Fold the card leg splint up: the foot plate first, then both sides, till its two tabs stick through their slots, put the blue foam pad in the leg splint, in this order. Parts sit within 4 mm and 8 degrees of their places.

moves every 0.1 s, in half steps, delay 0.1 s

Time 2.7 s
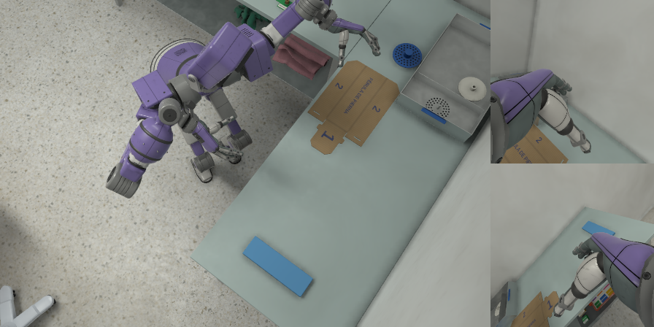C570 R483831396585541531519531407096t515488623i521606624m504606625r487607622e392848365 L580806451529556422404511473096t515512623i521394624m504394625r487393622e553835535

hold
Rm500498500
Ri498500500m500481499r500489501
Ri496500500m500456485r500458494
Ri495500500m502446462r502437467
Rm502461457r503451448
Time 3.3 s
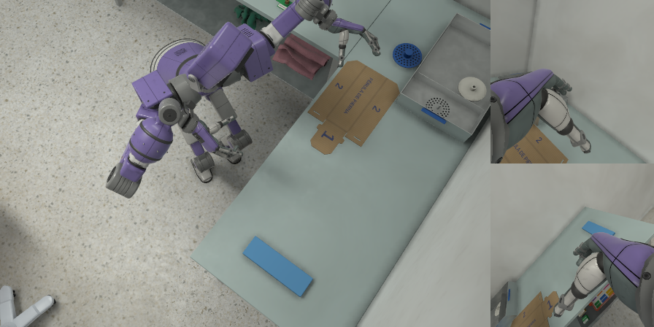C570 R483831396585541532519531407080t515488623i517606624m504560608r488560612e392848365 L580806451529556422404511473096t515512623i521394624m504394625r487393622e553835535

Ri498500500m502484470r502480459
Rr501497481
Rm500499494r500499493
Rm500500496r500500495
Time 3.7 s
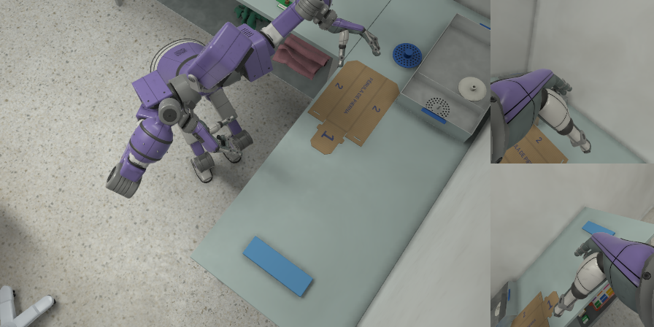C570 R483831396585541532519531407072t515488623i515605624m506544577r490539570e392848365 L580806451529556422404511473096t515512623i521394624m504394625r487393622e553835535

Rr500501496 B498500505
B494501518
B489501535
B484501551
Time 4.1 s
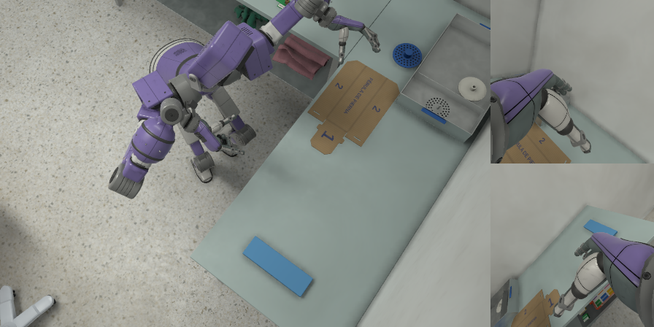C570 R487831400584541536524531408072t515488623i515606624m506544575r490540566e397848365 L581806460532556424406511468096t515512623i521394624m504394625r487393622e549835543

B481502562
B478502569
B479502568
B480501565
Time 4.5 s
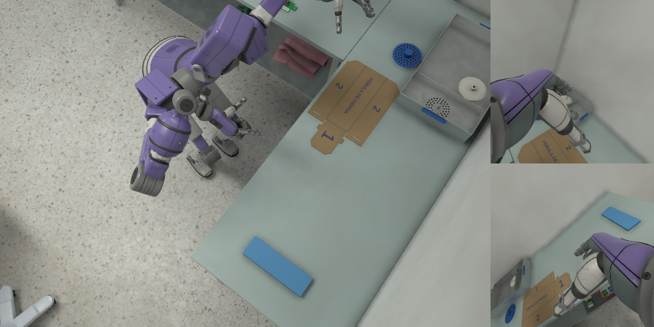C570 R498831418575541551541531414072t515488623i515606624m506544575r490540566e417848366 L579806495546556431413511451096t515512623i521394624m504394625r487393622e532835570

B484501553
B488501539
B493501522
hold
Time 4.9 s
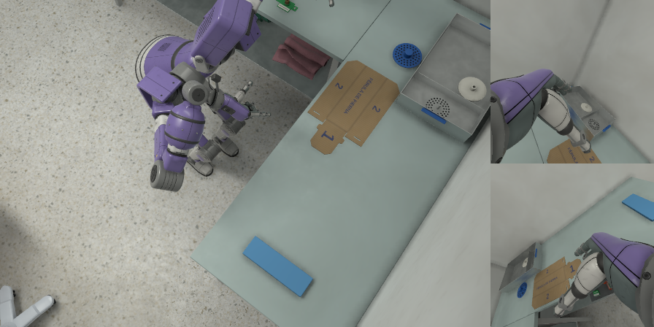C570 R503831430569541560551531420072t515488623i515606624m506544575r490540566e429848369 L574806516554556437420511441096t515512623i521394624m504394625r487393622e519835585

hold
hold
hold
hold
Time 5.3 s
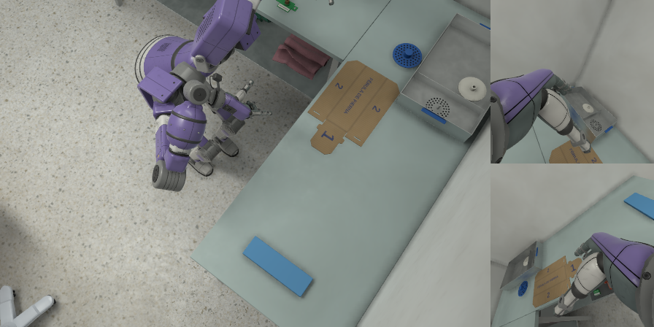C570 R503831430569541560551531420072t515488623i515606624m506544575r490540566e429848369 L574806515554556437420511441096t515512623i521394624m504394625r487393622e519835585

R513510495482494498500t500503501i500498501 L514526475518524484500
R525520490466486499500t500508502i500492502 L531552451535548467500
R533524489458484498500t500511501i500488501 L540566438544558460500
R531524489458484498500t500512500i500489500 L538564435542558458500
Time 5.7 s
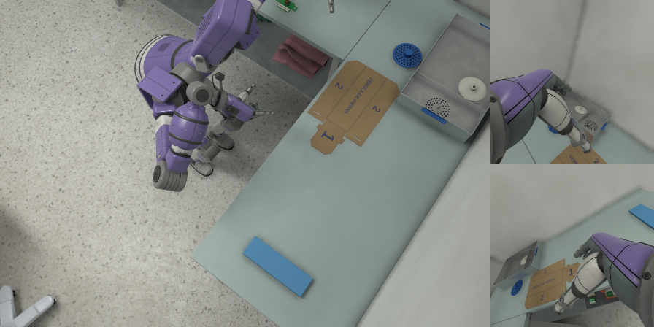C570 R507834428565552556557515419060t515496625i515596627m506544575r490540566e430850369 L579814508548560435412536468096t515512623i521394624m504394625r487393622e527849583

R527524491456484496500t500509498i500493498 L535562435542560458500
R529524491458482498500t500508494i500495495 L535564435544560458500
R531524491458482498500t500505494i500495493 L538564437544560456500
R529524489458484496500t500505500i500496500m500500499 L536562439542558458500
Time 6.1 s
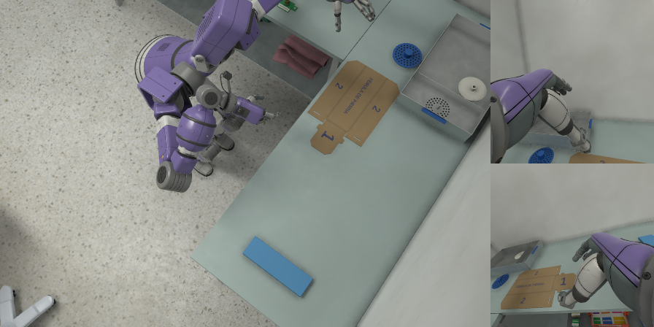C570 R513840426559566546567490426042t516508620i516586621m506544575r490540566e433852369 L585828494539567437425563520096t515512623i521394624m504394625r487393622e534868578

R525524490460486496500t500512500i500488497m500500497r500500498 L532558441540556462500
R523522492464486498500t501499498i499500498m500499500r500499500 L528552444538552466500
R521518494468488499500t499496497i500504497m500500501r500500501 L527550452533546467500e469384529
R519516494472490497500t499494497i500507499r500500501 L526542462529538471500e470364515
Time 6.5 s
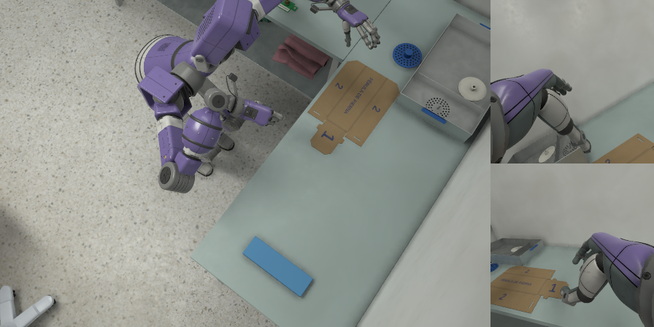C570 R518845423557576532574471439038t516510619i515583619m506543574r490540566e434854369 L591839483534574442458567561096t515512623i521394624m504394625r487393622e532858581

R517516496472490497500 L528538465529536473500
R519518494472488497500 L524540456529538475500
R523520494470488497500 L527542452529542471500
R523520494470488497500 L527548450531544467500
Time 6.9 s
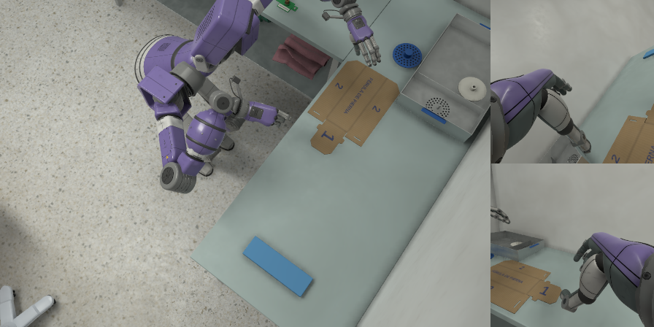C570 R522848422556580520577458453041t515508617i515585618m506544574r490540566e436855369 L597848475535578448490558581096t515512623i521394624m504394625r487393622e534840575

R523520494466486499500 L527552446536548465500
R525524492462484498500 L530560439542554462500e557478407
R527528491458484498500 L535570433542556460500e565500394
R527532491460484496500 L536580437540554464500e559514391
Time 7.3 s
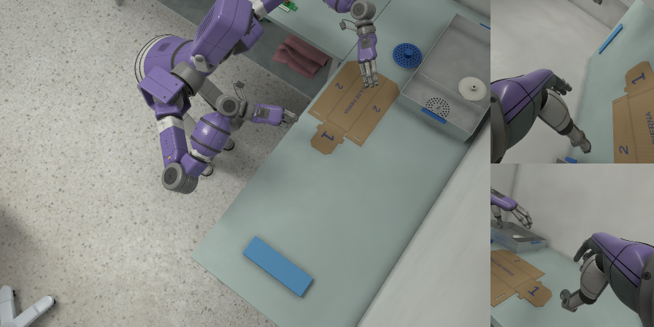C570 R527853420556583504581447474042t515508617i515585618m506544574r490540566e437857369 L603860463539582457534530589096t515512623i521394624m504394625r487393622e545836556

R525538490466486497500 L537586447535544471500e546516398
R519546488476488498500 L534586459528528481500e536524415
R513550487488490499500 L533586467521516488500
R507548489496492500500 L533582473517510492500e522534438
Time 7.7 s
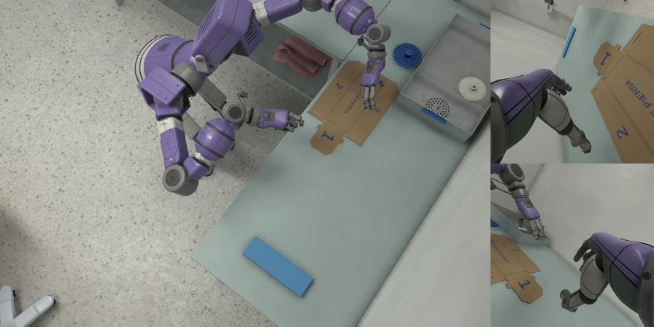C570 R531862417557582494581443491042t515508617i515585618m506544574r490540566e435862369 L611878454542584465558505582096t515512623i521394624m504394625r487393622e553841538

R503534492 L524558482511506495500e516530455
R500516496 L511526493504502498500
hold
hold
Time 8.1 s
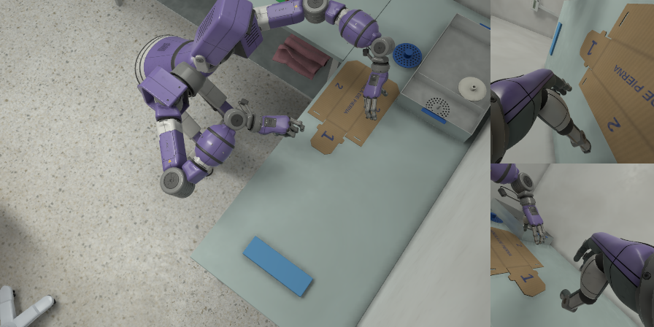C570 R531867416557582495582443493042t515508617i515585618m506544574r490540566e433865368 L614885452542585468560500580096t515512623i521394624m504394625r487393622e555845532

R500508496 L504528504502500502500
R501518492 L507560509
R501522492 L509574509504500504500
R499522492 L507568509
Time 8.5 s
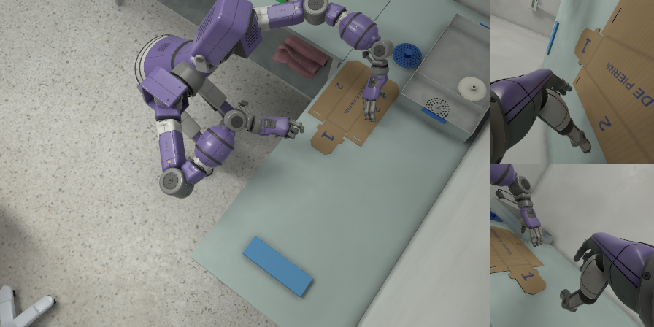C570 R531870415557582495582443493042t515508617i515585618m506544574r490540566e432867368 L615895453541586469560500580096t515512623i521394624m504394625r487393622e556849531

R499522490 L504556504
R499522490 L500546502
R499522490 L492526497
R499522492 L485510490
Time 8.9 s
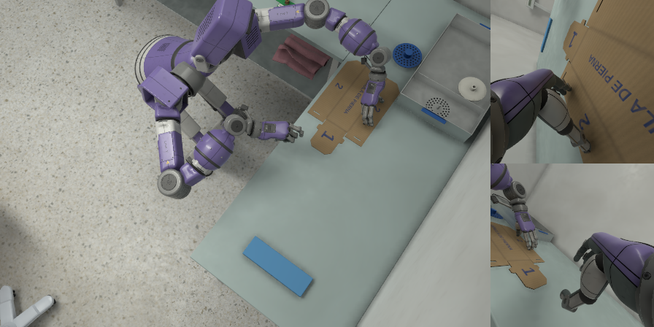C570 R531874413557582495582443493042t515508617i515585618m506544574r490540566e429870368 L615904453540586469560500580096t515512623i520394624m504394625r487393622e557853532

R499522492 L477502486504500504500
R499522490 L470502481507500507500
R499522490 L464502476509500509500
R499522490e488504501 L462502476509500511500i502500500
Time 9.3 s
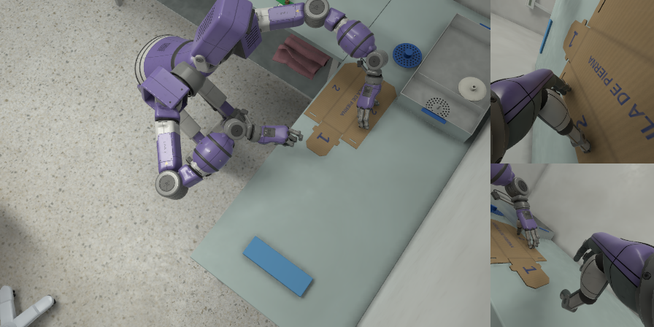C570 R531879411557582495582443493042t515508617i515585618m506544574r490540566e427872368 L609904450537589472560500580096t515512623i520394624m504394625r487393622e557852531

R499522490 L460502474511500513500
R499522490 L460502474511500513500
R499522492 L458502474513502515500i503500500
R499522490e494506503 L460502474513502515500e501500470
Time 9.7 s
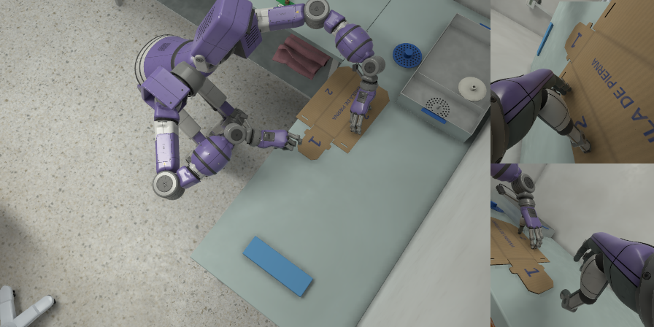C570 R531883409557582495582443493042t515508617i515585618m506544574r490540566e424874368 L600904445527594479560501580096t515512623i520394624m504394625r487393622e557849527

R499522490e488508501 L462502474515500515500e501504466
R499522492 L463502472514500517500e502508462
R499522492 L461504472514500517500e502506460
R499520492 L464504474515500515500e497504466
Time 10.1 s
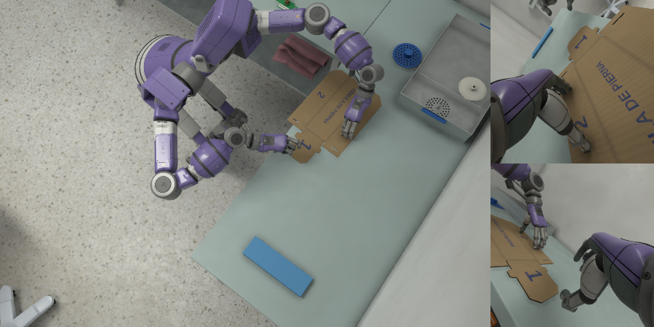C570 R530888407557582495582443493042t515508617i515585618m506544574r490540566e422875369 L592904440516598487560501580096t515512623i522394624m504394625r487393622e557850520

R501514494 L475504486
L490504495506500505500
hold
Li499500499
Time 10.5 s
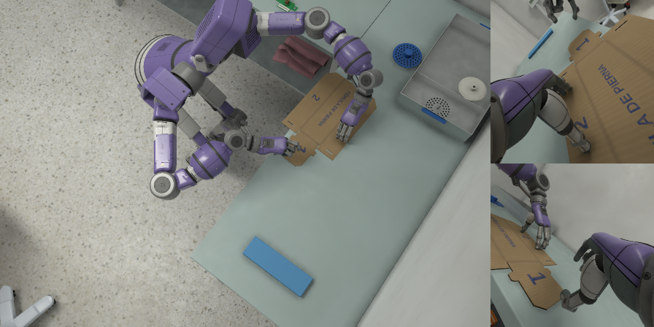C570 R530890407557582495582443493042t515508617i515585618m506544574r490540566e421876369 L589904438511599491560501580096t515512623i523394624m503394625r487393622e557850517

Li499501500m501499500
hold
R498510504500502500500 L500508500i499501501m502498500
R495530512500506500500 L500512500i499499500
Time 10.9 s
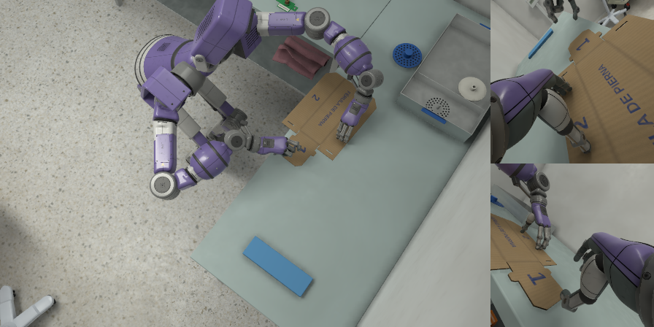C570 R530890407557582495582443493042t515508617i515585618m506544574r490540566e421877369 L589904438511599491560501580096t515512623i521395624m503394625r487393622e557850517

R494542516500508500500 L500514500i499500500m502498501
R498544518500506500500e509558515 Li500499500
R501538514500504500500e505586527
R501532506e501594534
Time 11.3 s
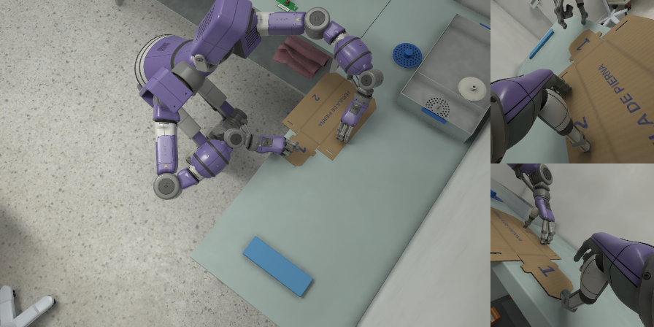C570 R530898410557582492581443489042t515508617i515585618m506544574r490540566e422888372 L589904438511599490559502580096t515512623i521394624m504394625r487393622e557851518

R504520498500502500500e499568528 L498514500504502498500
R508510497e506532517
R512502499
R516502500
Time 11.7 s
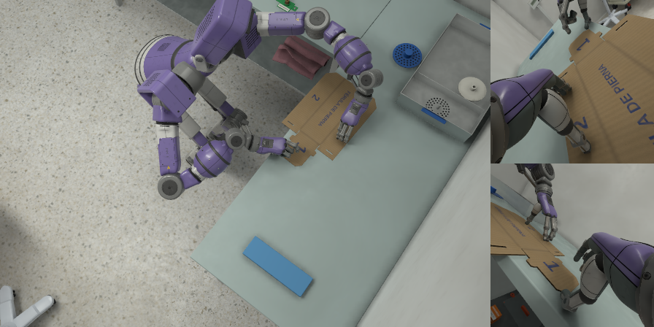C570 R531901410557582492581443488041t515509617i515585618m506544574r490540566e423897376 L589904438511599490560502580096t515513623i521394624m504394625r487393622e557851518

R514498501 Lm502497500
R508490501
R508480501
R510464503t502502500 Lt501499500
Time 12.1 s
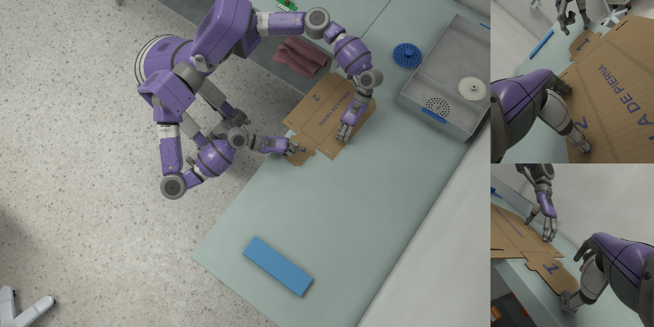C570 R532899410556582492581443488044t514506617i515585618m506544574r490540566e426897376 L589904438511599490559502580096t515513623i521394624m503395625r487393622e557851518

R513454507 Lm503496500
R517452510
R521454512t503504500
R523456516t504505499
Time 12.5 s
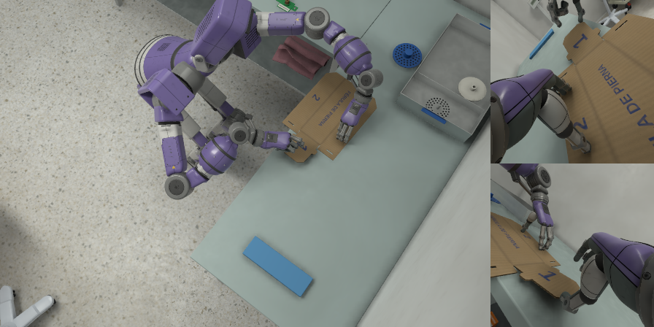C570 R534889412556582492581443489044t513505618i515585618m506544574r490540566e433893375 L589904438511599490559502580096t515513622i521394624m504393625r487393622e557851518

R524458520t504506499 Lt501498501
R526460523 Lm503498501
R512468517
R485484507t504504499
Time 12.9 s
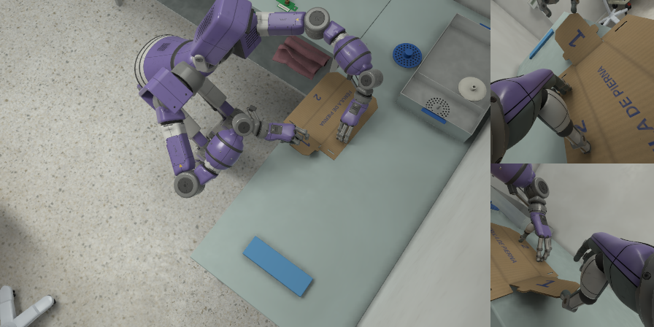C570 R537881416556582492582443489040t515510617i515585618m506544574r490540566e441889375 L589904438511599490559502580096t515513623i521394624m504392625r487393622e557851518

R467508491t502502499 Lt501498500m502500501
R460536478t499498500 Lt501498500i500501500
R470556475t498497501 Lm502501501
R480564478 L500514500t501497501
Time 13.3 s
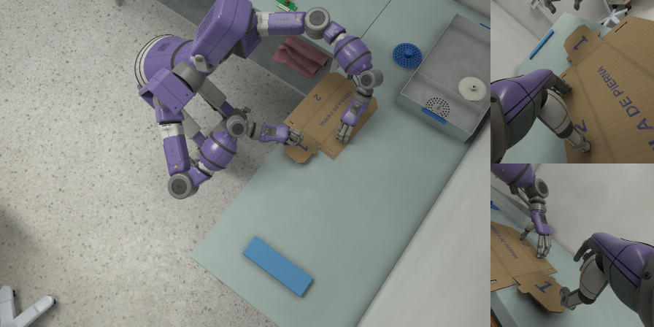C570 R531887413557582492581442488040t516509617i515585618m506544574r490540566e431891374 L589904438511599490559502580096t515512623i521395624m504392625r487393622e557851518

R490564483t499499500 Lm502501501
R495562487 Lt501496501
R499550490 Lm501502500
R501526494
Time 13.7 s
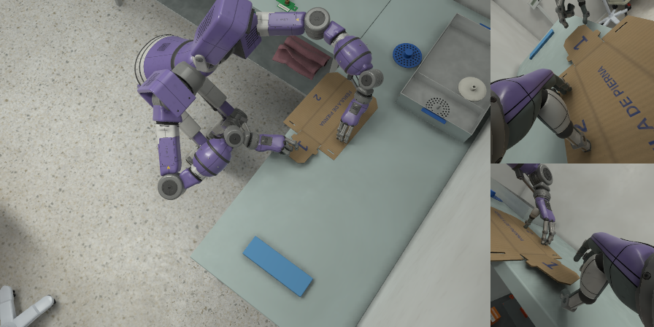C570 R529899410557582492581442489041t515508617i515585618m506544574r490540566e422896376 L589904438511599490560502580096t516511623i521395624m504392625r487393622e557851518

R500508498 Lt500497500
Lm501503501
hold
Lm501504502
hold
R502500498 Lm501504502
Lm501504501
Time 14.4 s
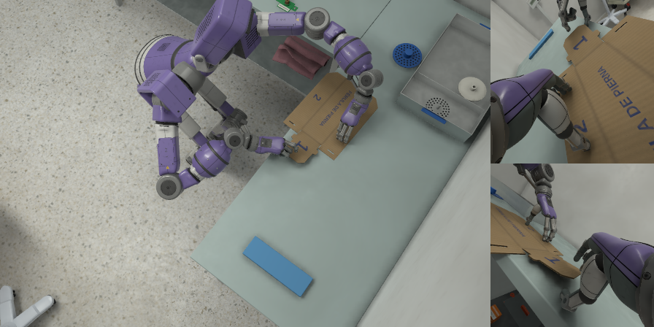C570 R529900410557582492581442488041t515508617i515585618m506544574r490540566e422897376 L589904438511599490560501580096t515510622i521395624m504393625r487393622e557851517

Lm501505501
R502500498
hold
hold
hold
hold
Lm502506502
hold
hold
Lt501498501
Lm501506501
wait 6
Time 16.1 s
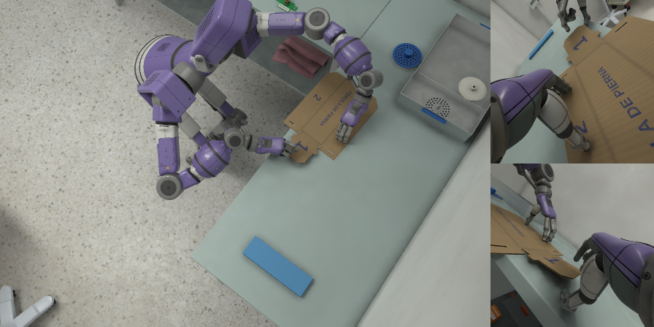C570 R529900410557582492581442488041t515508617i515585618m506544574r490540566e422896376 L589904438511599490560501580096t515510623i521395624m504393625r487393622e557851517

hold
hold
Lt501497500
hold
Lt501497501
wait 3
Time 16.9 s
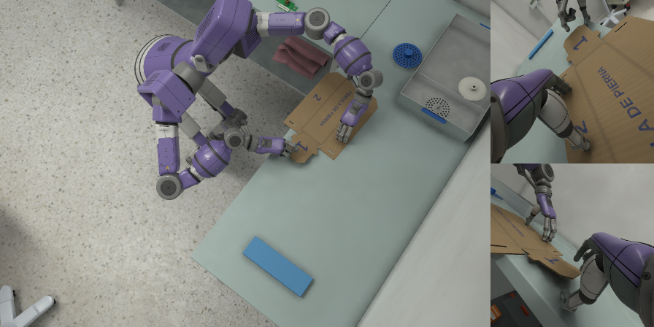C570 R529900410557582492581442488041t515508617i515585618m506544574r490540566e422896376 L589904438511599490560501580096t515510623i521395624m504393625r487393622e557851517

hold
Lm501506502
R508502501
R524502502 Lt501498500
R538500504
R544490504
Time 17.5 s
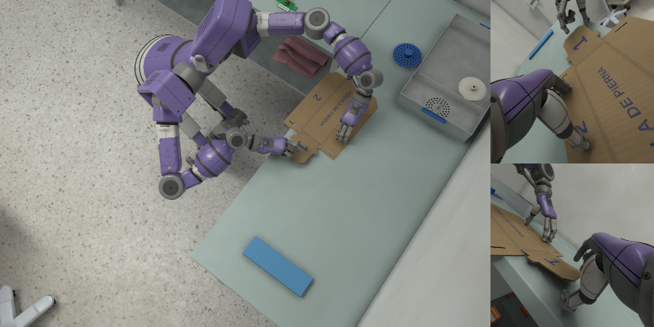C570 R533900410557582492581442488041t515508617i515585618m506544574r490540566e426897376 L589904438511599490560501580096t515510623i521395624m504393625r487393622e557851517

R539474508
R531446513
R526426523
R529422533 Lm502507501
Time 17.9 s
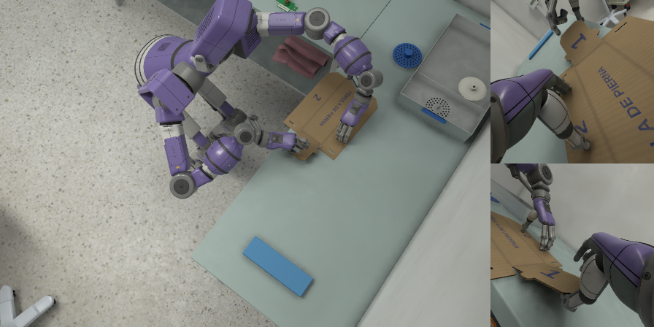C570 R540890413557582492581442488041t515508617i515585618m506544574r490540566e438894376 L589904438511599490560501580096t515510623i521395624m504393625r487393622e557851517

R536430542
R543440550
R549452557
R554466564
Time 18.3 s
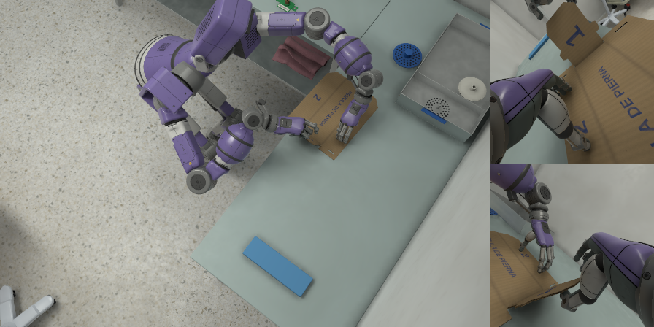C570 R548877423557582492581443489042t515508617i515585618m506544574r490540566e456888381 L589904438511599490560501580096t515510623i521395624m504394625r487393622e557851517

R558480566
R560496568 Lm501507502
R558510566
R556526566e554478541
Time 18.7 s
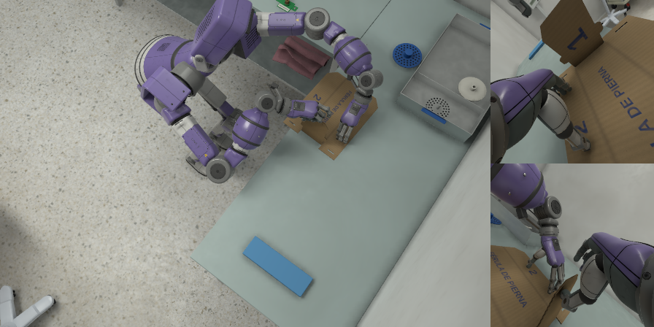C570 R560875437557582492581443488042t515508617i515585618m506544574r490540566e471885390 L589904438511599490560501580096t515510623i521395624m504394625r487393622e557851517

R552538561e542460526
R545548553t500500501e533446515
R538552544e527434511
R529552533e522426506
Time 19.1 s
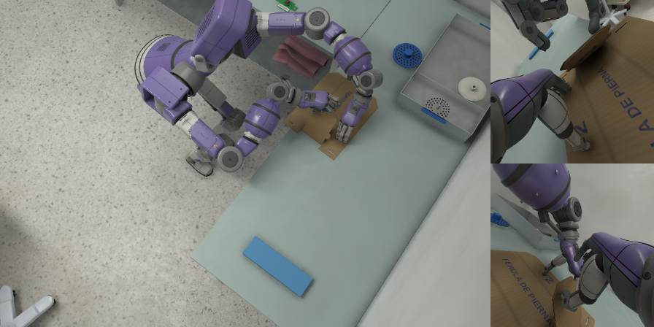C570 R570884449557582491581443489042t514508618i515585618m506544574r490540566e479874395 L588904438511599490560501580096t515510623i521395624m504394625r487393622e557851517

R520542518e515440508
R511524509e509470507
R498500498502504500500e500488498
R480468478508514497500t501500499e489488485
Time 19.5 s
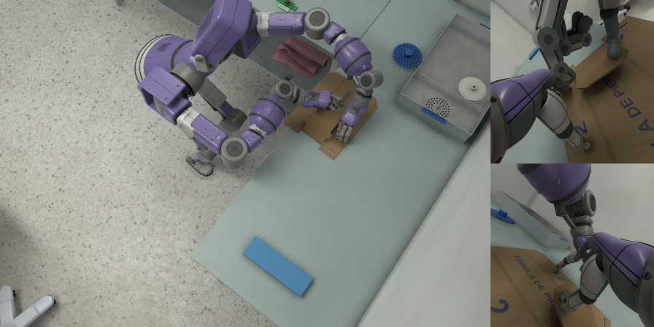C570 R572890451557582491581442487041t515508618i515585618m506544574r490540566e481866395 L589904438511599490560501580096t515510623i521395624m504394625r487393622e557851517

R464442460513522493500
R453440451515524491500
R447448445515526491500
R442462438515526493500
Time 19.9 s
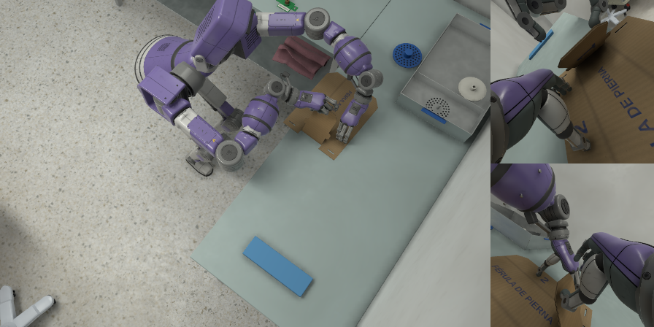C570 R563878442560579490574440469041t515508617i515585618m506544574r490540566e476863390 L588904438511599490560501580096t515510623i521395624m504394625r487393622e557851517

R438472438515528493500
R432488451515528491500e465484470
R429502471517528492500e476468482
R428516497517530492500e498464498
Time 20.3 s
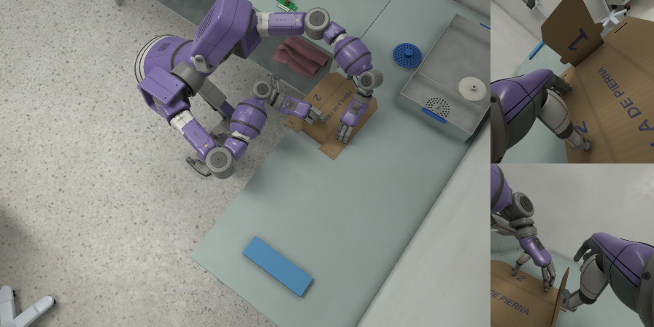C570 R549874432563577487562441449041t515508617i515585618m506544574r490540566e469859383 L588904438511599490560501580096t515510623i521395624m504394625r487393622e557851517

R436530518517530492500e526472523
R449542533515528491500e544476539 Lm502506501
R460552540515526493500e554436560
R463562545517526496500e559376594
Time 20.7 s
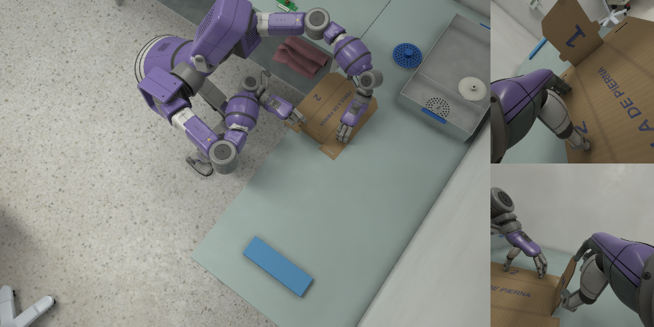C570 R537881437566573484546444431046t515508617i515594618m506544574r490540566e476851391 L588904438511599490560501580096t516510623i521395624m504394625r487393622e557851517

R461574544517528496500i500491500e562366629
R469576531515528493500i500494500e556414626
R478574518513524495500i500499500e546480601
R489576509510518497500e538516564 Lm502506502
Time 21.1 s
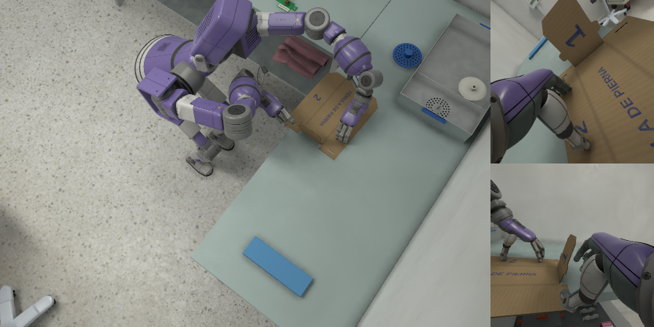C570 R531896444566572479529450419041t515508617i515584618m506544574r490540566e487834414 L589904438511599490560501580096t515510623i521395624m504394625r487393622e557851517

R495572506508514499500e532536547
R500552502506510501500e520530524
R500522500502504500500e507510507
hold
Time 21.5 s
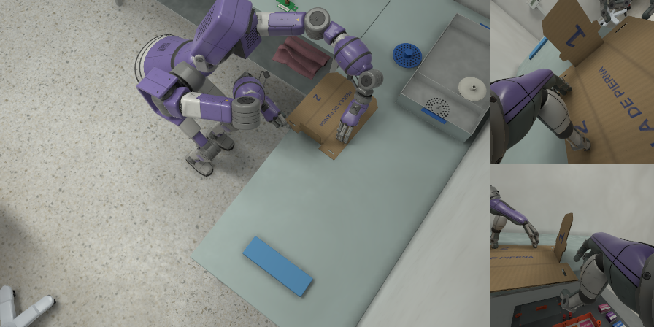C570 R530907444566572478523453415041t515508617i515585618m506544574r490540566e492839420 L589904438511599490560501580096t516510623i521395624m504394625r487393622e557851517

hold
Lm501506501
hold
R509500493e497500488
R522498482e493508473
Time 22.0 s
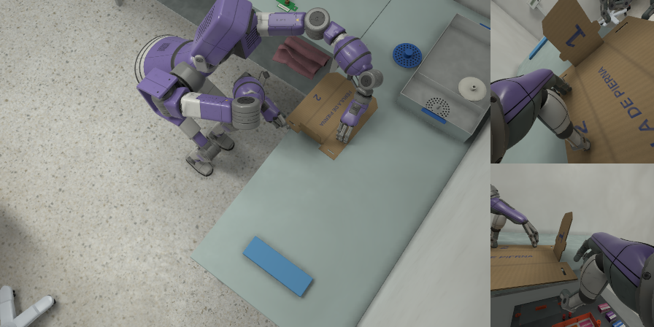C570 R530906444566572478523453415041t515508617i515585618m506544574r490540566e492839420 L589904438511599490560501580096t515510623i521395624m504394625r487393622e557851517

R527490474e486506458
R527480474e482506454
R520462482e480500458
R513446489e479488468
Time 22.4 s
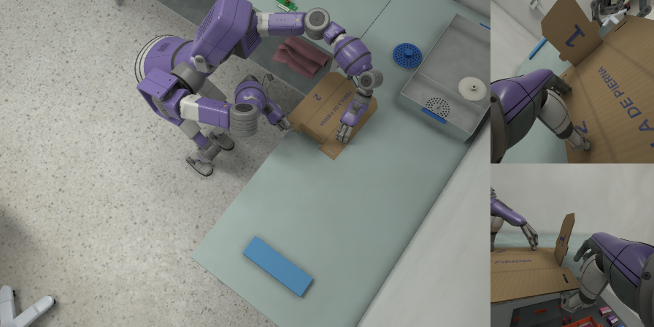C570 R535903440565572478523453415042t515508617i515585618m506544574r490540566e488840411 L589904438511599490560501580096t515510623i521395624m504394625r487393622e557851517

R509436493e476468478
R513430489t500501500e471444487
R517434486e469444489
R522434484
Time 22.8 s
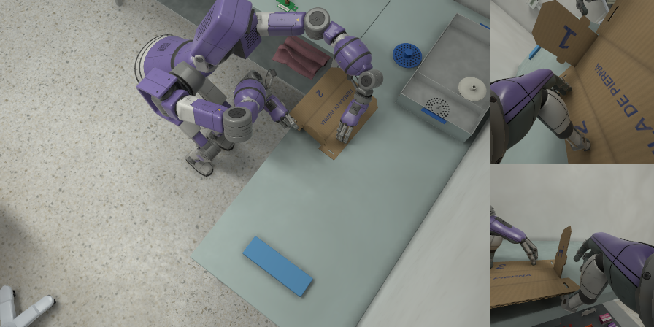C570 R537890438566572477523452415042t514507617i515585618m506544574r490540566e483831408 L588904438511599491560501580096t515510623i521395624m504394625r487393622e557850517

R526438478
R531440475t501502500
R535444471
R539448468
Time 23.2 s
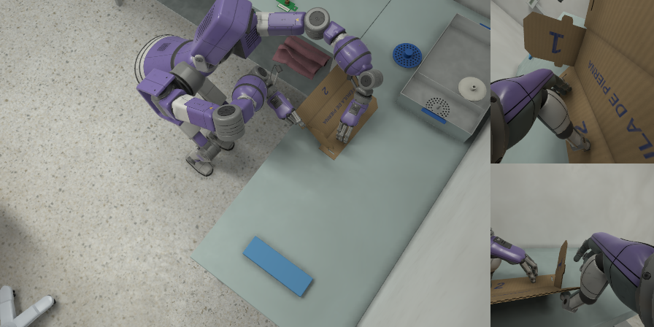C570 R542877433566572477523452415042t514507618i515585618m506544574r490540566e476824404 L588904438511599491560501580096t515510622i521395624m504394625r487393622e557850517

R531464475
R515482487t502502499 Lm501505502
R493510505
R474536524 Li500502500
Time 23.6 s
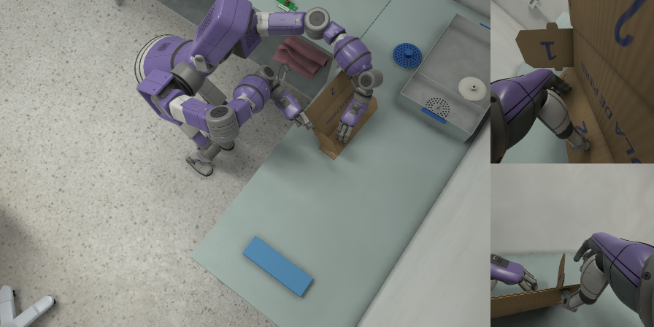C570 R547871429566572477523453415042t514508617i515585618m506544574r490540566e474823403 L588904438511599490560501580096t515510623i521395624m504394625r487393622e557851517

R465556533t502502500
R465564531 Li500499500
R469570527 Li500500501
R474574524t501500500 Li500499500
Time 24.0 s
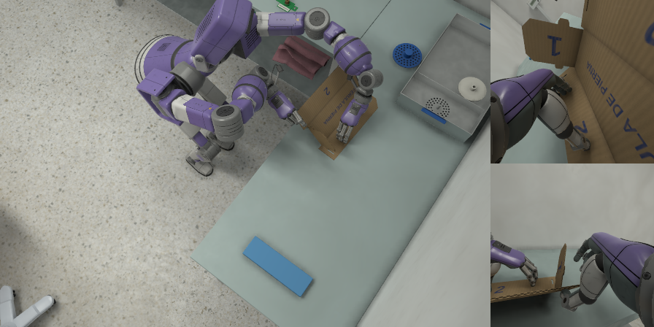C570 R540882435566572478523452415040t516509617i515585618m506544574r490540566e481829406 L588904438511599490560502580096t515510623i521395624m504394626r487393622e557851517

R482564516 L502500502
R489550509e522546502 L502474502m502505501
R494538503t499499500 L487454509506502503500t500501501i500497499
R494534503 L462446518507506509500t499503500m500498499
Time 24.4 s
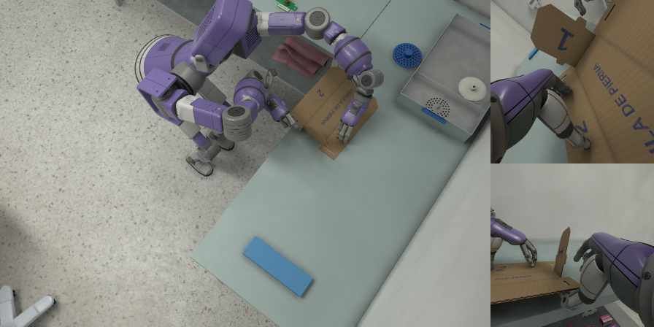C570 R536894438566572478523453415040t516509617i515585618m506544574r490540566e486838408 L589901438511599492560500580095t516508623i521399626m505398627r487393622e556848518

R496532504 L441464528513512515500t499503500m499496499
R498534504 L433484528518518522500e500498504
R500536500 L429498525522520526500m499498499e503510490
R502536498 L427506523523520528500
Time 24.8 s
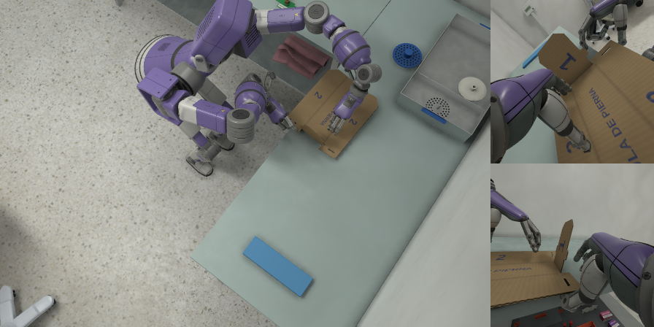C570 R535901439566572477523453415041t515508617i515585618m506544574r490540566e488843410 L576895444499600501567500574096t515512623i521396625m505395626r487393622e556847519

R500526500 L438518522520516524500
L452540521512510517500
R500502500 L472550517505506509500
L491546511
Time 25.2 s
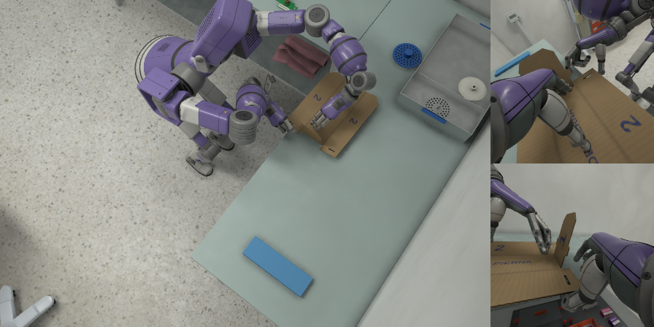C570 R535905439566572478523453415041t515508617i515585618m506544574r490540566e489845410 L564900449485598513574502567096t515512623i521396625m504394625r487393622e557850520

L499532506
hold
hold
Lm499501502
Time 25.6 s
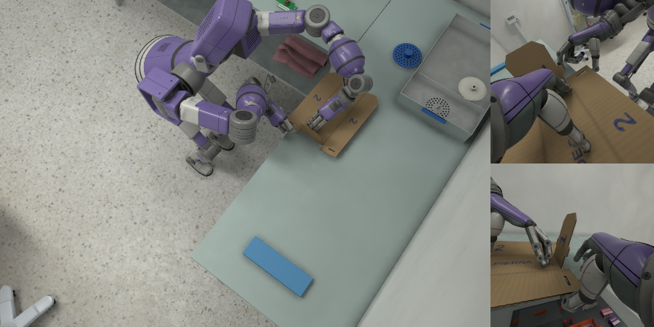C570 R535905439566572477523453415041t515508617i515585618m506544574r490540566e489845410 L563904450484598512575504566096t515512623i521396625m505393624r487393622e557851521

R500498498
R502486496
R505472492502498500500e486486481
R505462490
R507462491e484462494 Lt500501500
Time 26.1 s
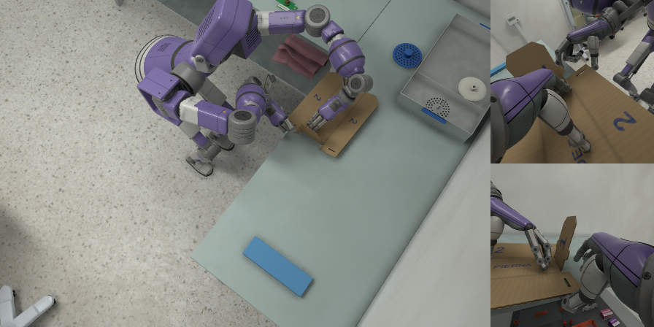C570 R536902438566572478524453415042t514507617i515585618m506544574r490540566e487842408 L563904450484598512575505566096t515512623i521396625m504393625r487393622e557851521

R513460493500498500500e484448502
R518462496500496500500e484454502
R525466494500494500500t504503499e482466494
R529468495502492500500t506504499
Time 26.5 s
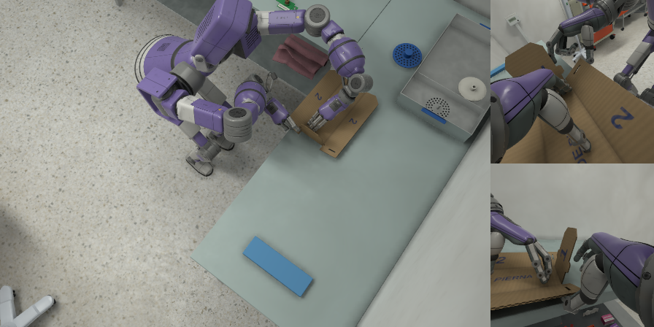C570 R538895437566572479525452416043t511506618i515585618m506544574r490540566e484834408 L563904450483598511574505567096t515512623i521396625m504393625r487393622e557851521

R533472493502492500500t507504499
R533476493502492500500t508504499 Lm500501502
R522484496t509503499
R512492497t509503499 L500514502
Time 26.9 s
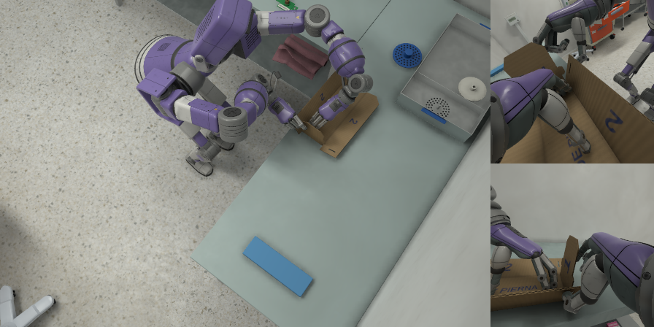C570 R544890436567573483531453417041t512508617i515585618m506544574r490540566e481830406 L563904450483598511574505567096t515512623i521396625m504394625r487393622e557851521

Lt501501500m500501501
hold
hold
R508498499500490498500t505502500
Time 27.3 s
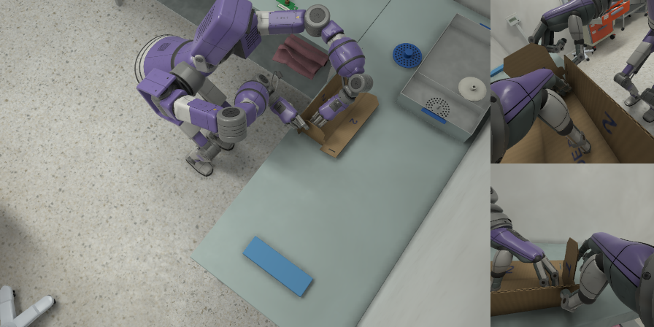C570 R545890436567573484531453417041t516509617i515585618m506544574r490540566e481830406 L563904450483598511574505567096t515513623i521396625m504394626r487393622e557851521

R512496497500480498500
R513496493502482500500
R515496491t505502500 Lt501500500
R517494490500498500500
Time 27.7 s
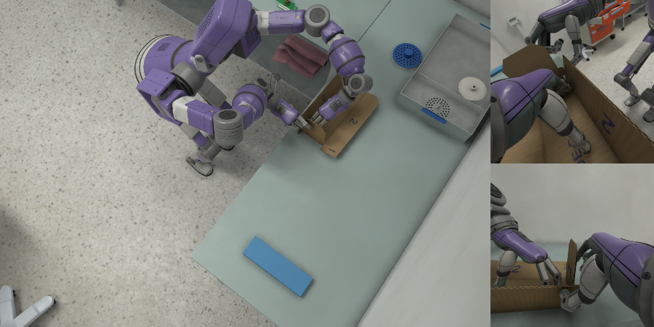C570 R546889435568572491539453421041t516508617i515585618m506544574r490540566e477829402 L563904450483598511574505567096t515513623i521396625m504394626r487393622e557851521

R519494488t504502499
R519496486 Lm500501500
R522498484502502500500t503502499e497514488 Lt501499500
R524498480e498522484
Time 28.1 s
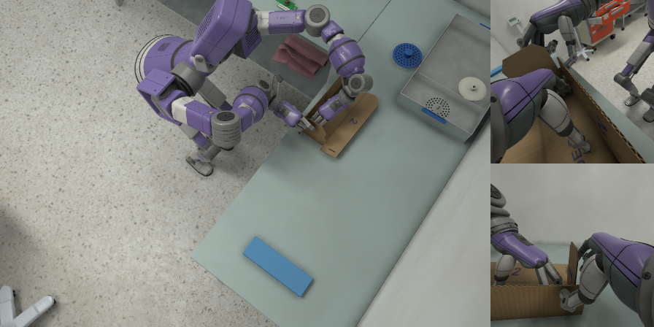C570 R549888433568572491540453422041t517508617i515585618m506544574r490540566e476829400 L563904450483598511574505567096t515513623i520396625m504394625r487393622e557851521

R524500480t502502500e498524482 Li501498499m500501501
R517502486500502498500 Li502498499m501501501
Li503497499
Rt502505499 Lt500498500i506495499
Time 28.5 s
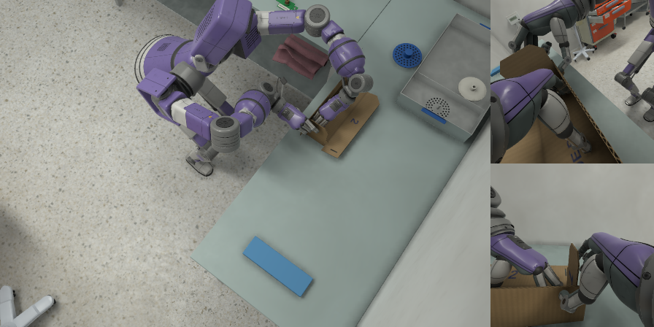C570 R552887431568573491540453421043t517506618i515585618m506544574r490540566e476832398 L564904449484598511574505568096t515513622i517397625m504392625r487393622e557851521

Rt501505499 Li507495499
Lt500497501i507495499m501503502
Rt501505499 Lt501496501i506495498
R507502493t501506499 Li507495499m500505502
Lt501495501
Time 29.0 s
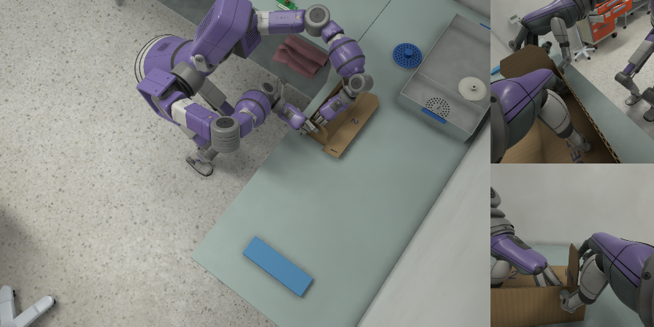C570 R552887431568573492540453421043t516507617i515585618m506544574r490540566e476832398 L564904449484598511573504568096t516512622i517396624m505391625r487393622e557851521

Rt501506499 Lt500495501i508495498m500506501
Lt500497501
Lt500498500i509495499m500507501
Li509497500
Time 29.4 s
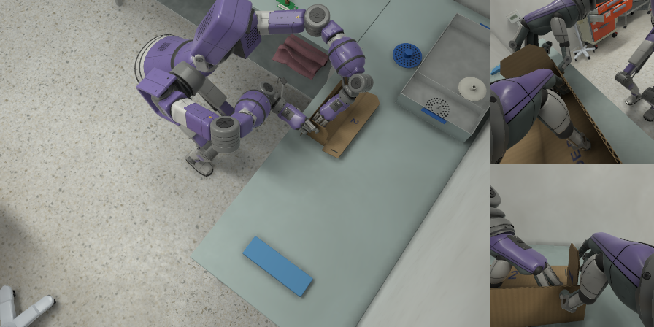C570 R552887431568573492540453421042t516507617i515585618m506544574r490540566e475832398 L564904449484598511573504568096t516510623i517395624m505391625r487393622e557851521

Rt500506499 Lt499498500i510496499m499508501
Li510495499
R502502496t500507499 Li511495498m499509502
R494504503
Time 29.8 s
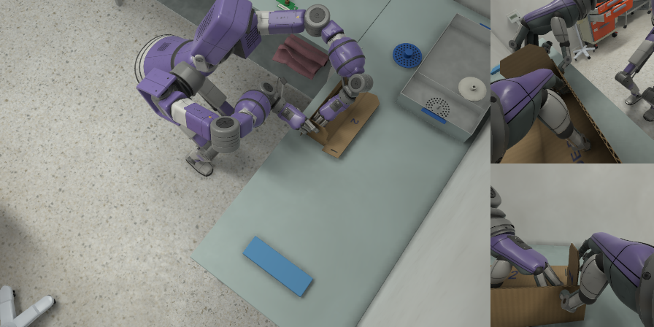C570 R552887431568573492540453421042t515507617i515585618m506544574r490540566e476832398 L564904449484598511573504568096t516510622i518395624m505392625r487393622e557851521

R489504507 L498506502i512495498
R491502505 L506494497i512496499m498508502
R492482503t500504499 L513480493502504498500m497507502
R488450503 L519466494500500496500t500503500
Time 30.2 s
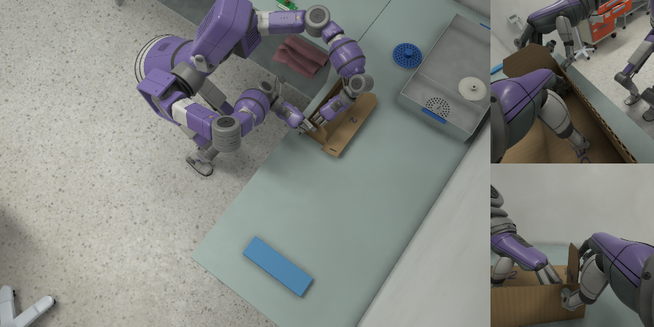C570 R550887432569572491539453421038t515511617i515585618m506544574r490540566e476831398 L565903449484598512574504567096t515509623i526391623m505397626r487393622e557850519

R498432502499496508500t500499500e469470487 L522468502493494489500i501501500m499501500
R520430496498488518500t500496501e466482479 L525482510486488481500t500503500i494503501m500495498
R543446492497482526500t500495501e472488481 L530496519480484476500i492503501m501494498
R553466491499478530500e485496488 L532500521480484476500i493502501m501495499
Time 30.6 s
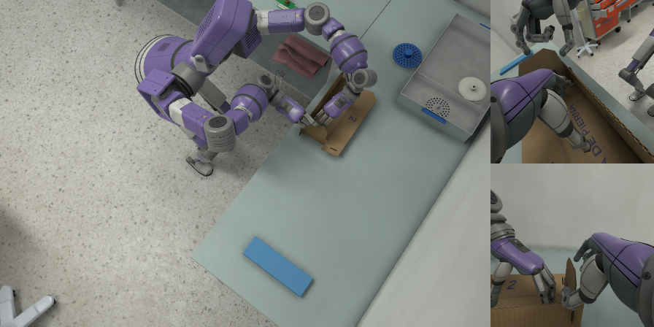C570 R552874432563577493546456423039t515510617i515585618m506544574r490540566e469826395 L570898449493600506570501571096t515512623i526393623m503397626r487393622e556848526

R555484493499478530500e501516490 L532502521480484476500
R555490491499476532500e510518497 L530502519480482476500
R557498492499476532500 L525514514484486480500
R557502490497476532500 L518528506491492489500
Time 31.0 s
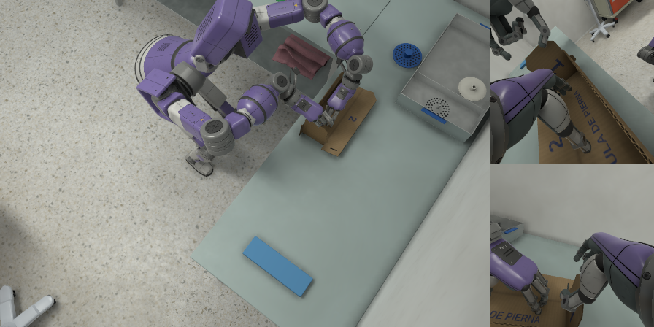C570 R562871431544590501567468433041t515508617i515585618m506544574r490540566e471828395 L577898453510599492561501579096t515512623i521394624m504394625r487393622e555848539

R558522484497476532500 L512538501496496496500
R560540478497478532500 L508536503
R561564472497480532500 L506524505
R559582470497480530500
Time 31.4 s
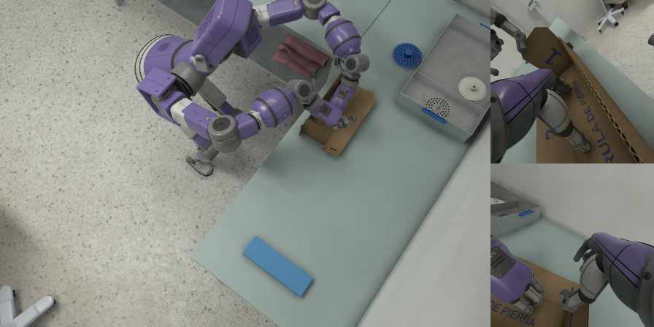C570 R574876427521598505582485445041t515508617i515585618m506544574r490540566e479834400 L579904453514598488559501581096t515512623i521394624m504393625r487393622e555851540

R553592469497482528500
R547592472497484528500e554574547 Le502502498
R530582485497486528500e547574551
R517578494499488530500e540560562
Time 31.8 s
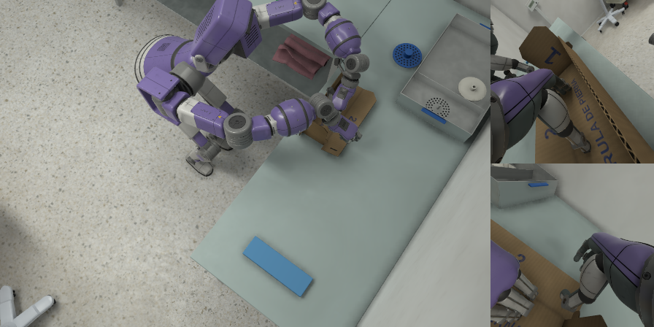C570 R583894422500600506590503456041t515508617i515585618m506544574r490540566e490849410 L579904453514598488559502581096t515512623i521394624m504393625r487393622e555851540

R506554497500492522500 Lm500502501
hold
R500506498
Li500502501
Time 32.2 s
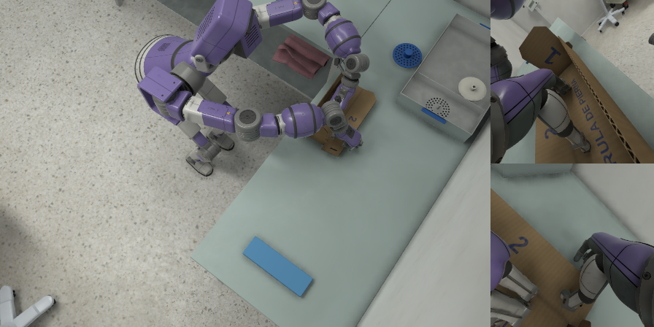C570 R584903421487599506591514461041t515508617i515585618m506544574r490540566e493853416 L579904453514598488559501581096t515512623i521394624m504393625r487393622e555851540

hold
L502504500m501503501
L500492500
L496488504502498500500t501499500
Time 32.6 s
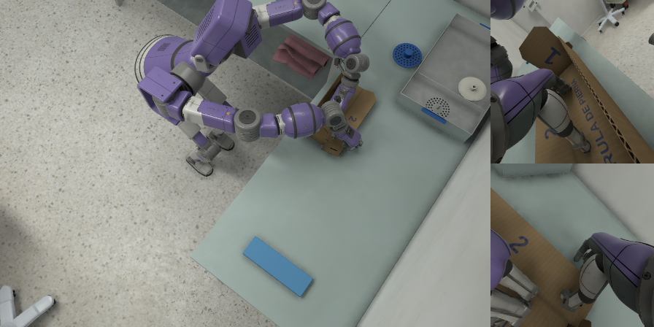C570 R584903421487599505591514461041t515508617i515585618m506544574r490540566e493853416 L579904453514598488559501581096t515512623i521394624m504393625r487393622e555850540

L487490507500492500500m500501500
R491500509500496500500 L487504507500490500500t500501500i500499500m499499500
R478502520500494500500 L492518503t500501500
R471500525500492500500e480502460 L496520500m500498500
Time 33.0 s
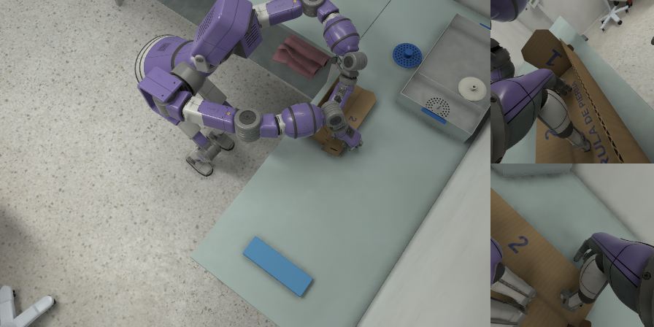C570 R583903422487599505592514462041t515508617i515585618m506544574r490540566e492852413 L578904455514598489555501584096t515512623i521395624m504395626r487393622e554850543

R472492523500494500500e483504466 L500514500
R478482518500496500500
R485472513 Li500498499
R485466513502498502500
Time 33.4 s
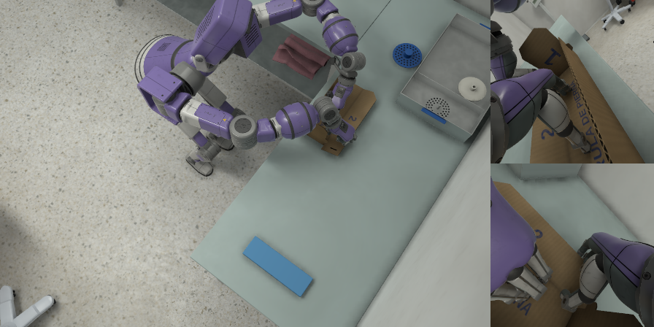C570 R578901426488599504593513465043t515508617i515588618m506544574r490540566e489851408 L577904454514598488555502584096t515513623i521396625m504395625r487393622e554850544

R483468512i500497500 Li500497499m500497500
R481470514 Lt500498501
R478472518i501496500 Li500496499
R476476518i501495500 Lm499496499
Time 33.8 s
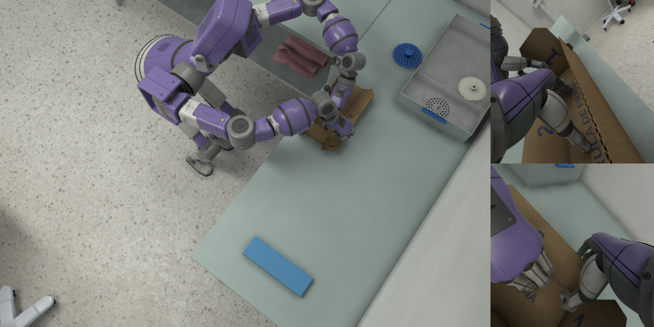C570 R574895429487599505593514466043t515508617i514589618m506544574r490540566e487847406 L577904454514598488555502584096t515513623i521394624m505395625r487393622e554850544

R478480518i501494500 Li501500500
R478484520i501493500 L502512502i501500500
R480488518i502492500 Li499500500m500500501
R480492518i502491499 Lt499497501i499500500m500501501
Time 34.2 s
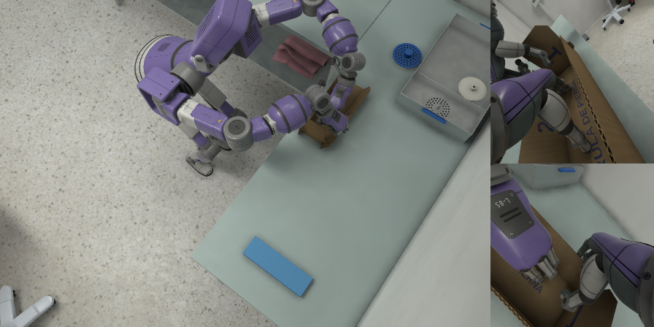C570 R569891432487599505593514466043t515508617i514589619m506544574r490540566e485845403 L577904454514598489555502584096t516513623i522394624m504391624r487393622e554850543

R478494518i502491499 Lm500502501
R478496518i502491499
R478500518i502491499 Lm500503501
R485502515 Li500501500m499504501
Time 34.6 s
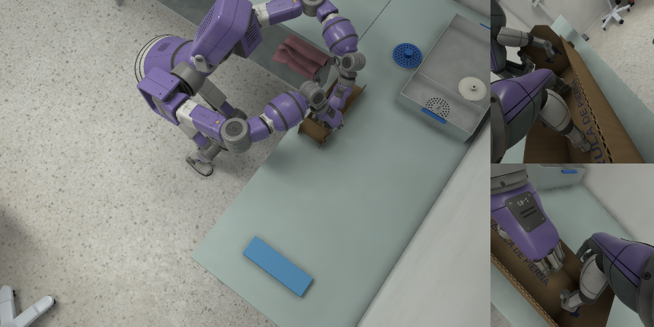C570 R564890435487599505593514466043t515508617i515587618m506544574r490540566e483844401 L577904455514598489555502584096t516513623i521393624m504391625r488393622e554850543

R491502509 Lt498497500
Ri502489499 Lm499504501r497500500
Ri502488499 Lt498496501i500501501m500504502
Ri502487499 Lm500505501
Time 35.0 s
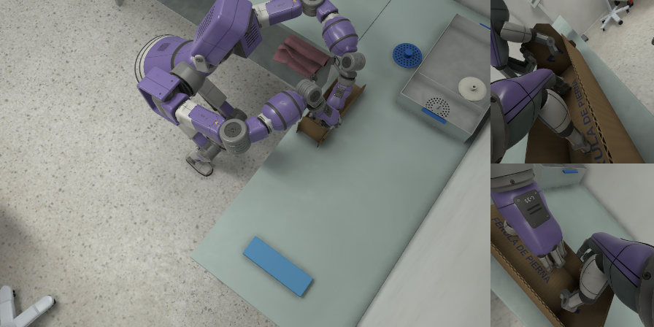C570 R563890436487599505593514465043t515508617i515589618m506544574r490540566e483844401 L577904455514598489555502583096t516513622i521393624m504392625r490393621e554850544

Ri502486499 Li499502501r496500500
R508502501 Lt498495501m500505501r495500500
R515502493i502486499 L504508500m500506502
R515500493i502487499 L499498506t498494501r494500501
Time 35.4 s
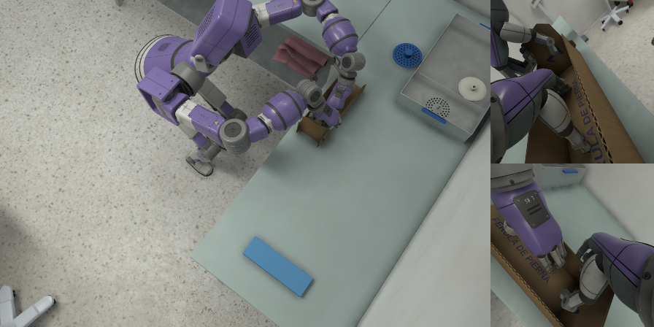C570 R564890436487599505593514465041t515508617i515585618m506544574r490540566e483844402 L577904455514598489556502583096t515513622i521394624m503392625r490393621e554850544

R513496495 L495484512t499494501
R515476491i501494500 L498460524t501495501i501501500r495500500
R515452485i500499500 L507436535t501502500i501500500m501503500
R501426492498500496500i499507501 L514422542500494502500t501505500m501498499r501500500
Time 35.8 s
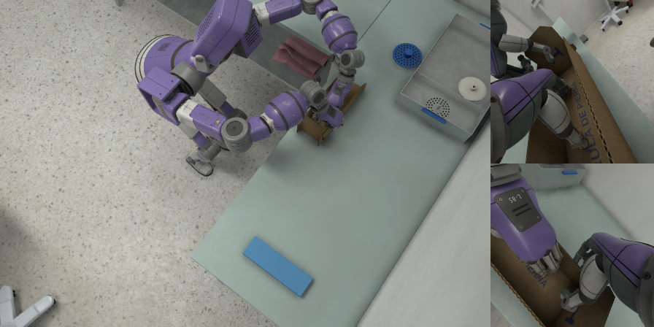C570 R567887434487599505593514466036t515508617i517575618m506544574r490540566e484842404 L576899458514598489555501584094t514506624i521397625m504398627r484393622e552848548

R482410504497498492500i499510501 L522416542497490506500i500497499m500496499r503500500
R448412517494496481500i499508500 L528412543495482510500t501502500i500497499r503500500
R421426524493492473500i499504500 L532412541493476513500t501501500e488492523
R404434521493490467500 L532414541490466519500
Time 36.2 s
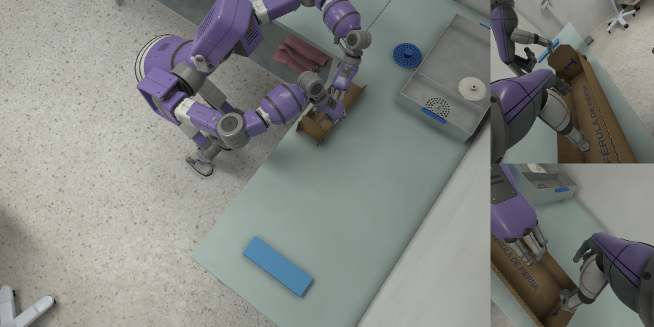C570 R561870436496600502595504468041t515508617i516584618m506544574r490540566e476833398 L581882467511599488547506588096t515512623i521395625m504394626r487393622e549844553

R401442508493492467500 L526424539488462521500
R408462475493494473500 L525432537486460521500
R412478439494494477500 L523440532486460521500
R418494416496494483500e385522424 L512464519492474515500
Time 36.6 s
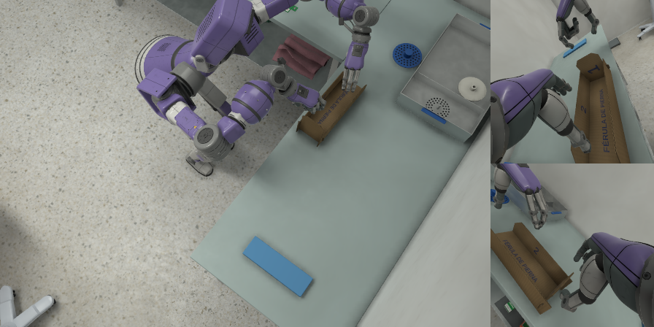C570 R542860434518598496595481474041t515508617i515585618m506544574r490540566e457830384 L586866475500598480519520596096t515512623i521395624m504394626r487393622e546844559

R423500408497494486500e378530434 L504488504497490506500
R427502408497496486500 L500500500
R427502406495496485500
R427502408495496485500
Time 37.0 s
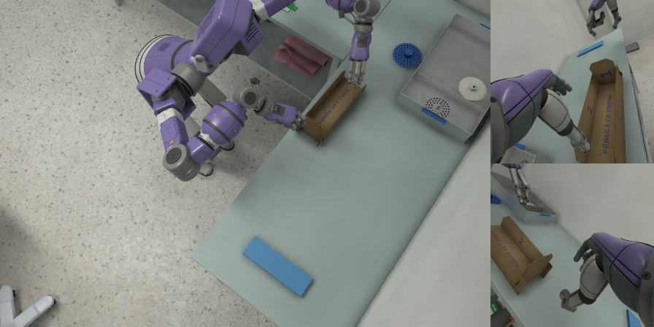C570 R526859415530595495592469478041t515508617i515585618m506544574r490540566e431838371 L587863476497597477510523597096t515512623i521395624m504394626r487393622e546844560

R427502408495496485500
R427502408497496486500
R427500408497496486500
R427502406496496483500
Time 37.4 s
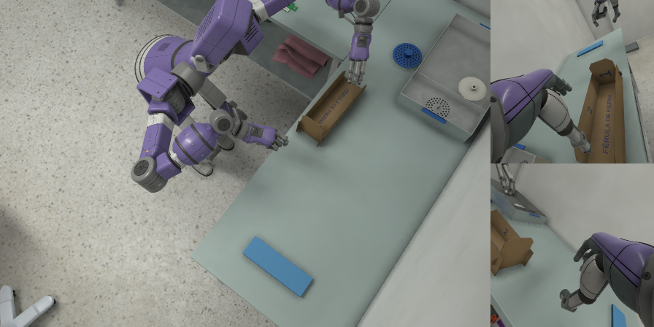C570 R512859396541591493589459482041t515508617i515585618m506544574r490540566e403850370 L587863476497597477511523597096t515512623i521395624m504394626r487393622e546844560

R425502406496496483500
R427502408495496485500
R432500415495496485500
R455500443497498490500
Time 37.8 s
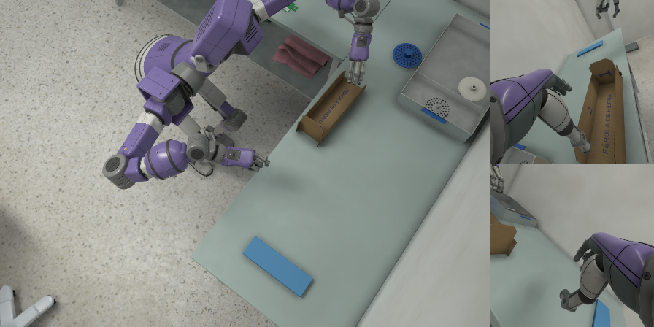C570 R497859377551585491584448486041t515508617i515585618m506544574r490540566e380858379 L587863476497597477511523597096t515512623i521395624m504394626r487393622e546844560

hold
hold
hold
R500500500
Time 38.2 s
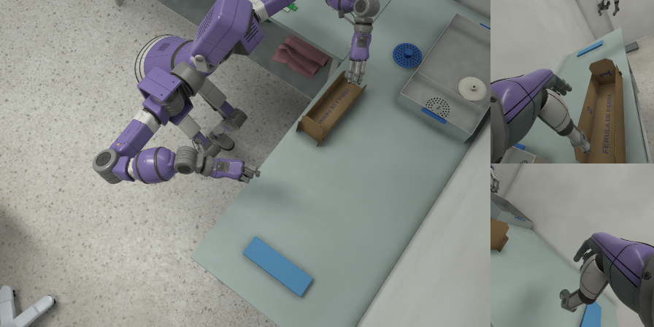C570 R493859372554584491583445487042t515508617i515585618m506544574r490540566e377859381 L587863476497597477511523597096t515512623i521395624m504394626r487393622e546844560

hold
hold
Li501500500m501500500r500508501
Li502500500r501538496
Lm502500500r502562470
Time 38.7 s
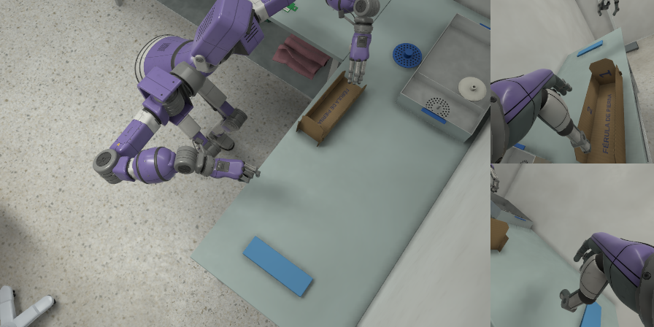C570 R493859372554584491583445487042t515508617i515585618m506544574r490540566e377859381 L587863476498597477511523597096t515512623i522396625m505394626r487409623e546844560

Li502498500r502552450
Lr502524456
Lr501504477
Lr501500491
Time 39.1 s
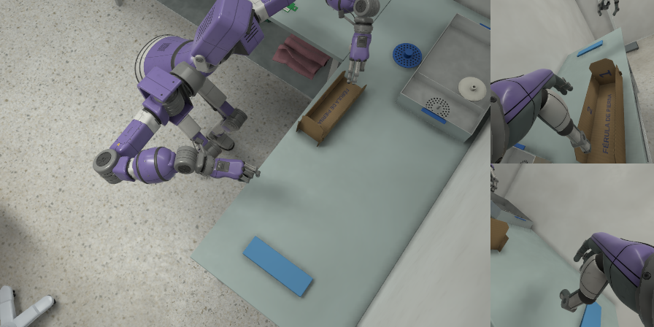C570 R493859372554584491583445487042t515508617i515585618m506544574r490540566e377859381 L587863476498597477511523597096t515512623i524394624m506394626r490460571e546844560

Lr500500495
B501499497
B504495489
B507490476
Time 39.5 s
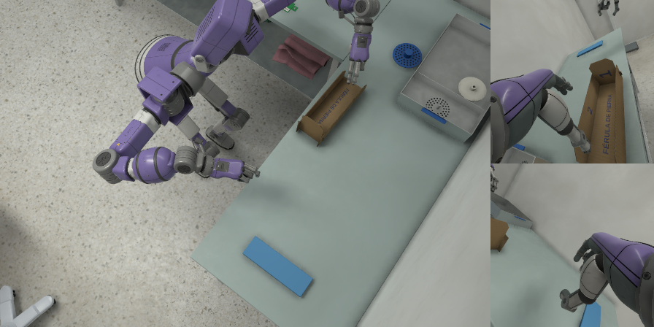C570 R491859371554584490582445486042t515508617i515585618m506544574r490540566e376859381 L587863474497597477512523597096t515512623i524394624m506394626r490460566e546844558

B510485463
B513480451
B516476442
B519472434
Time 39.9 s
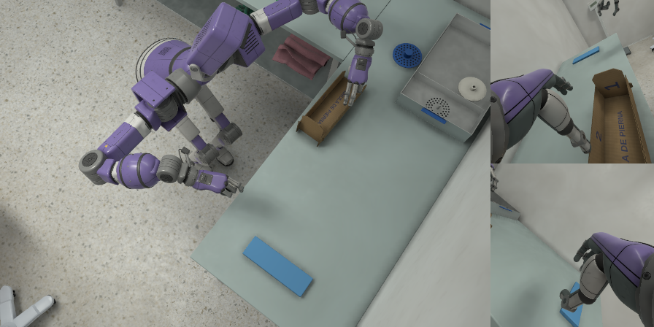C570 R474859355552584483580445475042t515508617i515585618m506544574r490540566e360859380 L582863445494597478524523594096t515512623i524394624m506394626r490460566e552844533

B521469425
B521468423
B521467421
B521466421
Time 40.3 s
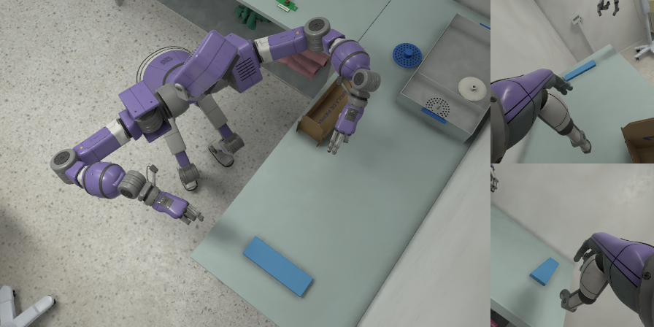C570 R440859333547584472572445458042t515508617i515585618m506544574r490540566e334859383 L565863397490597480545523587096t515512623i524394624m506394626r490460566e556844490

B521467421
B520468424
B518471431
B516475440
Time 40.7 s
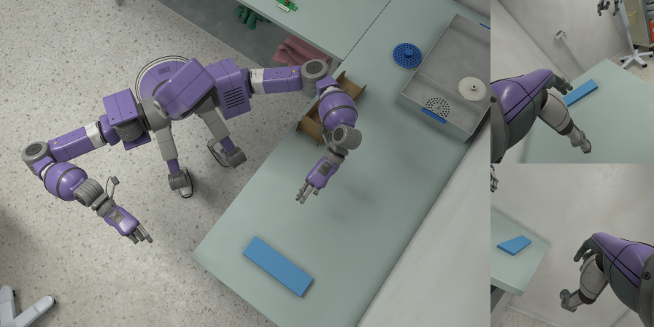C570 R402859320540584463562445443042t515508617i515585618m506544574r490540566e310859391 L537863355486597483562522575096t515512623i524394624m506394626r490460566e549844448

B514480450
B511485463
B507490474
B503495488
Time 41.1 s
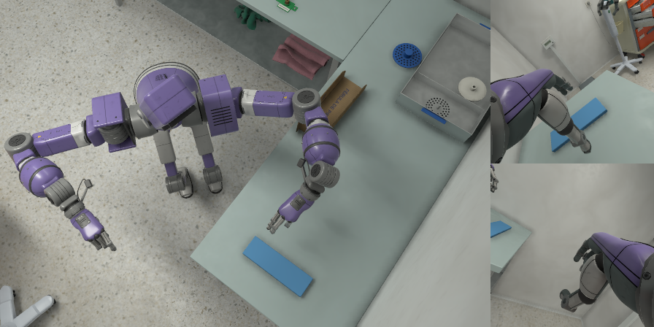C570 R380859316536584458555445437042t515508617i515585618m506544574r490540566e297859398 L519863335484597485571522567096t515512623i524394624m506394626r490460566e542844426

hold
hold
hold
hold
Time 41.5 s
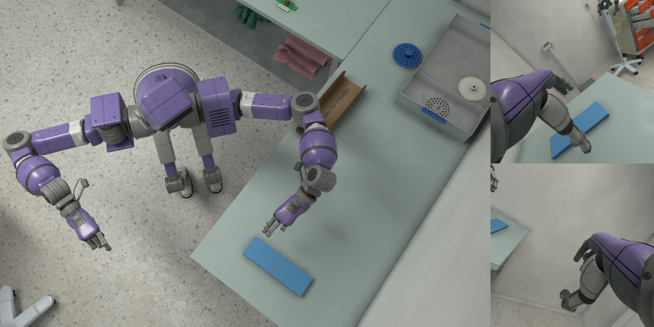C570 R380859317535584458554445436042t515508617i515585618m506544574r490540566e297859398 L519863335483597484571523567096t515512623i524394624m506394626r490460566e541844425

hold
hold
L484508458494490477500t500499500i500504501
L468516416490480457500
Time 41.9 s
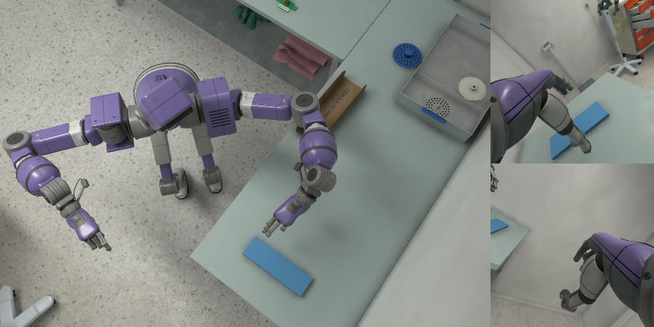C570 R380859317535584458554445436042t515508617i515585618m506544574r490540566e297859398 L518863332489598483570520568096t515512623i524395624m506394626r490460566e541843424

L458522395489476447500t500492502i500507502m500504500r500499499
L464530398491476451500t500497501i500501501r500499500
L478550415497482470500i500499500
L494568437505488490500
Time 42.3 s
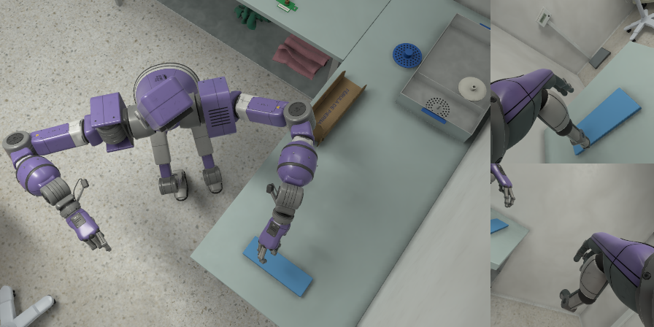C570 R379859317535584458554445436042t515508617i515585618m506544574r490540566e297859398 L512870312522595479563502578095t515508624i524398626m506398626r490459566e534834410

L512582459513492509500
L519584474516498520500
L522584482520500526500
L519578486518500526500
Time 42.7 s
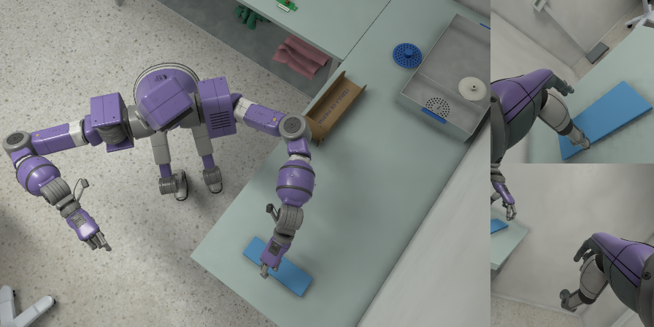C570 R379859317535584458554445436042t515508617i515585618m506544574r490540566e297859398 L515887306512599492560500580094t515508624i524402627m506398626r490459566e531841401

L511550491510500517500
hold
L500500500
hold
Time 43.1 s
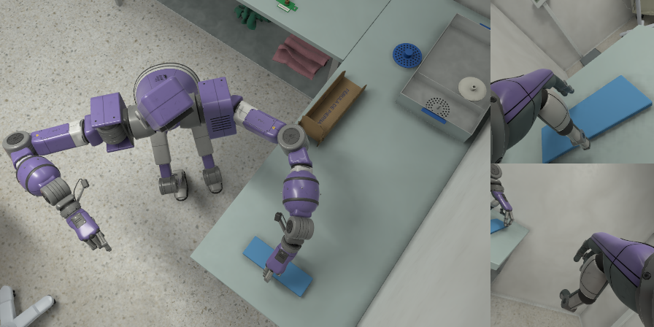C570 R379859317535584458554445436042t515508617i515585618m506544574r490540566e297859398 L516893305504600496560501580094t515508624i524402627m506398626r490459566e530845398

L502504500
L506520499504500504500
L512536499507498509500
L510542499
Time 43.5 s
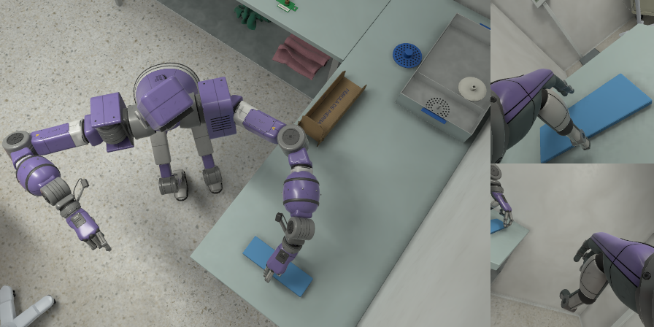C570 R379859317535584458554445436042t515508617i515585618m506544574r490540566e297859398 L517897305501600499560500580094t515508624i524402627m506398626r490459566e530847396

L504536498
L500532500500500500500
L500528500
L500520500
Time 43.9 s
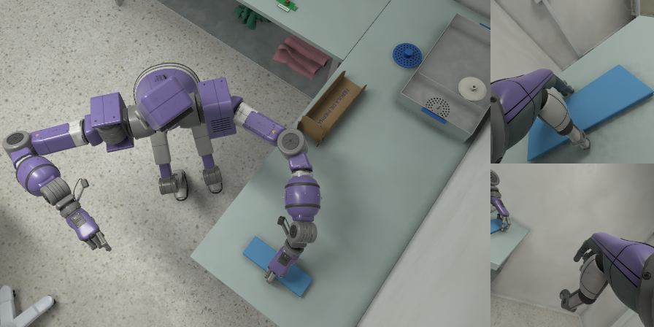C570 R379859317535584458554445436042t515508617i515585618m506544574r490540566e297859398 L518904305500600500559500580094t515508624i524402627m506398626r490459566e530850396

hold
Lm500499500
Lt500496500i500497499m500503500
Lt500491500i500502499m500508500
Lt500487500i500506499m500512500
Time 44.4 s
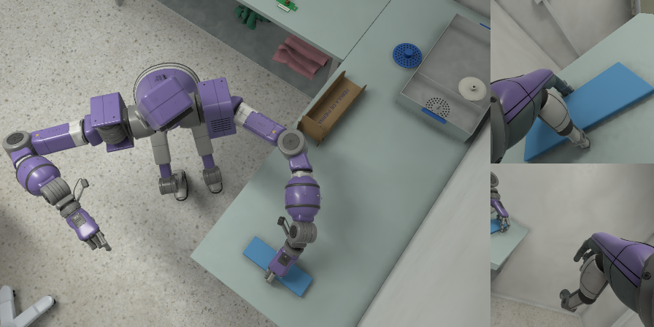C570 R379859317535584458554445436042t515508617i515585618m506544574r490540566e297859398 L517905305500600499559501580088t515504624i523403627m506400625r490459566e530851396

Lt500488500m500513500
Lt500487500i500504498m500512500
Lt500486500i500507499m500512500
Lt500486500i500511499m500512500
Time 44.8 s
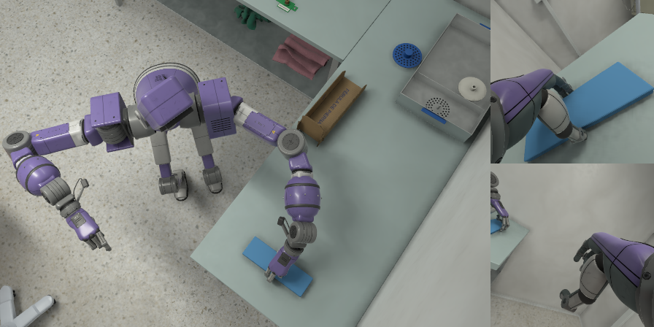C570 R379859317535584458554445436042t515508617i515585618m506544574r490540566e297859398 L518904305500600499559501580068t515494624i523409625m506413625r490459566e530850396

L500506500502500500500t500488500i500512500m500512500
Lt500501500i500512500m500505500
Lt500502500i500505500m500505500
Li500505500m500505500
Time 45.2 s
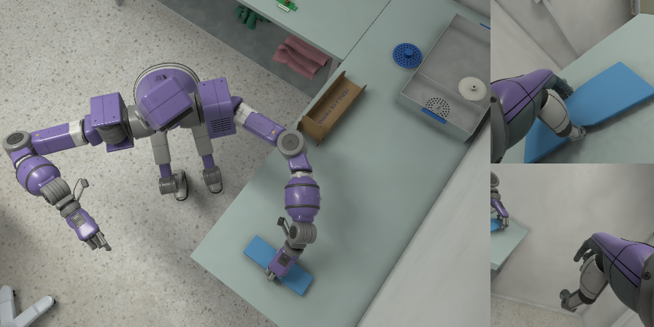C570 R379859317535584458554445436042t515508617i515585618m506544574r490540566e297859398 L517904304500600499559501580060t515494624i524420625m506419625r490459566e530850395

Li500505500
Lt500498500m500505500
Lt501490500m500503499
Lt501475499i499510499m500510498r500500497
Lt502462494i499517497m499516496
Lt503461492i498519496m499517495r500500497
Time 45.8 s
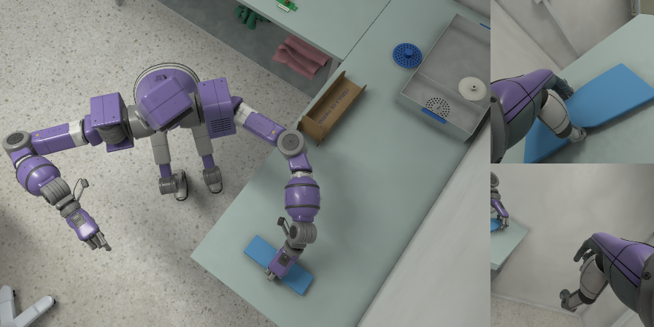C570 R379859317535584458554445436042t515508617i515585618m506544574r490540566e297859398 L518904305500600499559501580047t515488624i523426625m506425624r490459564e530850395

Lt503470491i499516496m500516496r500500497
Lt501489497i499510498m500509499
Lt499502502i500504501m500503502r500500497
Lt498506503r500499497
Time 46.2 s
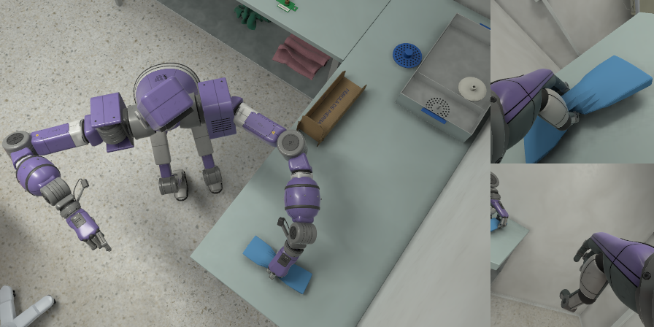C570 R379859317535584458554445436042t515508617i515585618m506544574r490540566e297859398 L517905305500600500559500580004t518460619i522442622m506441621r490459561e530851395

Lt498506503i501501502m500500502
L502488500t499503501m500501501r500499497
L502468500t499502501r500499499
L502442502r500500501
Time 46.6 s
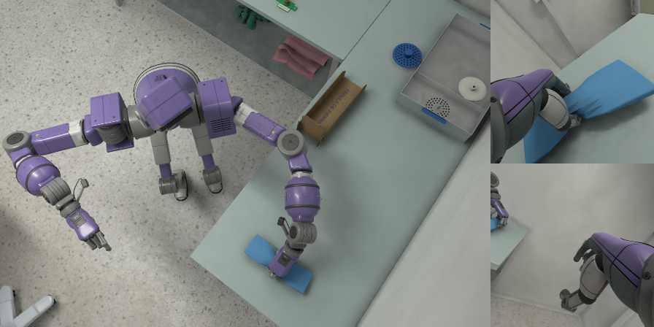C570 R379859317535584458554445436042t515508617i515585618m506544574r490540566e297859398 L518903305500600500559500580016t516471624i523440625m506440624r490458557e530849395

L503426506500498500500t500499500i500502500m500501500r500501502
L507412511500494500500t500499500m500501501r500501503
L511400515500492500500r500501503
L514396521500490500500r500501503
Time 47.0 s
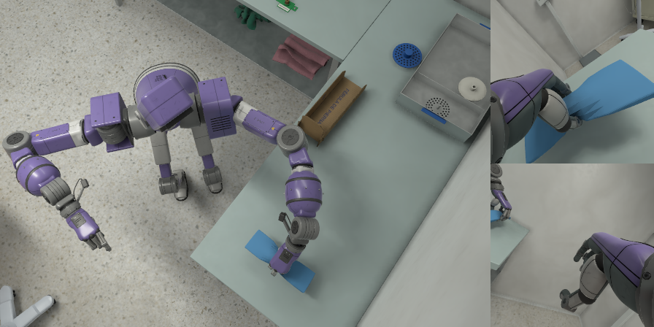C570 R379859317535584458554445436042t515508617i515585618m506544574r490540566e297859398 L519887306500600500557500582019t515474624i524440626m506440625r490458560e530842398

L520396526500486500500r500501503
L532418543500476500500
L550442565500464500500
L564468587502456500500r500500501e543500599
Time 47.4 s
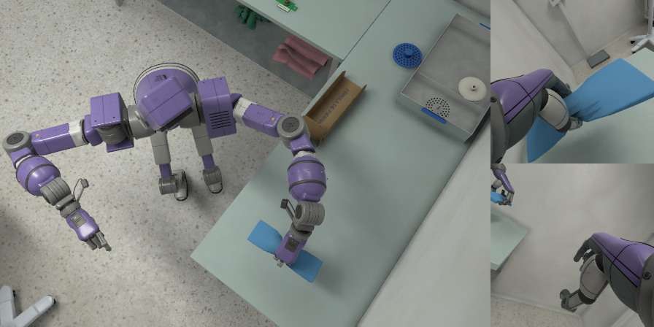C570 R379859316535584458554445436042t515508617i515585618m506544574r490540566e297859398 L524868313500600499546500589020t515475624i524440626m506440626r490460563e533834408

L571488597502452500500
L569502595500450500500r500500501
L569504597500448500500r500500501
L567504595502450500500
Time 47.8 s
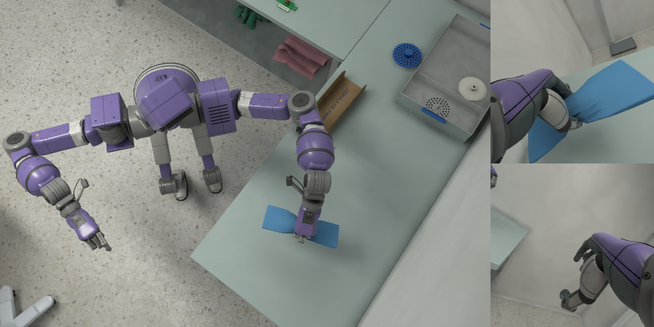C570 R379859317535584458554445436042t515508617i515585618m506544574r490540566e297859398 L538866333500600499512501599020t515475624i524440626m506440626r490460564e541840430

L571504597502450500500
L551504569502464500500
L521502530
L504500504502496500500
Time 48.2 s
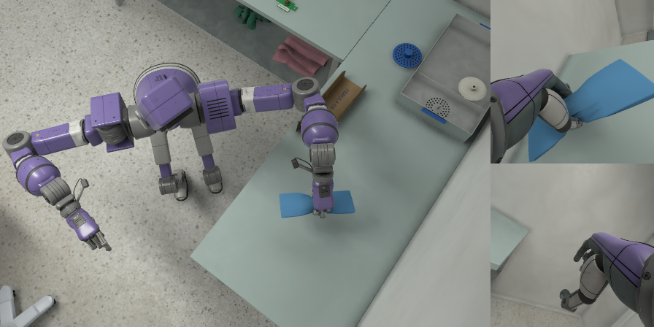C570 R379859317535584458554445436042t515508617i515585618m506544574r490540566e297859398 L551867350500600499482501598020t515475624i524440626m506440626r490460564e543848442

Lr500500501
hold
Lt500498500
hold
B499501504
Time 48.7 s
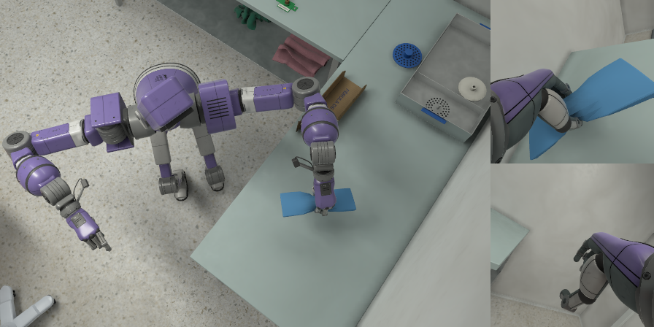C570 R379859317535584458554445436042t515508617i515585618m506544574r490540566e297859398 L550867350500600500482500598021t515475625i524440626m506440626r490460565e543847442

B498504512
Lt500496499 B496509525
B494514538
B491517550
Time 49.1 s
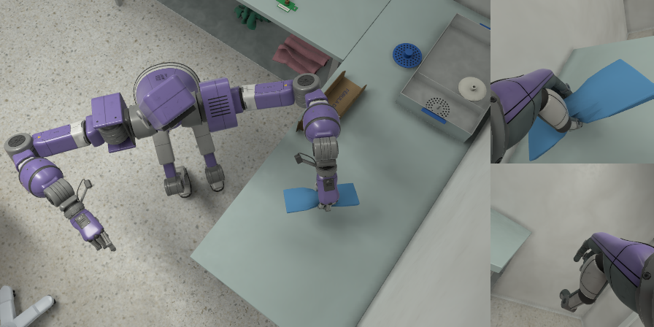C570 R388859316537584460557445439042t515508617i515585618m506544574r490540566e303859393 L557866358500600500477500597021t515476625i524440626m506440626r490460565e546847453

B489520559
B488523568
B487525573
B486526578
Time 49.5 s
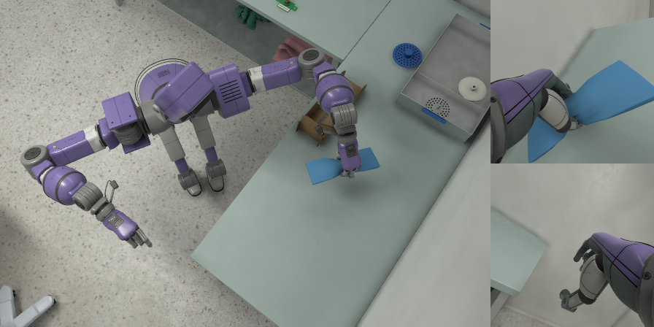C570 R419859321544584467567445450042t515508617i515585618m506544574r490540566e324859380 L579867391500600500460500592021t515475624i524440626m506440626r490460565e552847484

B485527581
B486527580
B486527578
B487525574
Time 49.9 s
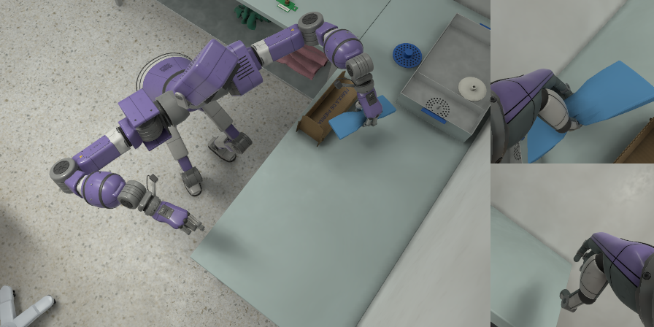C570 R459859334550584478577445467042t515508617i515585618m506544574r490540566e352859370 L598867440500600500440500580021t515475624i524440626m506440626r490460565e550847524

B488523568
B489520560
B491517549
B494513537
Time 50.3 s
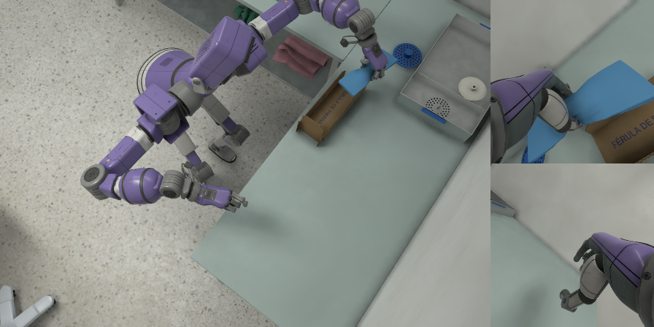C570 R488859352553584488582445482042t515508617i515585618m506544574r490540566e375859367 L605867481500600499426500568021t515475624i524440626m506440626r490460565e542847553

B496509526
B498504513
hold
hold
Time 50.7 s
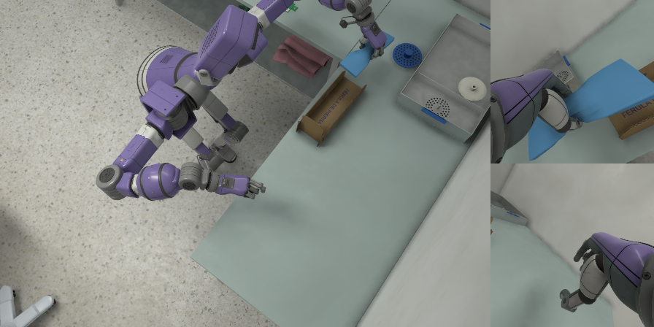C570 R497859359554584491583445487042t515508617i515585618m506544574r490540566e381859366 L605867496500600500422500563021t515475624i524440626m506440626r490460565e539847561

hold
hold
hold
hold
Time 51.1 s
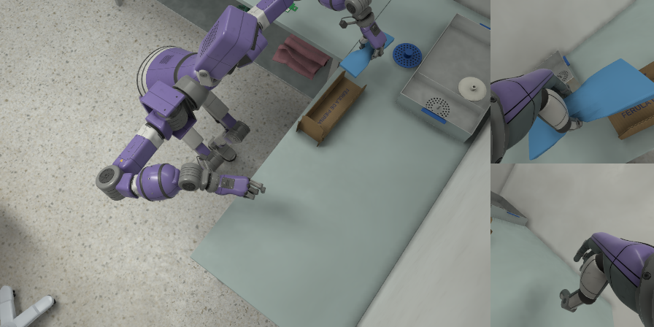C570 R497859359554584491583445487042t515508617i515585618m506544574r490540566e381859366 L605867495500600500422500563021t515475624i524440626m506440626r490460565e539847561

R527506533 L500528496500498500500
R552512567 L501554492500496500500
R568518587500498498500 L501572492500494500500
R566516585 L501568492500494500500
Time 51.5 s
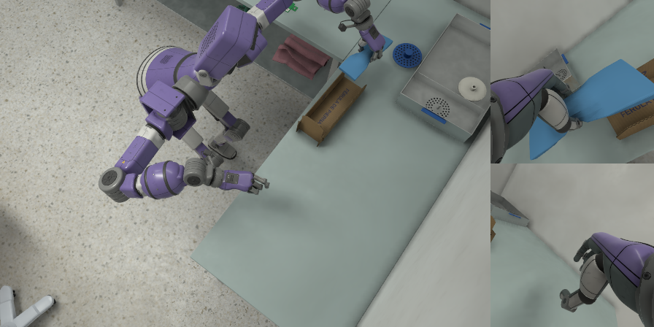C570 R504861367554584491583445487042t515508617i515585618m506544574r490540566e389858362 L605874494500600500421500561021t515475624i524440626m506440626r490460565e539851562

R562516582500498498500 L499568494
R562514582e598486467 L500566498
R564514585500498498500e605486474 L500570500
R564514583 L500566500
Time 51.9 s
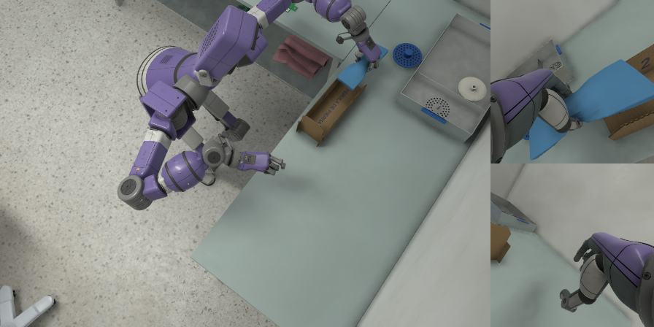C570 R517864385555583492582444488042t515508617i515585618m506544574r490540566e409855355 L605888493500600500420499559021t515475624i524440626m506440626r490460565e538855564

R566518583 L500562500
R566516583500498498500 L500552500
R564516583 L500544502500502500500
R559514578 L500534500500504500500t500497500i500501500
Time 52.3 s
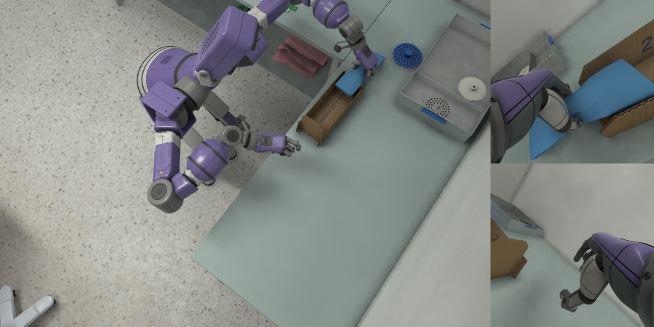C570 R531867402556583493582444489042t515508617i515585618m506544574r490540566e436855354 L605900493500600500420499560021t515475624i524440626m506440626r490460565e537858565

R535510550 L500520500t500505502i501491502m501491502
Lt500521502i501473503m501472502r500500501
R500500500 Lt501528499i500464499m500467500
L500502500t501525497i499471497m499473499
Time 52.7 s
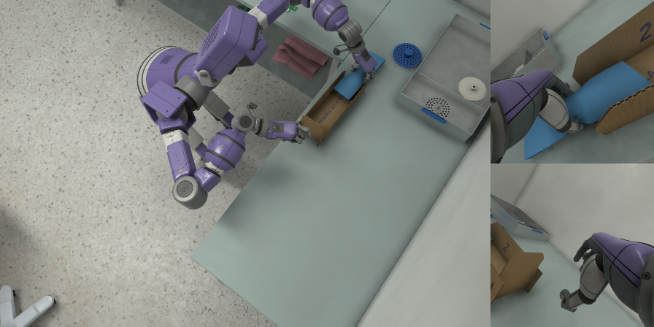C570 R537869411556583493582444489042t515508617i515585618m506544574r490540566e445855356 L605904493500600500421500561056t514491627i525420629m507422628r490460565e537859565

Lt501518496i498479495m499476496
Lt500506498i499492498m499482495
Lt500499500i500499500m500492497
Li500503501m500503501
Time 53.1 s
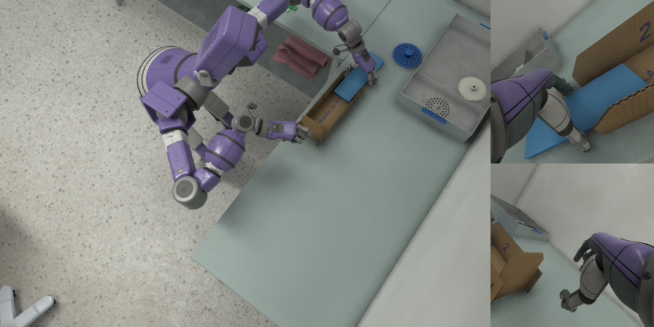C570 R538869411556582493582443489042t515508617i515585618m506544574r490540566e445855356 L605904494500600500421500561096t515511623i523395624m506391623r490460566e537859565

Lm501506502
hold
hold
Lm500501500
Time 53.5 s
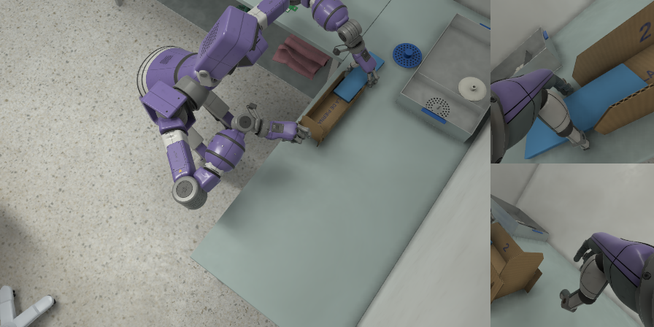C570 R538869411556582493582443489042t515508617i515585618m506544574r490540566e445855356 L605904493500600500421499561096t515509624i523398625m507397625r490460566e537859565

R503502506 L504498502
R523508534e545494514 L518484522496500500500
R546514565500500498500e587498533 L536472546492502499500
R557518572e596500542 L555478570486502503500
R554522560e582510540 L566492583482504504500
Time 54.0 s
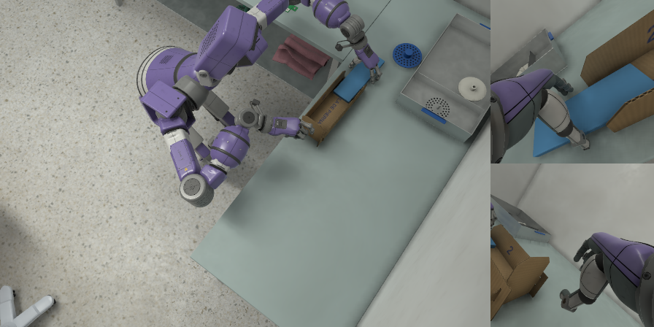C570 R544871419557582493581443489042t515508617i515585618m506544574r490540566e459855362 L610900499500600497421502562096t515508624i524398625m507397625r490460566e536859566

R548520541e561510534 L570498587478504502500
R543520530 L570500585478504502500
R534514521 L572502565476504504500
R523512516 L572504543474504503500
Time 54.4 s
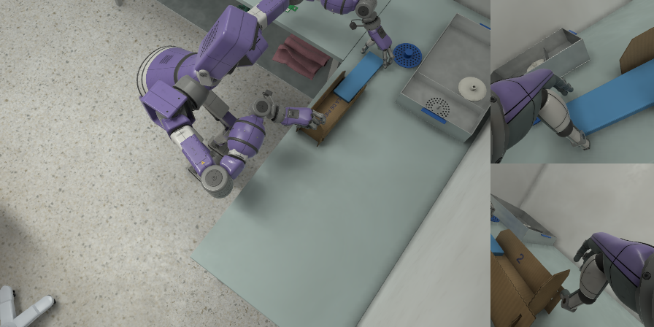C570 R554875428557582493581443489042t515508617i515585618m506544574r490540566e470857368 L624900516496598481423509563096t515508624i523397625m507397625r490460566e540856562

R513506509 L570504505474504501500
Re504504502 L557506469474504501500e561518412
L521508450482502500500e526526464
L485510450
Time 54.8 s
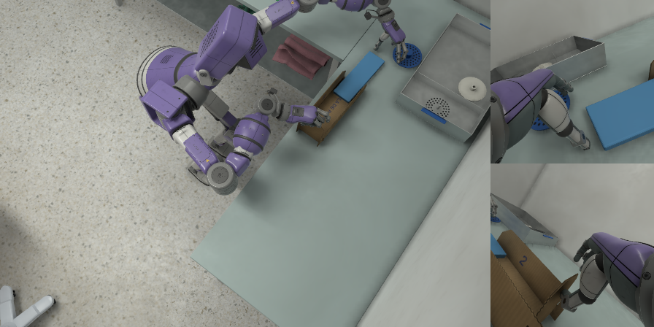C570 R556876429557582493581443489042t515508617i515585618m506544574r490540566e472858369 L637901514493593463425519563096t515508624i523397625m506397625r490460566e551857547

L461498450
L453498445498500500500
L450500439498500500500
L450500439
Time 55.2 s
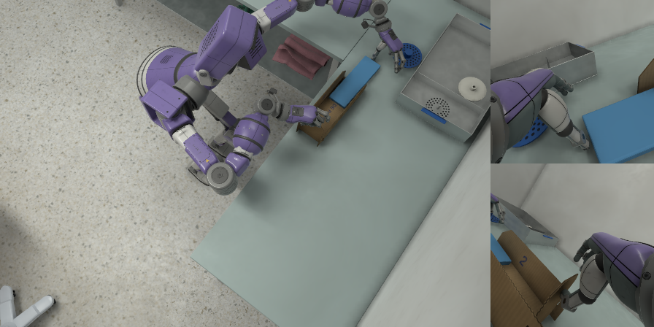C570 R556876429557582493581443489042t515508617i515585618m506544574r490540566e472857369 L629901503493592461425521562096t515508624i523397625m506397625r490460566e544857557

L448498439
L450498441
L450500441
L452500439
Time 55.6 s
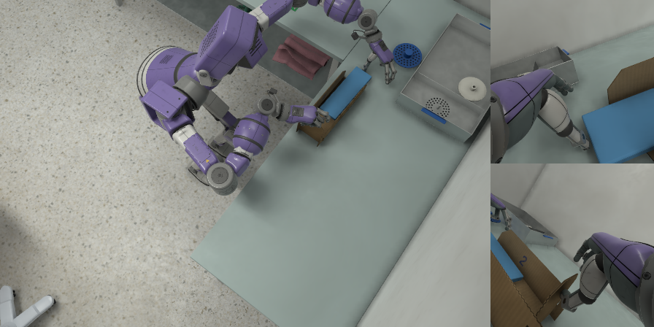C570 R556876429557582493581443489042t515508617i515585618m506544574r490540566e472857369 L619901491494592461425521562096t515508624i523397625m506397625r490460566e540858562

L455500445
L462500456
L467500463
L471500465
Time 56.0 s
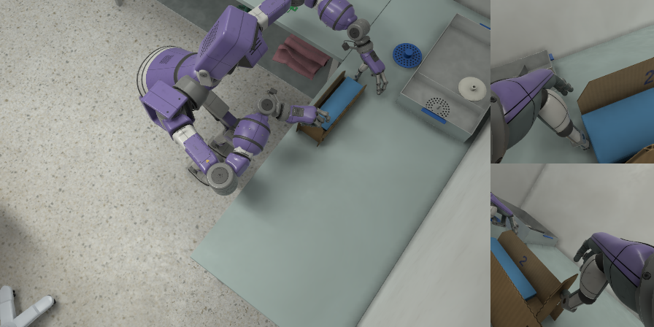C570 R556876429557582493581443489042t515508617i515585618m506544574r490540566e472857369 L610901480493592461425521562096t515508624i523397625m506397625r490460566e539858563

L482500476
hold
R500500500 L498502500
hold
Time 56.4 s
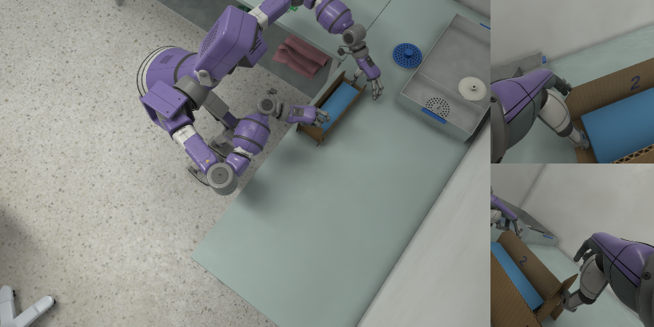C570 R556876429557582493581443489042t515508617i515585618m506544574r490540566e472857369 L607901476493592461425521562096t515508624i523397625m506397625r490460566e539858562

hold
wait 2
R477492486 L516494520
R452482473 L530484539498500498500
R435464469 L525460551495500489500
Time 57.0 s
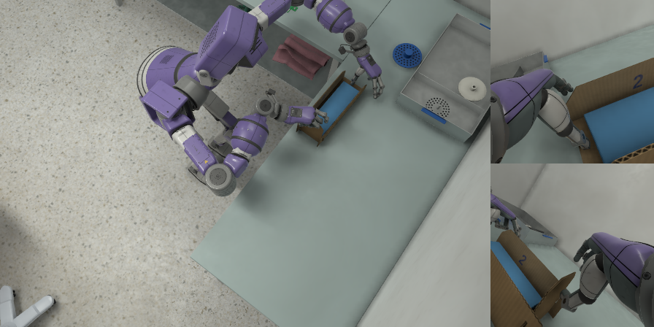C570 R551874427557582493581443489042t515508617i515585618m506544574r490540566e467857366 L610900480493592461425521562096t515508624i523397625m506397625r490460566e539858563

R426450475 L511440551492500481500
R422438480 L499424552488498475500
R425438483 L491416549487498473500
R453462489 L487414547487500473500
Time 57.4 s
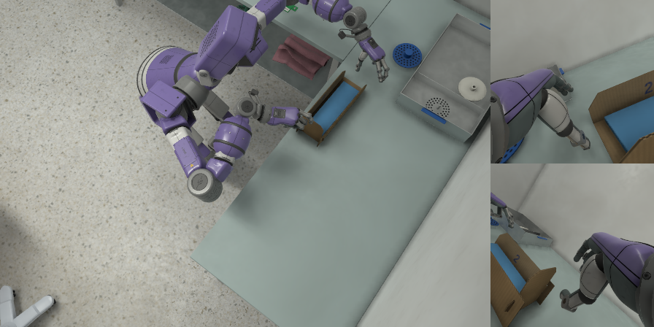C570 R536863422557582493581442489042t515508617i515585618m506544574r490540566e455850360 L611885490508588454429538559096t515508624i523397625m506397625r490460566e531865570

L490418543487500473500e466532523
L493450527492500483500
hold
hold
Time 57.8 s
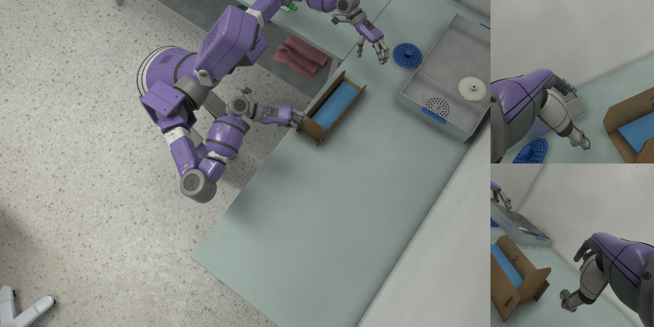C570 R534861422557582493581443489042t515508617i515585618m506544574r490540566e453848360 L610874496520584449435550557096t515508624i523397625m506397625r490460566e526870573

hold
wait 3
R498498500
hold
R500500500
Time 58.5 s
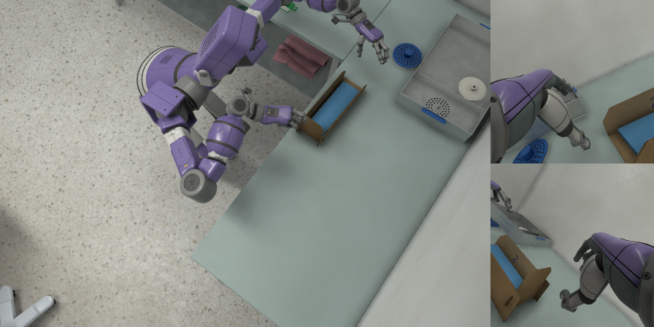C570 R533861422557582493581443489042t515508617i515585618m506544574r490540566e453848360 L610874496520584449435550557096t515508624i523397625m506397625r490460566e526870573

hold
hold
hold
hold
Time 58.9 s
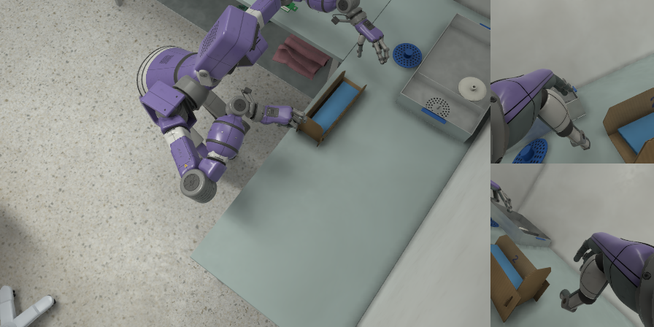C570 R533861422557582493581443489042t515508617i515585618m506544574r490540566e453848360 L610874496520584449435550557096t515508624i523397625m506397625r490460566e526870573

hold
hold
hold
hold
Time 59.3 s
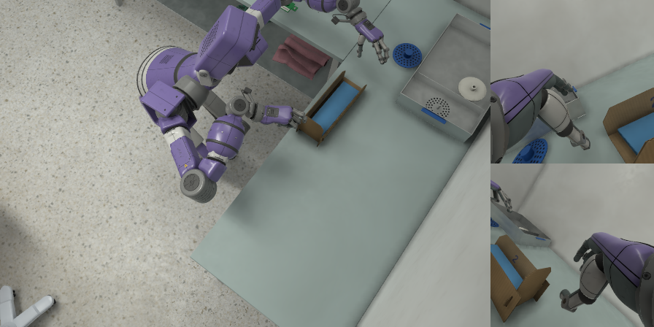C570 R533861422557582493581443489042t515508617i515585618m506544574r490540566e453848360 L610874496520584449435550557096t515508624i523397625m506397625r490460566e526870573

done
